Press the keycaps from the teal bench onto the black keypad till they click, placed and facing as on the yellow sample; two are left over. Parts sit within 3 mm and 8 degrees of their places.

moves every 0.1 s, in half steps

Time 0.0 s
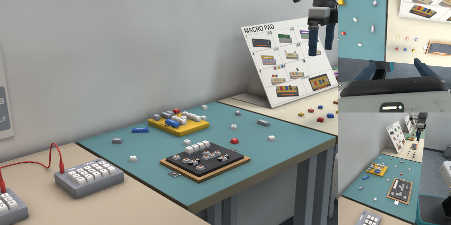C517 R610557563501600500565500576110e620446487

R500500500500500500460
R492508499500502500460
R480520498500504500460
R458542496500508500460
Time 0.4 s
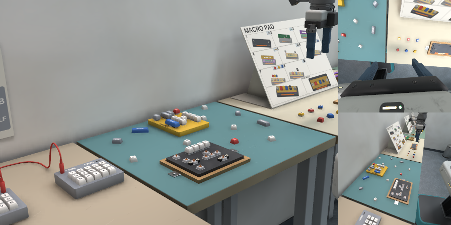C517 R607560563501600500566500575092e620447488

R434566496500514500460
R417582494500516500460
R411588494501518502460
R410592492501518502462
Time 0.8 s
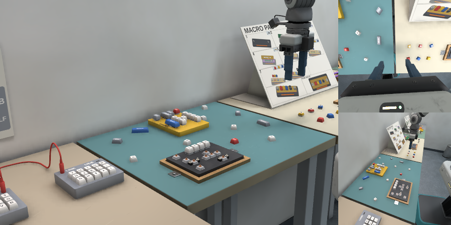C517 R589577561501600500575500566056e611452498

R410598492501518502500
R414604494501516502500
R422604495500516503500
R445580497498512501500
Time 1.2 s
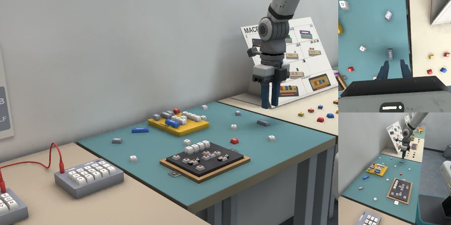C517 R572599560500600499582500557032e597463511

R470544499
R490516501501502502500
hold
hold
hold
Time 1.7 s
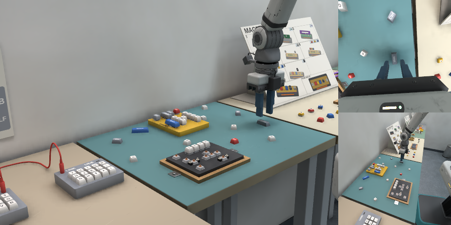C517 R569603560500600500583500555032e594467514

hold
R500516500
R498534501
R498534501
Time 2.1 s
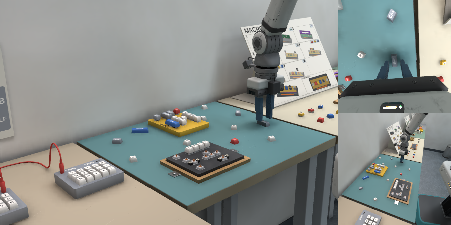C517 R569607560500600500583500555032e593469516

R498522501
R500510500
hold
hold
hold
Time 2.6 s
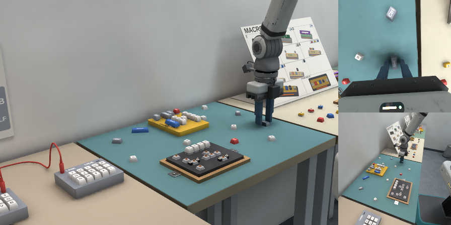C517 R569609560500600500583500555032e592471518

R500498500500500500468
hold
hold
hold
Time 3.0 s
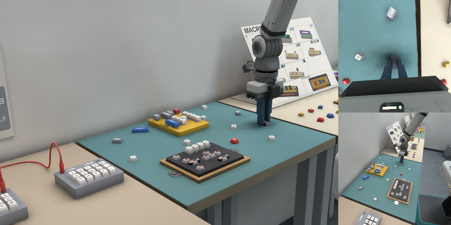C517 R569609560500600500583500555015e592471518

hold
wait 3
R499480498
R496458495500502500500
R485442479500512500500
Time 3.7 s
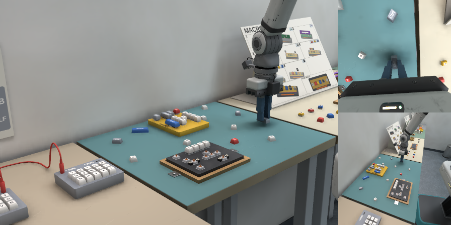C517 R569606560500600500583500555015e593468515

R470442458500524500500
R449462433500538500500
R435484416500548500500
R427498407498552501500
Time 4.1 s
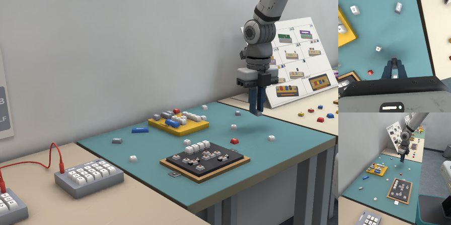C517 R559597547500600501595499532015e590462504

R426500405498552501500
R427502404498554501500
R426500405498554501500
R426500405498554501500
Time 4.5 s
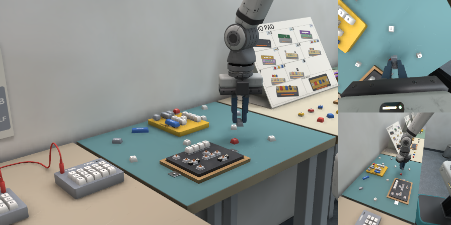C517 R543597527500600501600500493015e581460493

R427500404498554501500
R427500404498554501500
R426500405498554501500
R426502405498554501500
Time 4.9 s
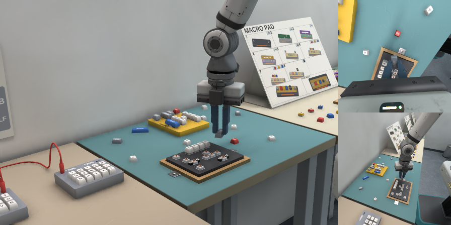C517 R528597506500600501589500455015e573460482

R427504407498554501500
R432504413498550501500
R440506425498544501500
R462504451498528501500
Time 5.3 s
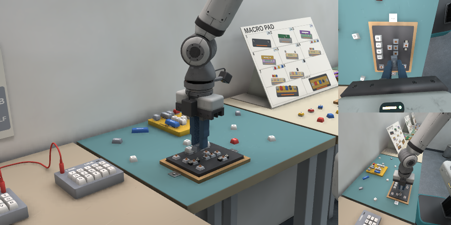C517 R514598488500600501567500426015e565463473

R482502479498514501500
R496500495
hold
hold
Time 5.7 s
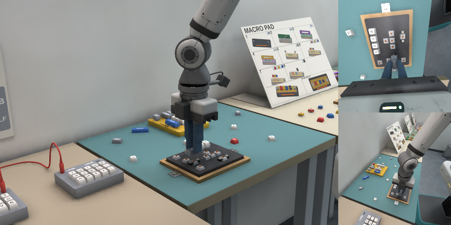C517 R512598485500600500563500422015e564464471

hold
hold
R500512503
R498524504
R500524503
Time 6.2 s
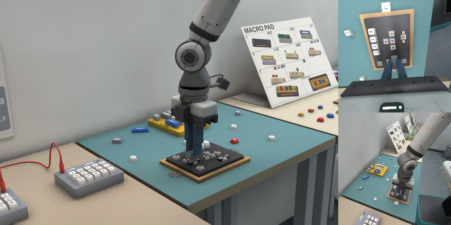C517 R512601486500600500563500422015e562465472

R500516500
R500510500
R500510500
R500510500
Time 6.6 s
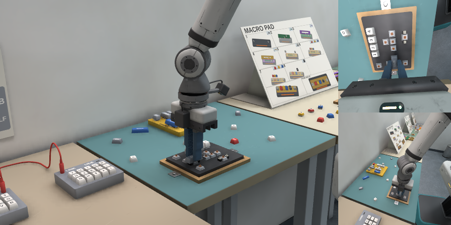C517 R511603486500600500563500422015e560467472

R500512500
R500514500
R501518502
R500518500
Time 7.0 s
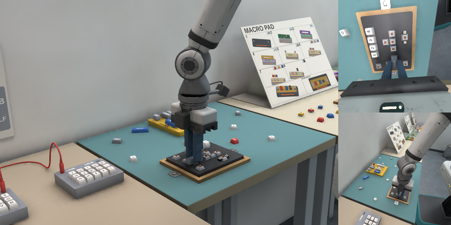C517 R511604486500600500563500422015e560467473

hold
hold
R500510500
R500504500
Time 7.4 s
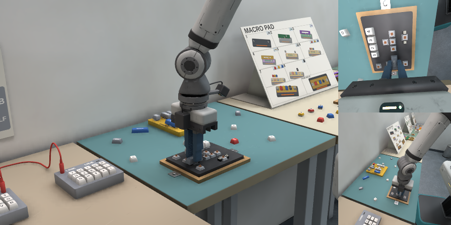C517 R511604486500600500563500422015e560467472

R500500500
R500498500
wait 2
R500498500500500500512
hold
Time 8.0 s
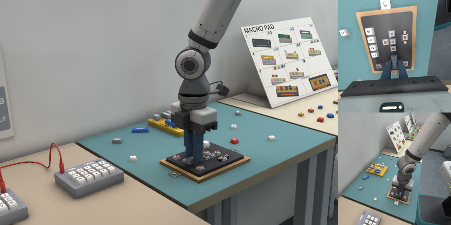C517 R511604486500600500563500422017e560467472

hold
hold
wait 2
R500492500
R503482503500498500500
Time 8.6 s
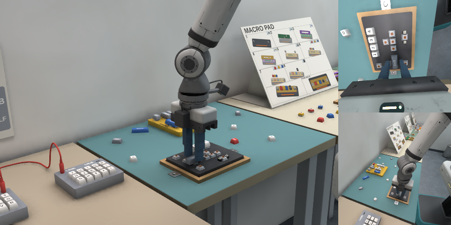C517 R511603486500600500563500422027e560467472

R512476521500492500500
R523474543500486500500
R536484571498478501500
R546494589498470501500
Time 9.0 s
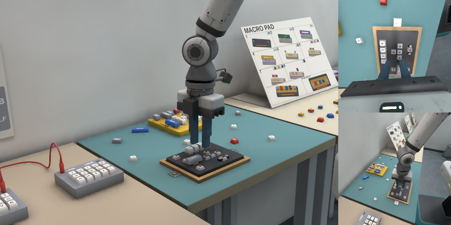C517 R517599497499600499572500431027e566463477

R551500598498468501500
R552500600498466501500
R552500600500466500500
R552500600500466500500
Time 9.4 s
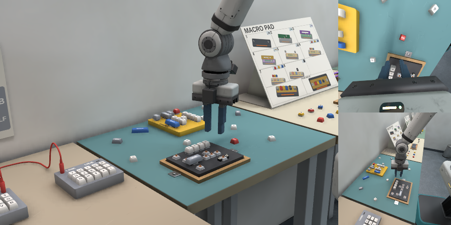C517 R528599518499600497587500451027e572463489

R551500598498466501500
R551500598498466501500
R552500600500466500500
R551500595500468500500
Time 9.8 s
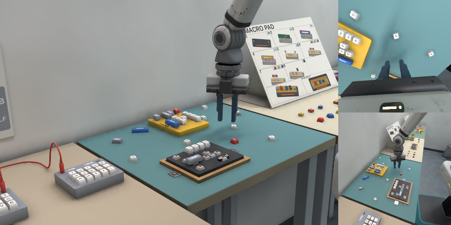C517 R539599539499600496597500474027e578465501

R543506582500472500500
R534512563500478500500
R518522534
R507526512
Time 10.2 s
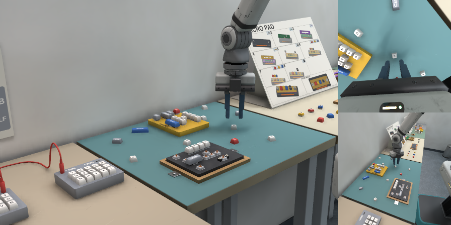C517 R545602551499600495599500486027e581469509

R500520500
R500512500
R500504500
hold
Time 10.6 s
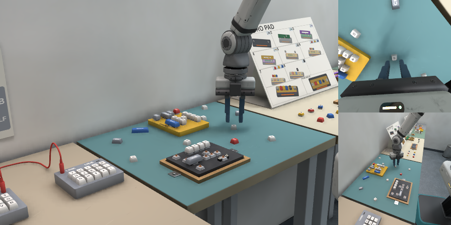C517 R545604551499600495599500486027e580471511

hold
R499512498
R499524498
R500526500
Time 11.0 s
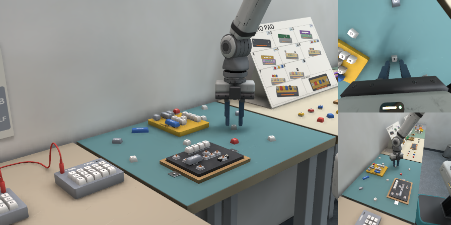C517 R545607550499600495599500486027e579473512

R500516500
hold
R500502500
hold
hold
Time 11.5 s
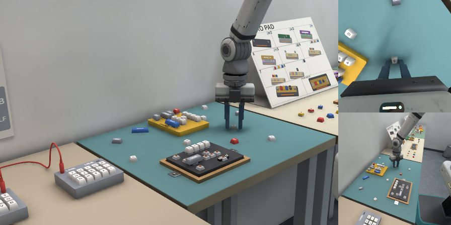C517 R545609551499600495599500486027e578474513

R500500500500500500473
hold
hold
R502498499
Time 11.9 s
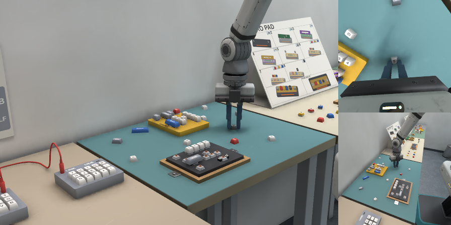C517 R545609551499600495599500486016e578474513

R502500499
hold
hold
R500478500
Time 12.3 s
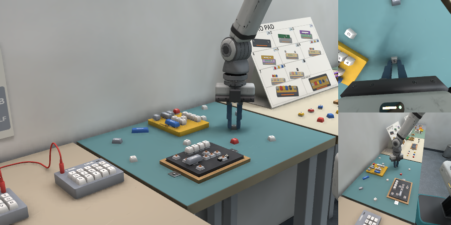C517 R545609550499600495599500486015e579474513

R497454497500498500500
R492434478500490500500
R483432454500482500500
R472456427500470500500
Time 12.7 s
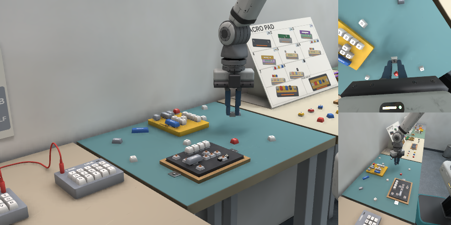C517 R542596544499600496600500495015e582466505

R464484405499462498500
R461498394499458498500
R461500394498456501500
R463500393498456501500
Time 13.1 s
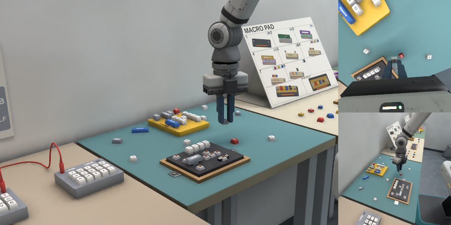C517 R534595522501600495596500527015e577462493

R461500394500458500500
R461500394500458500500
R462500399497458500500
R469502414497464500500
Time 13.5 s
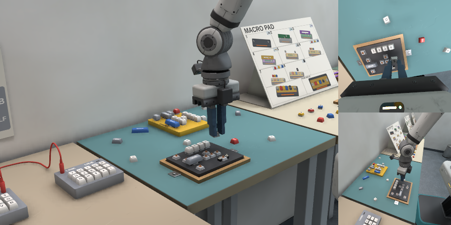C517 R526595500503600496583500555015e572460481

R476504434498472501500
R488508463500484500500
R495510488
R499510498
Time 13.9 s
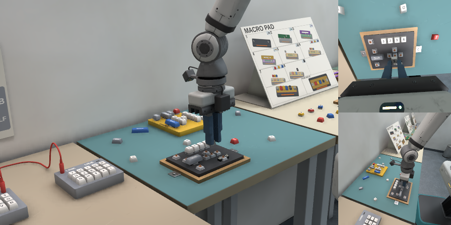C517 R524597493504600496577499563015e569461476

hold
R500502500
hold
hold
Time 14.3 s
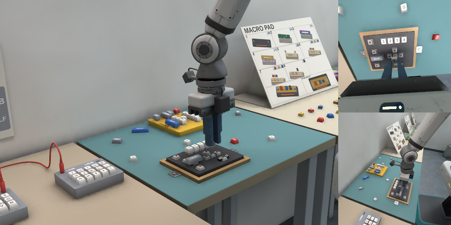C517 R524598493504600496578499563015e569461477

hold
R503512503
R504524505
R503526503500502500500
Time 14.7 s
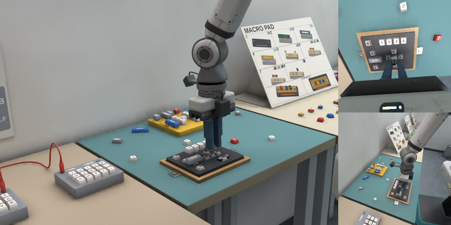C517 R524601494504600496578499563015e567463478

R502518499
R502512499
R500510500
R500510500
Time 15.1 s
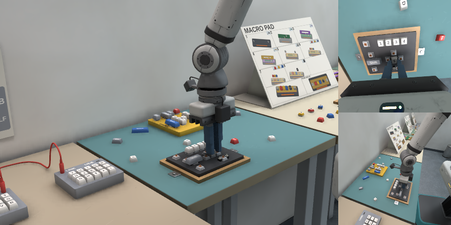C517 R524603493504600496578500562015e565464479

R500512500
R500514500
R501516502
R501518502
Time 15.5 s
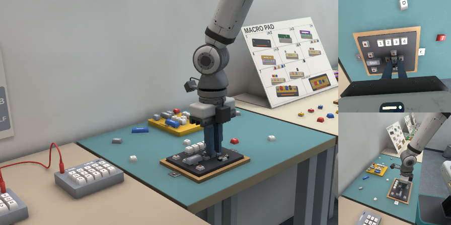C517 R524604493503600496578500562015e565465479

hold
hold
R501510502
R501504502
R501500502
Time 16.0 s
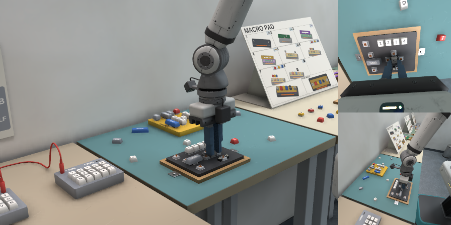C517 R524604493503600496578500562015e565465479

R500498500500500500500
hold
hold
R500498500500500500512
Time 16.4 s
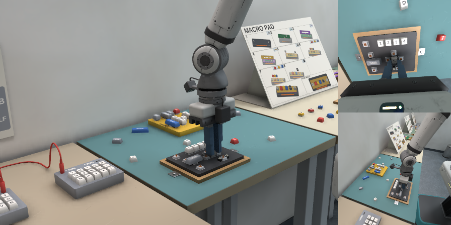C517 R524604493504600496578500562015e565465479

hold
hold
hold
hold
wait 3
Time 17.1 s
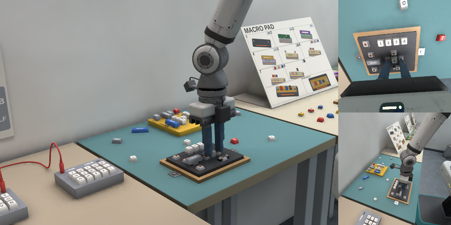C517 R524604493504600496578500562027e565465479

R501492502
R500482506
R488474529500494500500
R472474557500488500500
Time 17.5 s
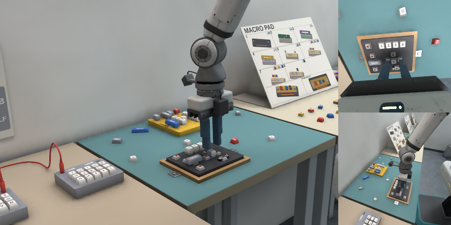C517 R523600496503600496577500564027e567463479

R456486594500482500500
R447498617500478500500
R450508612500478500500
R461514585501484502500
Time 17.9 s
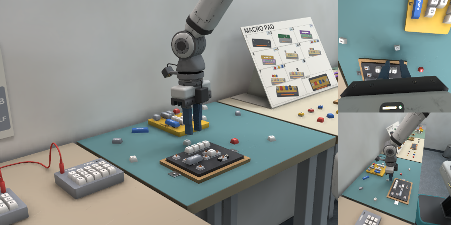C517 R512599520504600496566500575027e564470490

R479520546501490502500
R493526516
R498522501
R499512498
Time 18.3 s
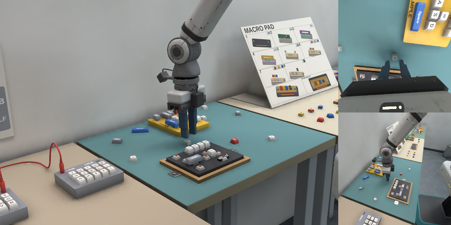C517 R510604524504600496564500577027e560475494

hold
R502500499
R502500499
hold
R500502500
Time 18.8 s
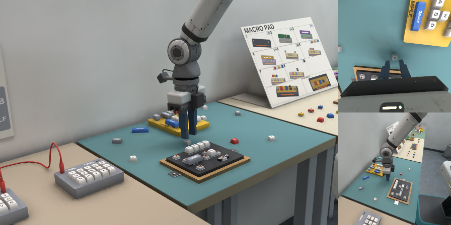C517 R510604524504600497564500577027e560476494

R503514500
R504526499
R503526500
R500518500500502500500
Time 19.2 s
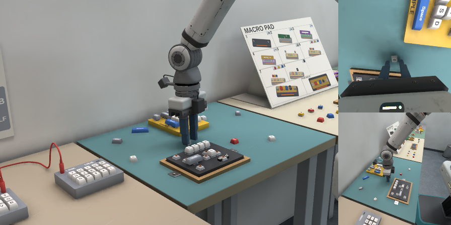C517 R511609524504600497564500577027e559478495

R500508500
hold
hold
R502500499500500500474
hold
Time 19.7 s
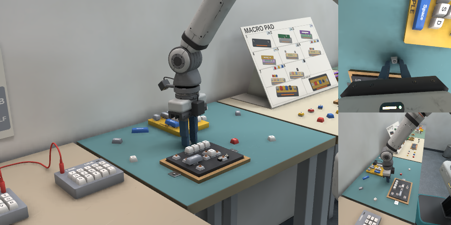C517 R511610524504600496564500576027e558479495

hold
hold
hold
hold
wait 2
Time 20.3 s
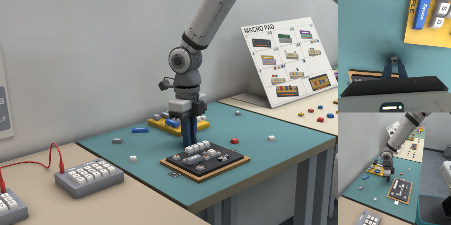C517 R511610524504600496564500576016e558479495

R500478500
R502454499500496500500
R508434491500484500500
R513432481500470500500
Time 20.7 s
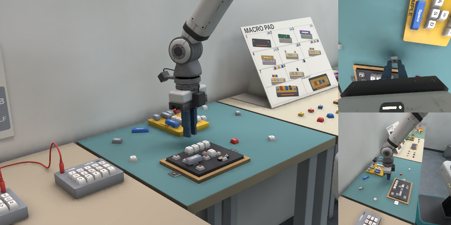C517 R512601523504600497561500580016e562473493

R521454469500450500500
R529484460500434500500
R531500456500428500500
R530500454500428500500
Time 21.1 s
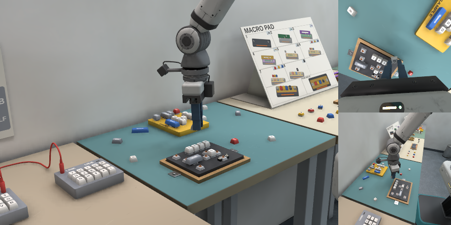C517 R516596516505600498527500596016e567466487

R532498455502428499500
R532498455502428499500
R531500456500428500500
R529500457500430500500
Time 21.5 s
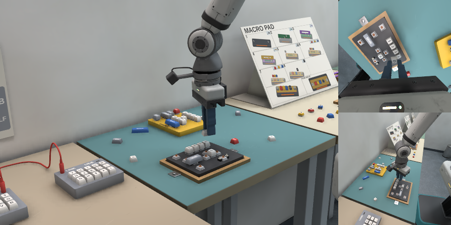C517 R524596506505600502468500595016e570462481

R526502463500440500500
R521506472500454500500
R511510485500474500500
R503510495
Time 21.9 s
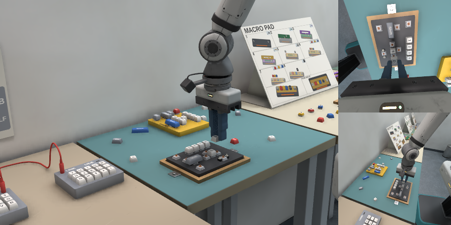C517 R528597500504600503438500579016e571460478

R499508498500498500500
R500504500
hold
hold
hold
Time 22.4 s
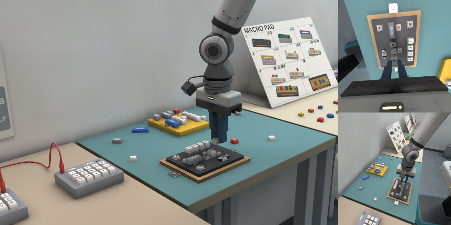C517 R528598499504600503437500577016e570460478

R503514500500502500500
R504526502
R504528502
R503520500
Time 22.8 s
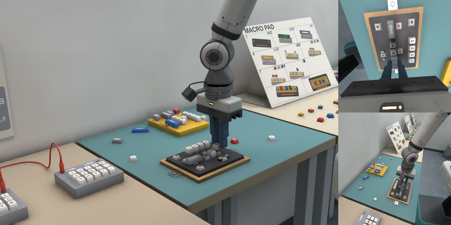C517 R529602500504600503437500578016e568463480

R503512500
R500510500
R500510500
R501512502
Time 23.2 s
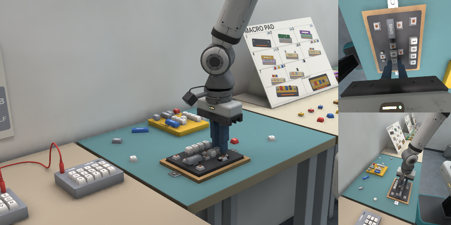C517 R529604500504600503437500578016e566464480

R501516502
R501520502
hold
hold
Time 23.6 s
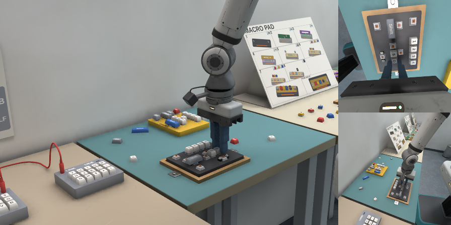C517 R529605500503600503437499578016e566464481

R501510502
R501504502
R501500502
R501498502
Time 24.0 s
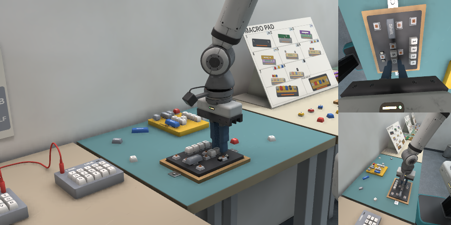C517 R529605500504600503437500578016e566464480

hold
hold
R500498500500500500511
hold
hold
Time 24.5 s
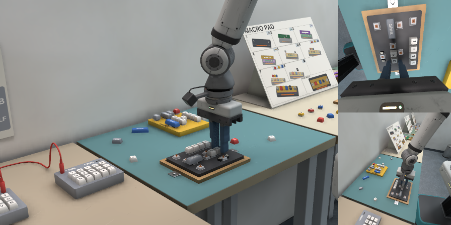C517 R529605500504600503437500578025e566464480

hold
hold
hold
R500490500
R504480502500498500500
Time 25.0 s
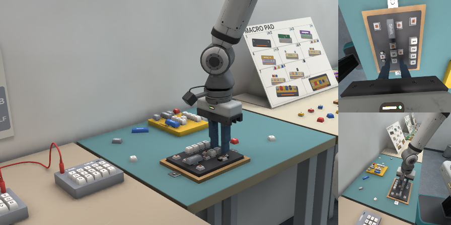C517 R529604500504600503437500578027e567464480

R520472512498486501500
R540470526498468501500
R563480544497448503500
R581492552495434504500
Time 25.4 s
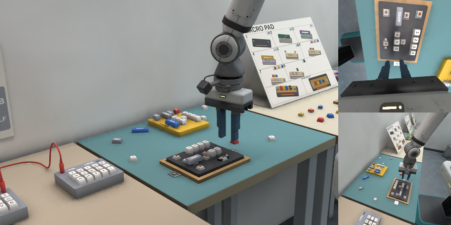C517 R534599504502600503425500567027e575459482

R590500558494428502500
R591500559494426502500
R591500559496424501500
R590500558496426501500
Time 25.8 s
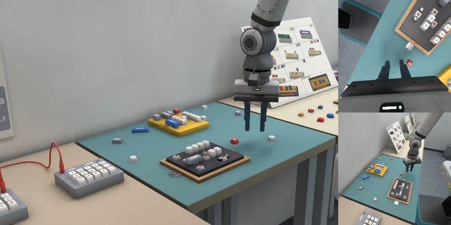C517 R556598517500600498401500513027e586456491

R578506549496438498500
R561514538496452498500
R532522520499470498500
R511526507
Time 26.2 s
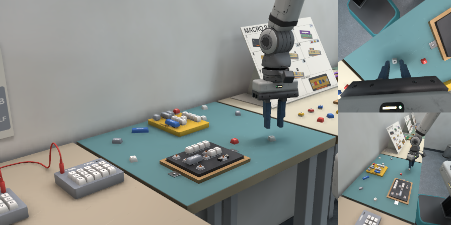C517 R569601526501600494402500478027e591458499

R503520500
R500512500
hold
hold
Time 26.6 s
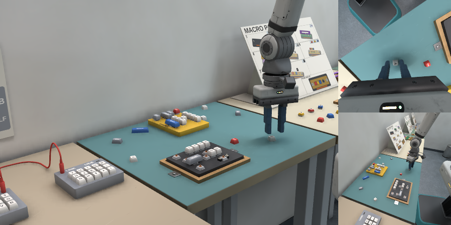C517 R569604526501600495403500477027e590460501

hold
hold
R497514503
R495528504
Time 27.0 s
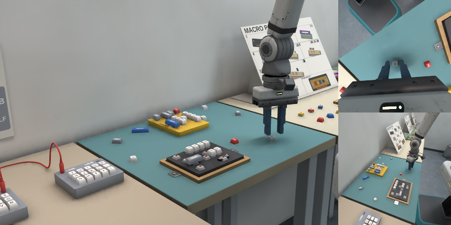C517 R569606526501600495403500477027e589460502

R497528505
R500520503
hold
hold
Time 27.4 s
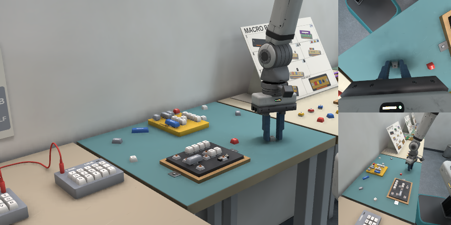C517 R568610526501600495403500477027e586464505

hold
hold
R500500500500500500473
hold
hold
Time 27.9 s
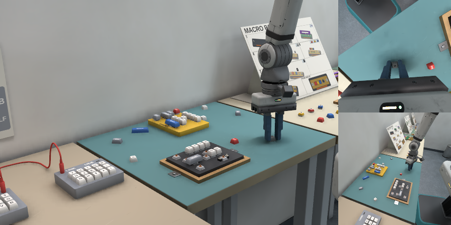C517 R568610526501600495403500477019e586464505

hold
hold
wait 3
R500478500
R497452497500502500500
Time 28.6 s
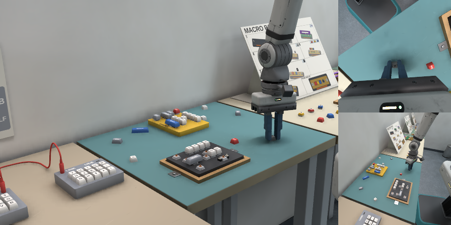C517 R568608527501600495403500477016e587462504

R482434484500512500500
R460434471500524500500
R433458454499540498500
R417484442498554501500
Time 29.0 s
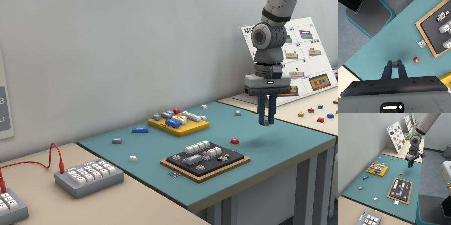C517 R560596521501600495400501494016e589455492

R408498437498558501500
R406500435498560501500
R405500433498560501500
R406502435498560501500
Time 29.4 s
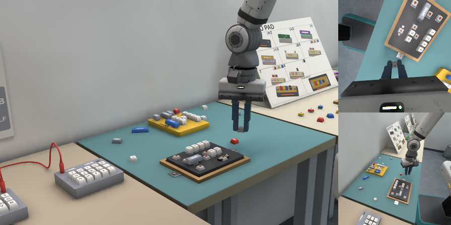C517 R541595507499600495407501537016e580456484

R406502435498560501500
R409502435498558501500
R422502445498550501500
R441506458498538501500
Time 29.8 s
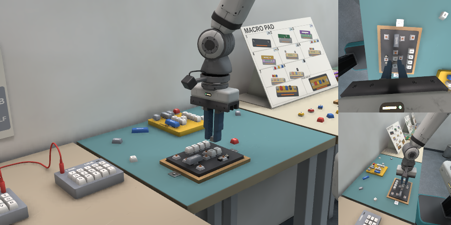C517 R522596494497600496430500571016e571460477

R468510477498522501500
R486512493
R498508501
R501504502
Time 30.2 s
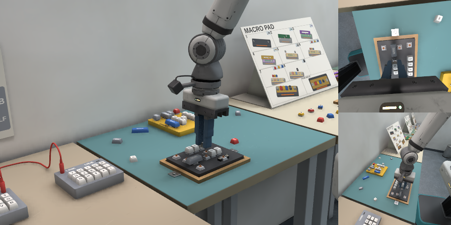C517 R518598491496600496437501578016e568462476

hold
hold
hold
R503514500
R504528502
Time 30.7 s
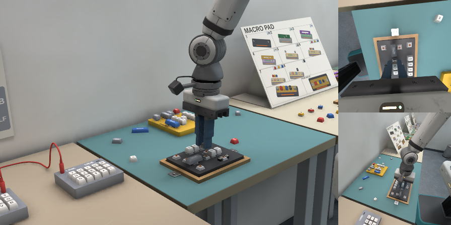C517 R518599491496600496437500578016e567462476

R503528500
R503518500
R502512499
R500510500
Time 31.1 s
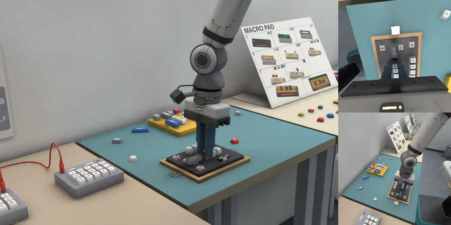C517 R518604491496600496437500578016e564465477

R500510500
R500512500
R500516500
R500520500
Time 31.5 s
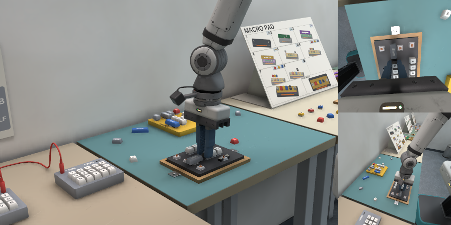C517 R518604491496600496437500578016e564465477

R500522500
hold
hold
R500512500
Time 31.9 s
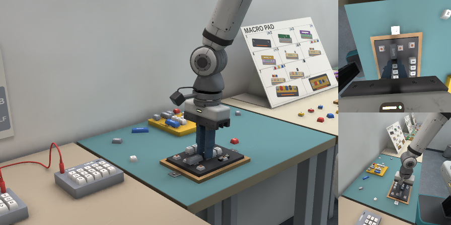C517 R518604491496600496437500578016e563465477

R500504500
R500502500
R500498500
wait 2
R500498500500500500510
R500498500500500500506
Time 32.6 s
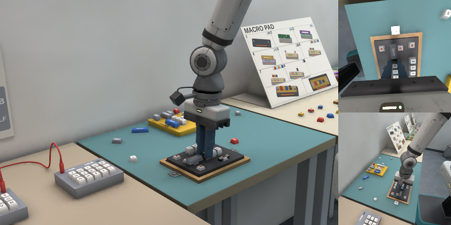C517 R518604491496600496437501578016e564465477

hold
hold
R500492500
R500482500
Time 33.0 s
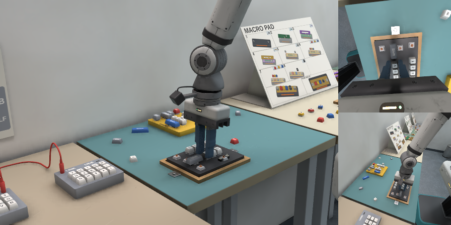C517 R518604491496600496437501578022e564465477

R500480500
R502488499
R500496500
hold
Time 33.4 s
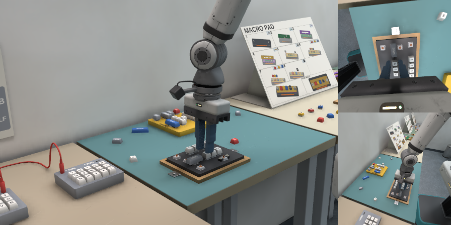C517 R518601491496600496437501578022e566463476

hold
R495496504500498500515
R485492510500494500500
R458490528500486500500
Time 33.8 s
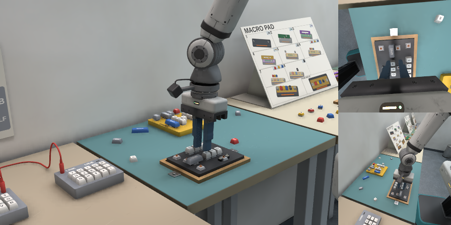C517 R516600492496600496434501575027e566463477

R429488546502476499500
R410492560502470499500
R403498565501468502500
R401500565501468502500
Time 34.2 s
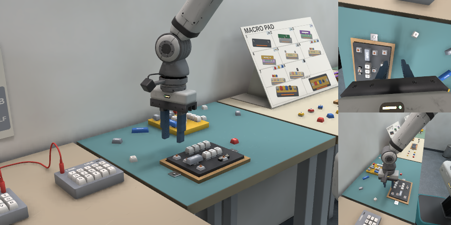C517 R497598505497600496419500559037e559471482

R401500565501468502500
R402500564500468500500
R403500565500468500500
R402500567501468502500
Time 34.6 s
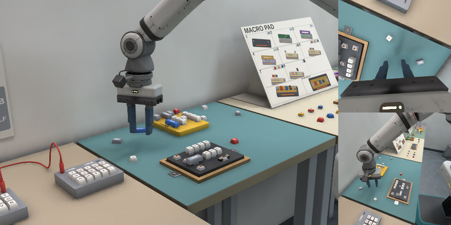C517 R476598519499600495408501538037e548486489

R402502564501468502500
R417506554500474503500
R435512541500480503500
R465520524501488502500
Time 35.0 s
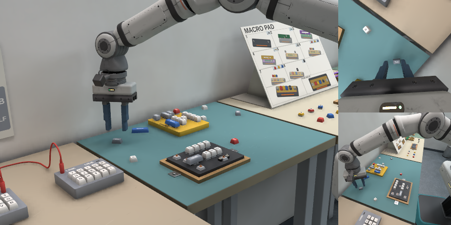C517 R460600529500600495402501521037e540508495

R486526509501496502500
R498518501
R500510500
hold
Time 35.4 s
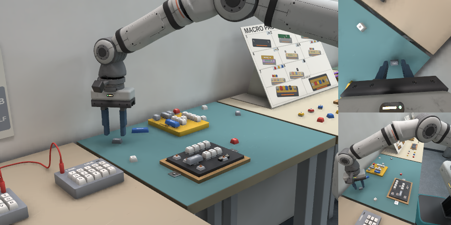C517 R459604530499600495402500521037e538512496

hold
hold
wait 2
R503514500
R506528500
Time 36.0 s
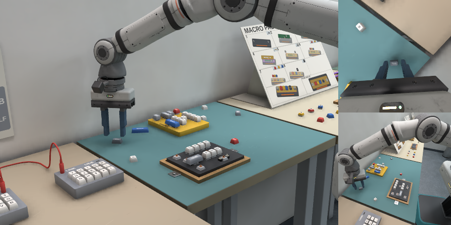C517 R459605530499600495402500521037e538513496

R504528502
R501518502
hold
hold
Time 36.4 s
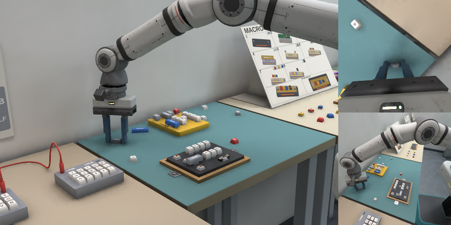C517 R460610530499600495402500521037e538515496

hold
R500500500500500500463
hold
hold
hold
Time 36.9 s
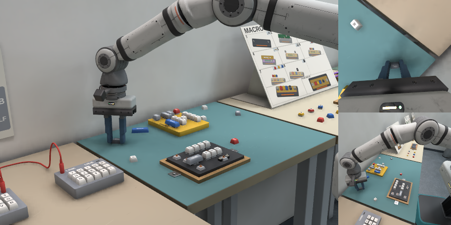C517 R460610530499600495402500521026e538515496

hold
hold
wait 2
R502476499
R503454497500504500500
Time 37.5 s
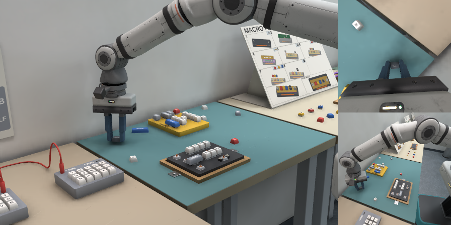C517 R460608530499600495402500521025e538514496

R514434488500518500500
R526434475500536500500
R542454462500558500500
R555482451499576498500
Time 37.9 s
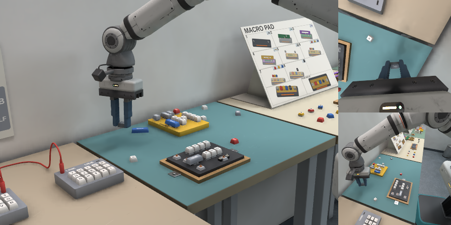C517 R467596524497600496414500551025e543498493

R560498447499584498500
R560500444500586500500
R560498444500586500500
R562498446497586500500
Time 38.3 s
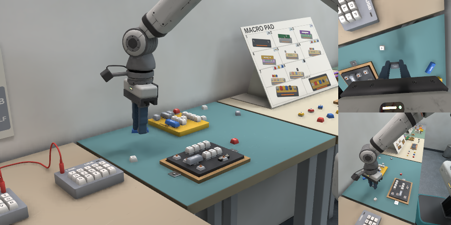C517 R479596512495600499461499592025e550482486

R560500447497586500500
R562500446499586498500
R562498446499586498500
R562498446500586500500
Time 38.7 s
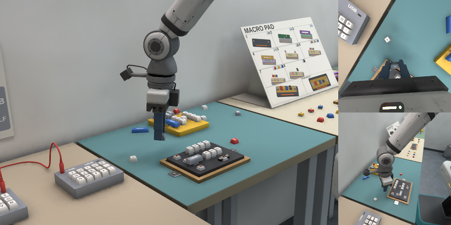C517 R493596501495600502524500597025e556472479

R560500447500586500500
R560500447497584500500
R551502455497572500500
R540506467499556498500
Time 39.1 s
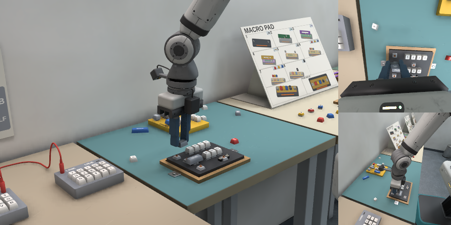C517 R504596491496600504572500570025e562465473

R521510482500532500500
R508512494
R502508499
R500506500
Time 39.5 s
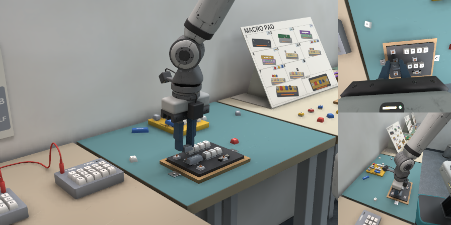C517 R506598489496600505578500563025e562465472

hold
R500500500
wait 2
R501512502
R501524502
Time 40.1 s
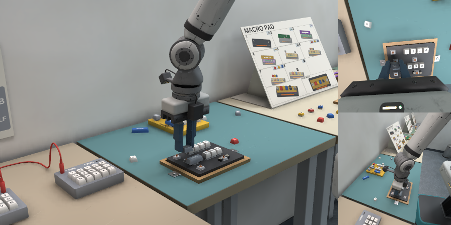C517 R506599489496600505578500563025e561466472

R501526502499498498500
R501518502
R501512502
R500510500
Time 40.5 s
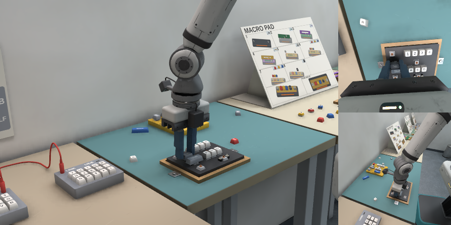C517 R506603490497600504577500563025e559468473

R500510500
R500510500
R500514500
R500518500
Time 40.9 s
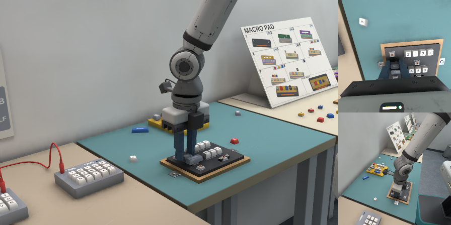C517 R506605490497600504577500563025e558469473

R500518500
hold
hold
R500510500
R500504500
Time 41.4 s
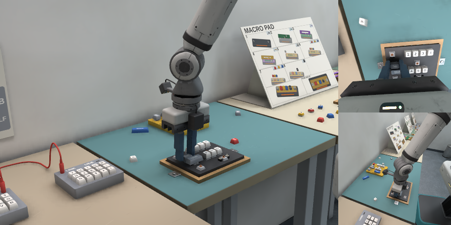C517 R506605490497600504577500564025e558469473

R500502500
R500498500
hold
hold
R500498500500500500510
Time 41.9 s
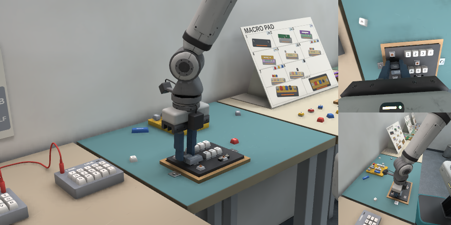C517 R506605490497600504577500564025e558469473

R500498500500500500505
hold
hold
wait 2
R500490500
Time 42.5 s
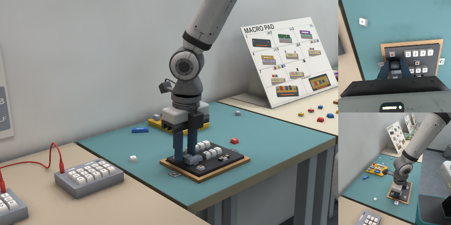C517 R506604490497600504577500564030e558469473

R498480504
R488472523500490500500
R476472549500478500500
R460482580499466498500
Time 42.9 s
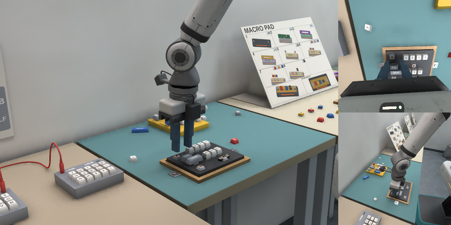C517 R505600493497600504574500567030e560468475

R448494603499456498500
R442500614499452498500
R443500616499450498500
R445500614500450497500
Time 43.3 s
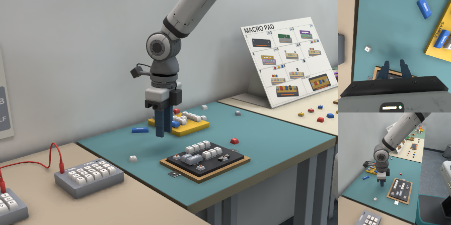C517 R492598518497600501545501589030e555477488

R443500616502450499500
R442500614502450499500
R444502610502452499500
R453506594502460499500
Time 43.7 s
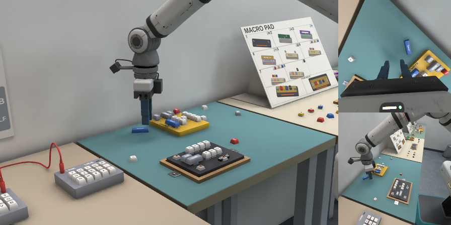C517 R480598542499600500510500599030e549494500

R465512574502468499500
R479520541500482500500
R492526515501494502500
R497520500
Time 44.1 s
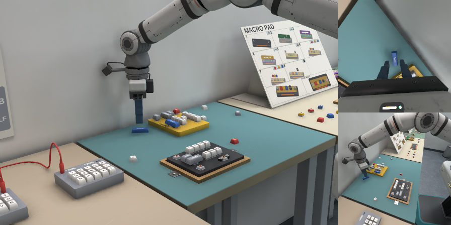C517 R475603552500600500495500600030e546506506

R500510497
hold
R500500500
hold
hold
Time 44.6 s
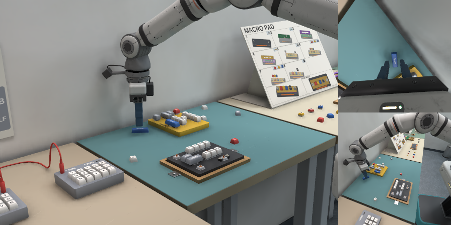C517 R475604552499600500495500600030e546507506

R500514500
R501528502
R501530502
R502520499
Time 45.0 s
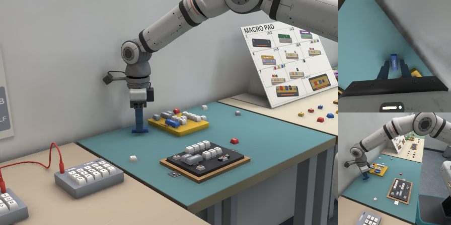C517 R475609552499600500495500600030e545509507

hold
hold
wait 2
R500500500500500500470
hold
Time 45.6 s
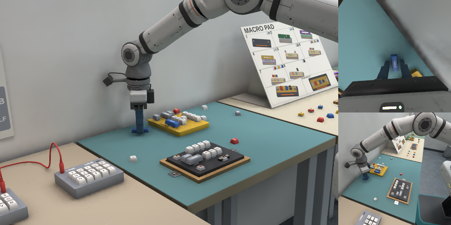C517 R475610552499600500495500600029e545510507

hold
hold
hold
hold
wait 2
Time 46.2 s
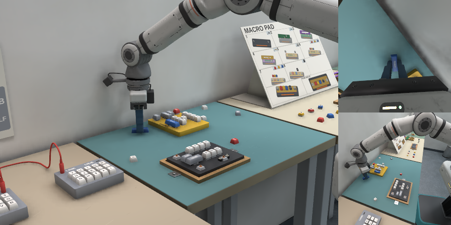C517 R475610552499600500495500600016e545510507

R500476500
R503452497
R517434480500494500500
R536434459500488500500
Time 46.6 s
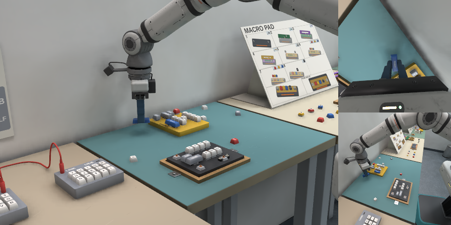C517 R477600549499600500492500600016e547503505

R558454433499480498500
R576482413499474498500
R583498407499472498500
R585498405502472499500
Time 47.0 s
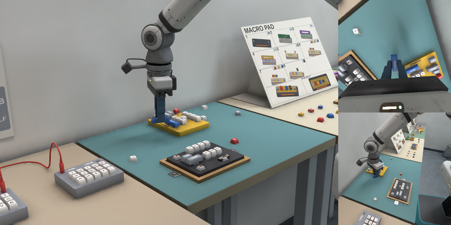C517 R493596531499600500474500597016e556482496

R585498405502472499500
R585500402499472498500
R585500402499474498500
R584500404499474498500
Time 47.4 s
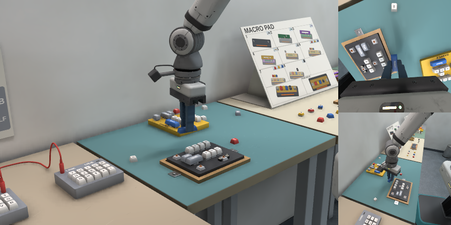C517 R511596511499600501455499589016e564468485

R584498404499472498500
R582500408499472498500
R571502422499476498500
R552504441499482498500
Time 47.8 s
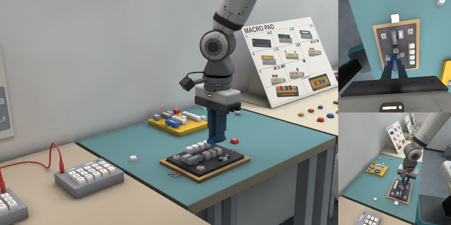C517 R527596493500600500439500579016e572459476

R529510466
R511512488
R502510499500500500500
hold
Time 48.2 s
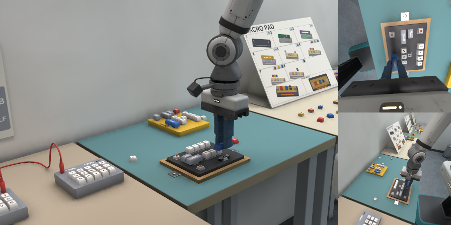C517 R530598490500600500437500578016e572458474

R500500500
hold
hold
R500514500
R502528499500498500500
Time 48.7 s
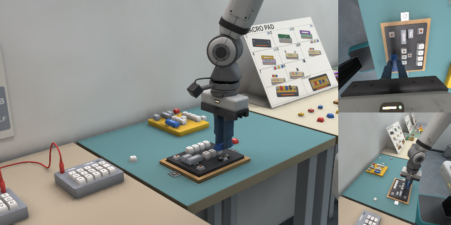C517 R530599490500600500437500578016e571459475

R502528499
R502520499
R500514500
R500512500
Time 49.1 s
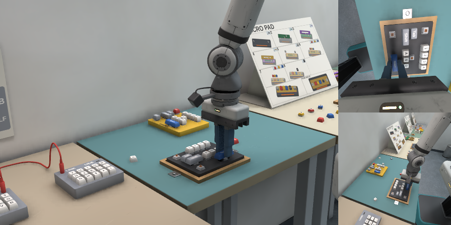C517 R530604490500600500436500577016e568462476

R500510500
R500510500
R500516500
R500520500
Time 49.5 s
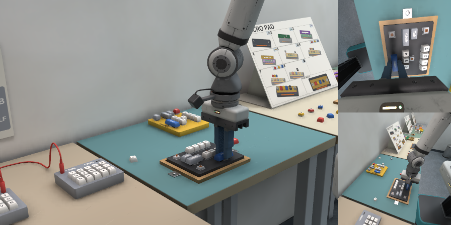C517 R530605490500600500437500577016e567462476

hold
hold
R501512502
R501504502
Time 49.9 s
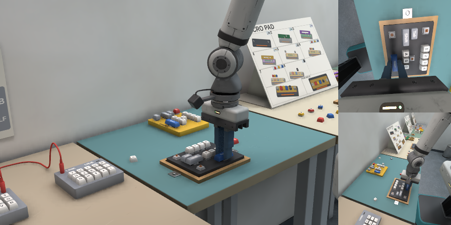C517 R530605490500600500437500577016e567462476

R501500502
R501498502
hold
hold
R500498500502500499510
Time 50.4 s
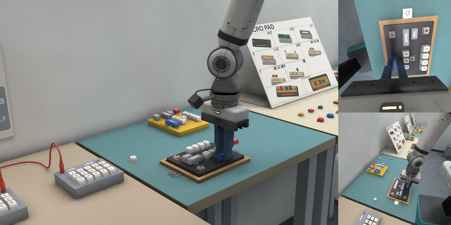C517 R530605490500600500437500577016e567462476

hold
hold
hold
hold
hold
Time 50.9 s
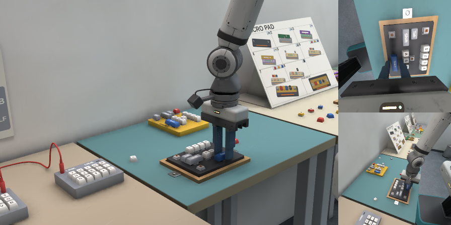C517 R530605490500600500437500577026e567462476

R501490502
R503478503
R511470522500502500500
R519472547
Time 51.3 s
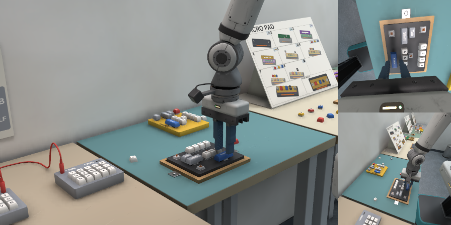C517 R531601492500600500437500578026e571460476

R527482576500504497500
R537494597502506496500
R542500606503506495500
R541502604505506496500
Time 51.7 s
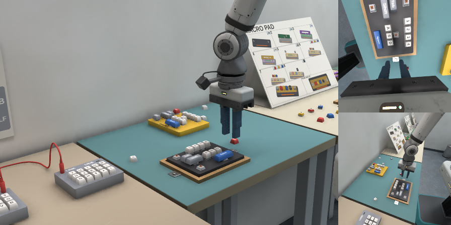C517 R538598511503600501440501580026e576459485

R535506591503506497500
R525512570503504497500
R515522540
R506526513
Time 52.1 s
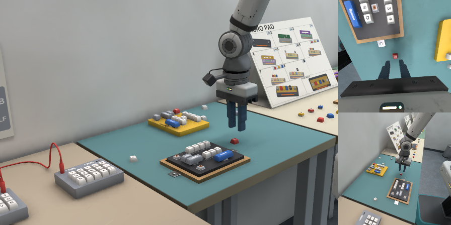C517 R543600525504600502442501582026e577463494

R501520502
R499512498
R499504498
hold
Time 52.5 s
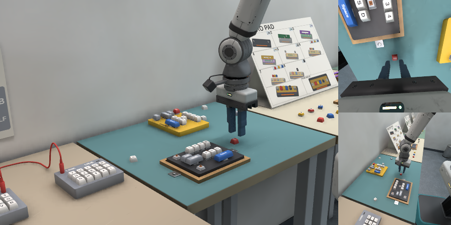C517 R543604526504600503442500581026e575464496

hold
R501514502
R500528503
R498530501
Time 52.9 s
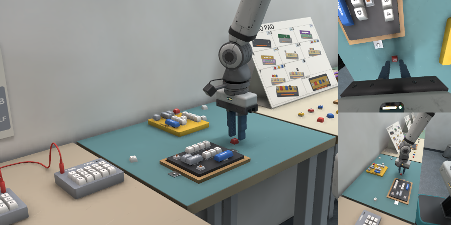C517 R544607526504600503442500581026e574466497

R498518501
R502508499
hold
R500500500
hold
R500500500500500500474
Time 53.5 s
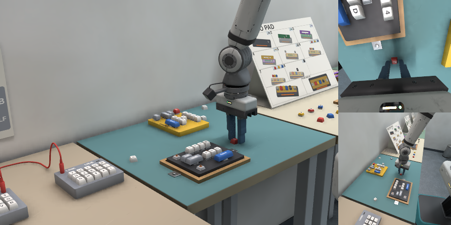C517 R543610526504600503442500581026e572468498

hold
hold
hold
hold
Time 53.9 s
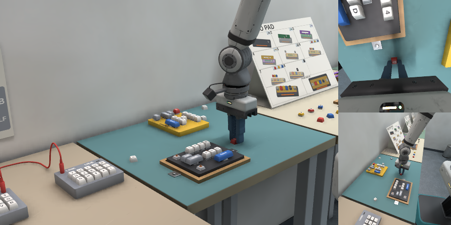C517 R543610526504600503442500581016e572468498

hold
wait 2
R500476500
R497452497500496500500
R484434487500482500500
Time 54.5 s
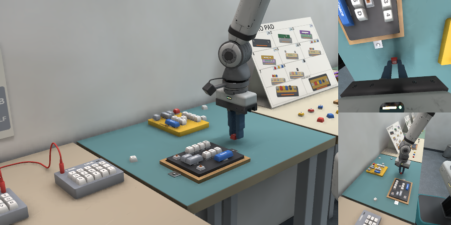C517 R543605526504600503441500581016e575465496

R467434476500464500500
R444456461500440500500
R428484448500422500500
R420500445500416500500
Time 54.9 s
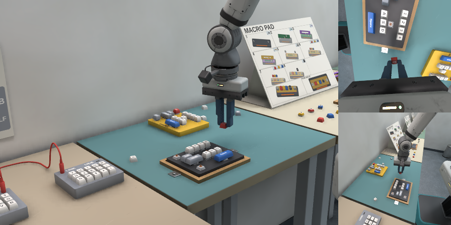C517 R535595520503600504418500558016e575461487

R418502443500414500500
R421500443500414500500
R418500443500414503500
R418500443500414503500
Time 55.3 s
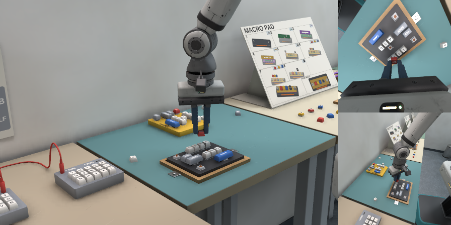C517 R515596506500600506401500490016e567464480

R422500445498416501500
R436502452500428500500
R451506463500446500500
R472508479498470501500
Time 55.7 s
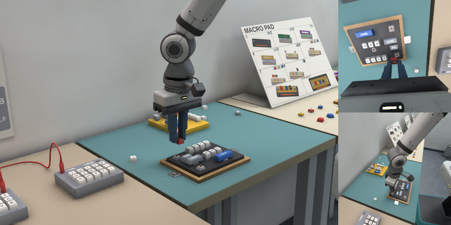C517 R501596496497600505419501441016e560467475

R491510492498488501500
R500508500
R500504500
R500502500
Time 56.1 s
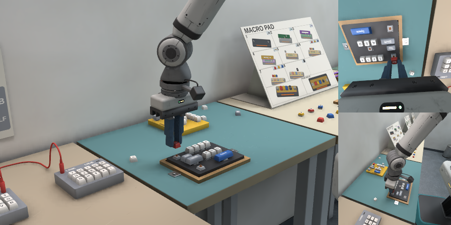C517 R500598495497600504423500437016e559469475

hold
hold
R501514502500502500500
R503528503
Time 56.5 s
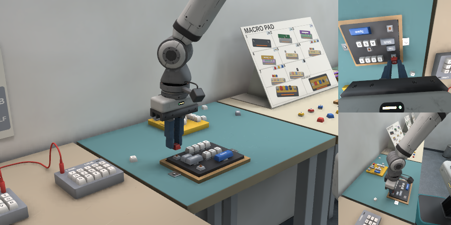C517 R500600495497600504422500437016e558469475

R503528503
R503518500
R502512499
R500512500
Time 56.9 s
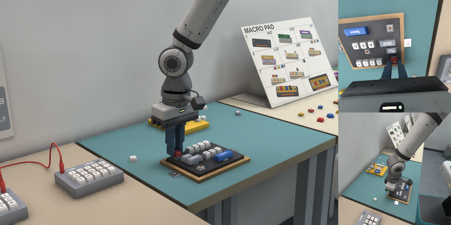C517 R500604495497600504422500437016e556472476

R500512500
R500512500
R501518502
R501522502
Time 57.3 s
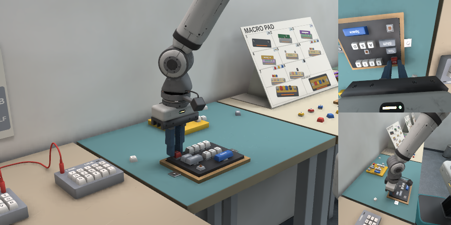C517 R500604495496600504422499437016e556472476

hold
hold
hold
R500514500
R500506500
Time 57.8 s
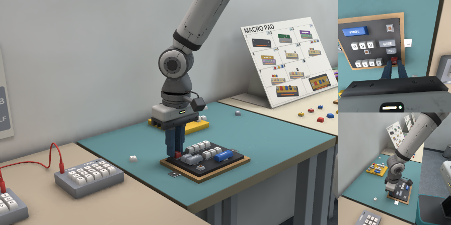C517 R500605495497600504422500437016e556472476

R500504500
R500502500
R500500500
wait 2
R500500500500502500511
hold
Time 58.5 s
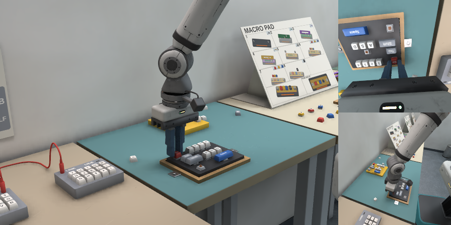C517 R500605495497600504422500438016e556472476

hold
hold
hold
hold
R500490500
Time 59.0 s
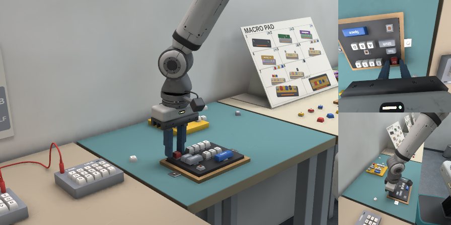C517 R500605495497600504422500438027e556472476

R496480501
R477472504499508498500
R451470507496518498500
R420482510493528495500
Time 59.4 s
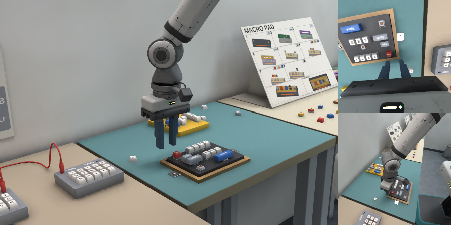C517 R495599496498600503418500443027e556472476

R401496513489536493500
R405508512489534493500
R425512510492526496500
R460518505496514501500
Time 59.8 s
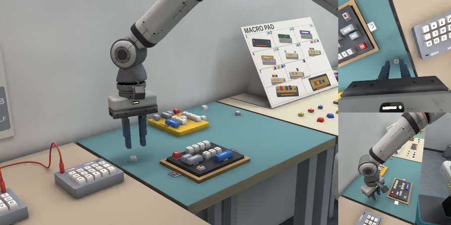C517 R475600499502600496406501465027e546485479

R486524502498506501500
R500522500
R500512500
hold
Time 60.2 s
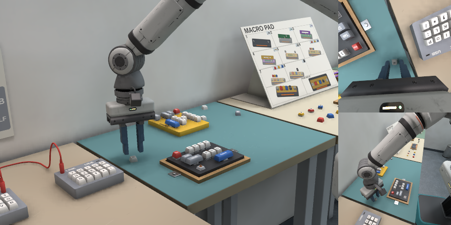C517 R474604499502600495406500466027e543489480

hold
R501514502
R501528502
R501530502
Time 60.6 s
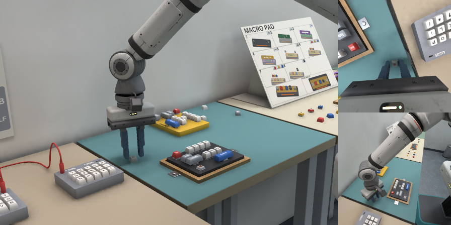C517 R474608499502600495406500466027e542490480

R500518500
R502508499
hold
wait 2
R500500500500500500473
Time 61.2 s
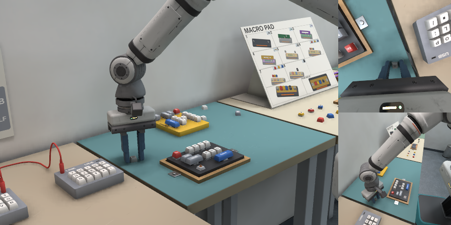C517 R475610499502600495406500466027e542492480

hold
hold
hold
hold
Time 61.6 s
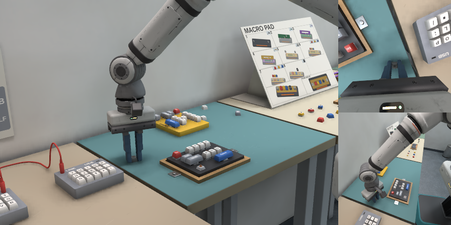C517 R475610499502600495406500466016e542492480

hold
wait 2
R500476500
R503452500500502500500
R510434499500518500500
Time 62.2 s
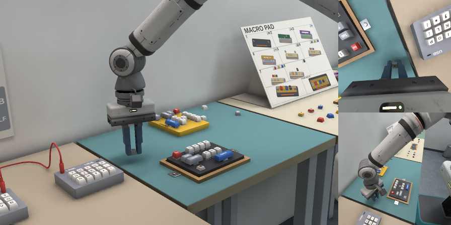C517 R475603499501600495405500468016e543489480

R521434500500536500500
R531456500500556500500
R541482499499574498500
R544498502499582498500
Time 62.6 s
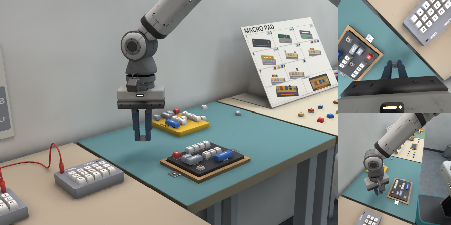C517 R482596499499600495401500513016e550479479

R544500502500584500500
R547500500500582500500
R547498500500582500500
R545498501500584500500
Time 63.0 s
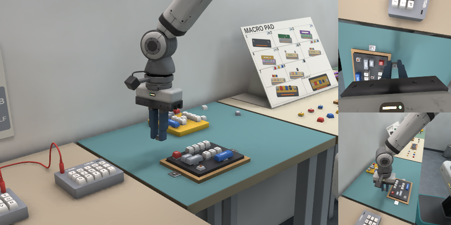C517 R492596499496600497426499568016e556473479

R545500501499584498500
R545500501499584498500
R547500503500584500500
R545498501500582500500
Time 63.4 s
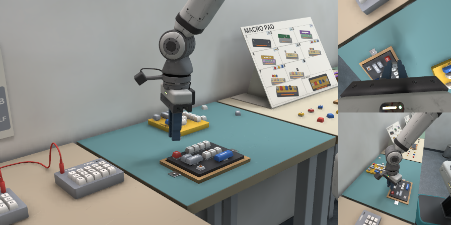C517 R502596500495600500480499598016e561468479

R545498501500582500500
R545500501499584498500
R548500501497584500500
R548500501500584500500
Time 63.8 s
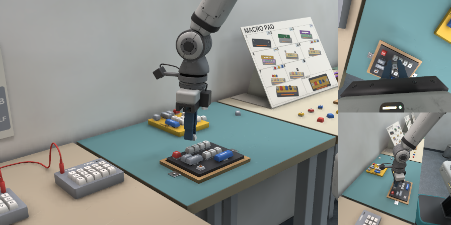C517 R511596500495600502540500592016e566464478

R545500501500582500500
R538502499500570500500
R530506501500554500500
R517508501500530500500
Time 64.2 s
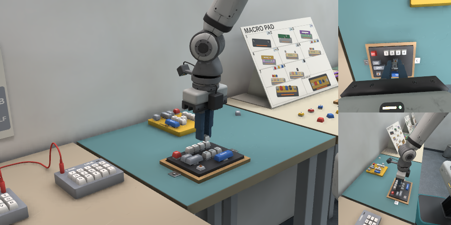C517 R518596500496600504575500566016e569461478

R506510500
R502510499
hold
hold
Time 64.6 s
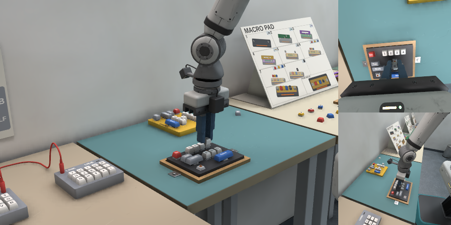C517 R519598500497600504578500563016e568462478

hold
R500514500
R502526499
R502528499
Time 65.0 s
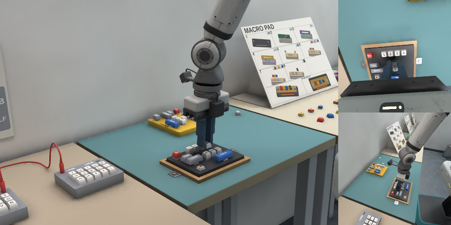C517 R519602500497600504578500563016e566463479

R502520499
R500512500
R500510500
R500510500
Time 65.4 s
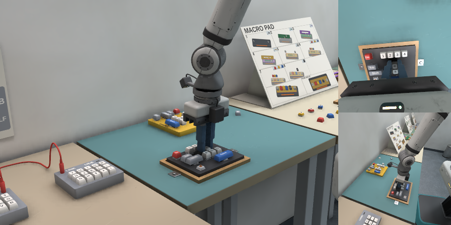C517 R519604500497600504578500563016e564465480

R500512500
R500516500
R500518500
R500518500
hold
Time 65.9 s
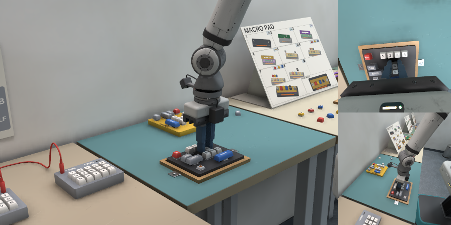C517 R519605500497600504578500563016e564466480

R500518500
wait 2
R502510499
R502504499
R502502499
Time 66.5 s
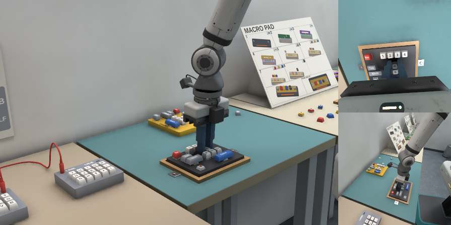C517 R519605500497600505578500563016e564466480

R502498499
hold
hold
R502498499500500500511
hold
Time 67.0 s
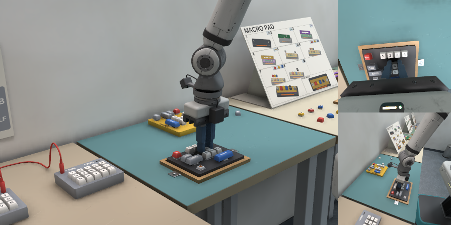C517 R519605500497600505578500563021e564466480

hold
hold
hold
hold
R500490500
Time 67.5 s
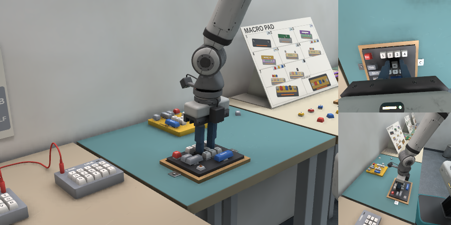C517 R519604500497600505578500563027e564465480

R501480504
R509472524499506498500
R520472549499512498500
R531482578496520498500
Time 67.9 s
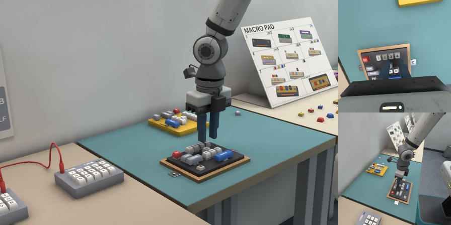C517 R522599507498600504581500558027e568463481

R541494599496526498500
R546500610496528498500
R546500610497528497500
R547500609497530497500
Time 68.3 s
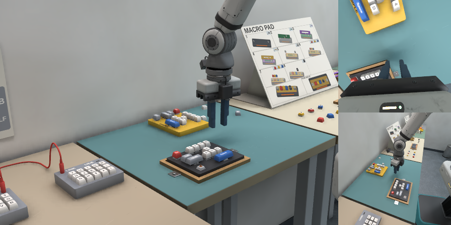C517 R532599530500600501592500540027e574464494

R547502609497530497500
R546502610497528500500
R543500610497528500500
R544500609496528498500
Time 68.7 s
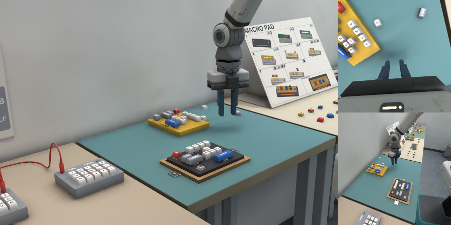C517 R541599554500600498598500520027e579469507

R544500609496528498500
R546500610497528500500
R545502606497528500500
R539508590499524498500
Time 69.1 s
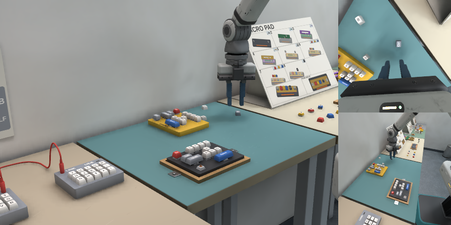C517 R551599576500600494600500499027e585476520

R529514569500518500500
R515522537500510500500
R506526513
R498520501
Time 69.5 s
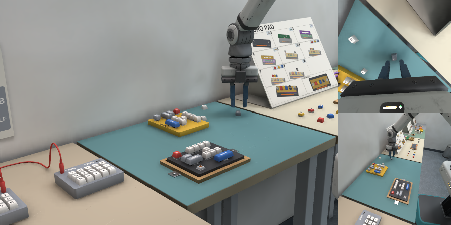C517 R554604584500600494600500493027e587483526

R499510498
hold
R500502500
hold
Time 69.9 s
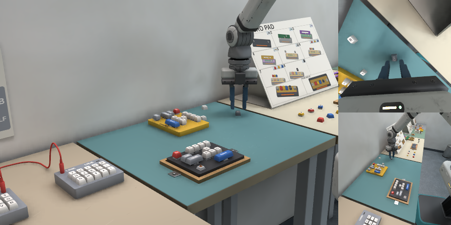C517 R553605583500600494600500493027e586483527

hold
R502512499
R502524499
R500526500
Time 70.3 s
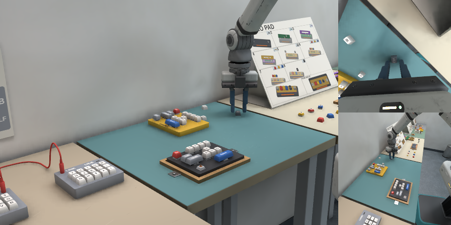C517 R554608583500600494600500493027e586485528

R498516501
R499506498
hold
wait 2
R500500500500500500473
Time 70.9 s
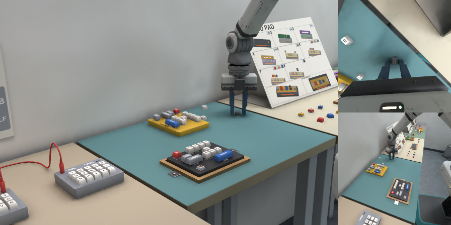C517 R553610583500600494600500493027e585486528

hold
hold
hold
hold
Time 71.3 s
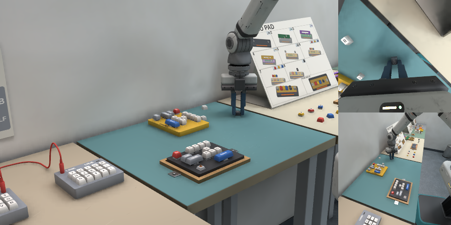C517 R553610583500600494600500493016e585486528

hold
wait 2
R502476499
R499452496500502500500
R492434478500506500500
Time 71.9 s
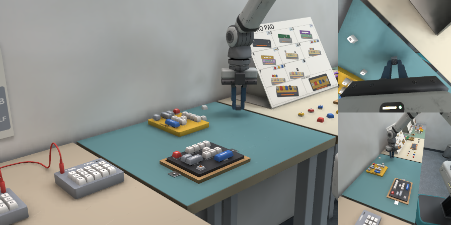C517 R553603583500600494600500492016e586483526

R481434453500510500500
R471456422500516500500
R463484400500522500500
R458498391500524500500
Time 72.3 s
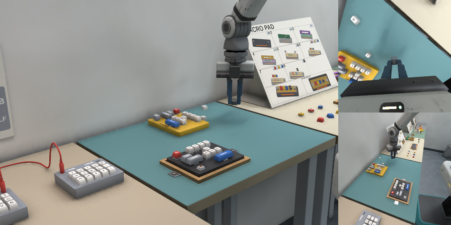C517 R548596568499600495598500481016e585472516

R457500390498524501500
R459500388498524501500
R458500391498524501500
R458498391500524500500
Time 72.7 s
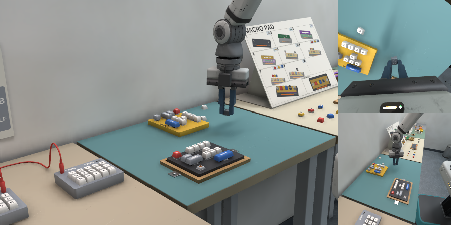C517 R538596542498600495592500462016e580466503

R458498391499524498500
R460500390497524500500
R458500391498524501500
R458500391498524501500
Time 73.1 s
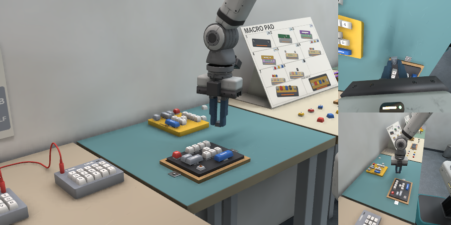C517 R529596518497600496584500446016e575462491

R457498390500524500500
R458500391500524500500
R460500390498524501500
R458500391498524501500
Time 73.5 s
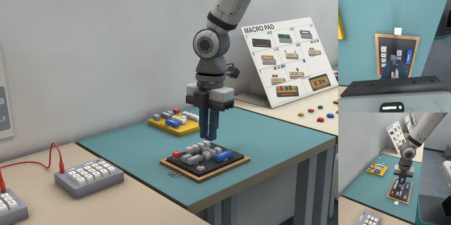C517 R521596498497600497575500433016e571460479

R460500393498524501500
R465502409498520501500
R473504431498516501500
R485508463
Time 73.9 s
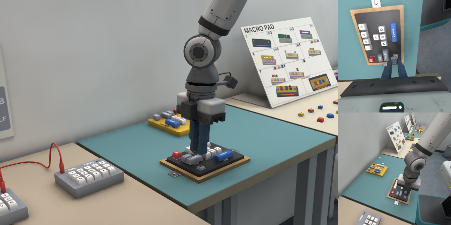C517 R514596478496600497564501423016e567461468

R494512487
R499510498
hold
hold
R501500502
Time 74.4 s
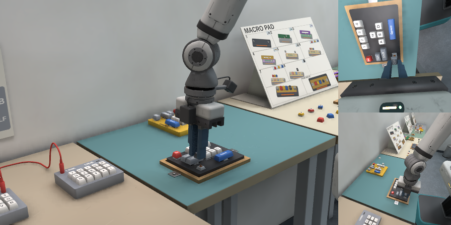C517 R513598476495600497563500422016e565462468

hold
hold
R503514500
R505526503
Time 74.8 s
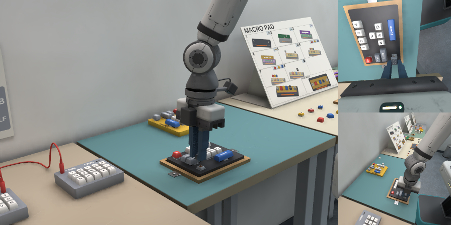C517 R513599476496600497563500422016e564462468

R503526503
R501518502
R500512500
R500510500
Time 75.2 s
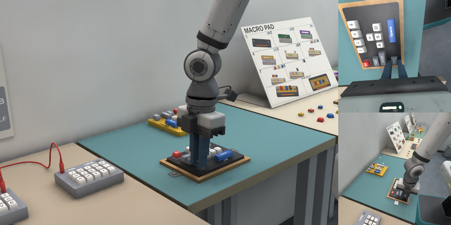C517 R514604477495600497563500422016e562465469

R502510499
R503512500
R503516500
R503518500500502497500
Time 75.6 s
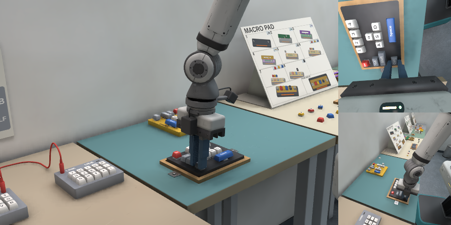C517 R514605477495600497563501422016e561465469

hold
hold
R503510500
R503504500
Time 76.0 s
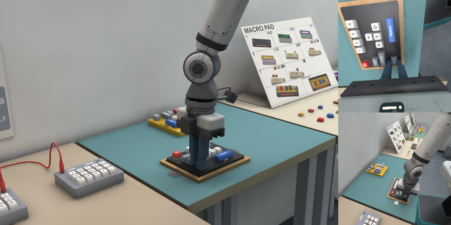C517 R513605477496600497563500422016e561466469

R504500502
R503498500500500500500
hold
hold
R503498500500500500510
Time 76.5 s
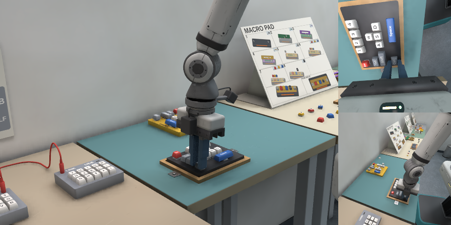C517 R513605477496600497563500422016e561465469

R503498500500500500506
hold
R501498502
hold
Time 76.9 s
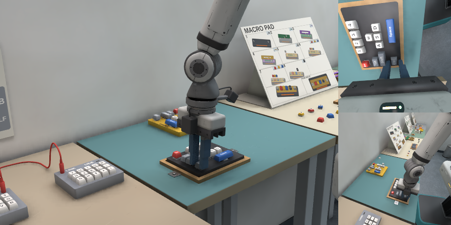C517 R514604477495600497563500422022e561465469

hold
hold
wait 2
R500486500
R502468499
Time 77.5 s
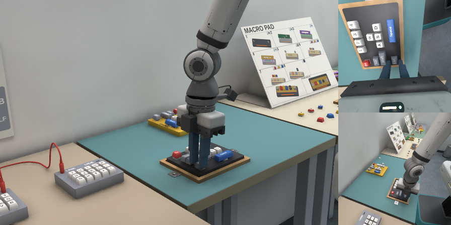C517 R514603477496600497563500422022e562465469

R506444492
R511426485
R518424477
R524434469
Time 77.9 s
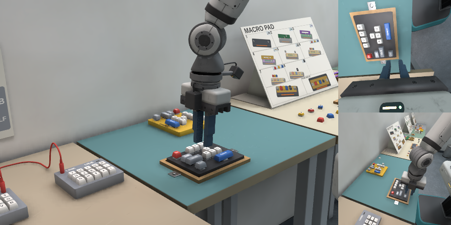C517 R516590474495600497563501422022e573456465

R519456473
R513476484
R506492492
hold
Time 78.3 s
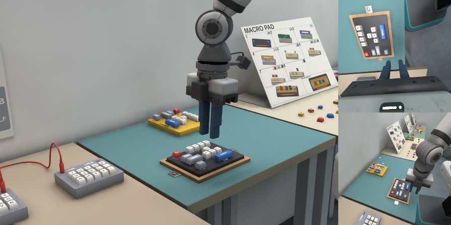C517 R519583470495600497563500422022e579452462

hold
hold
hold
hold
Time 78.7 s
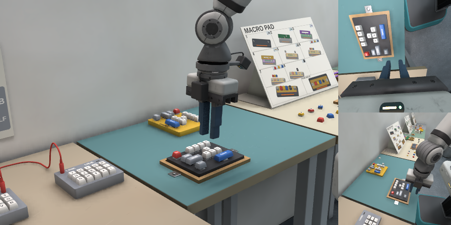C517 R519583470496600497563500422022e579452462

hold
hold
hold
hold
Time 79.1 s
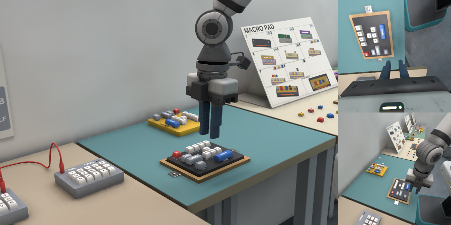C517 R519583470496600497563500422022e579452462

done
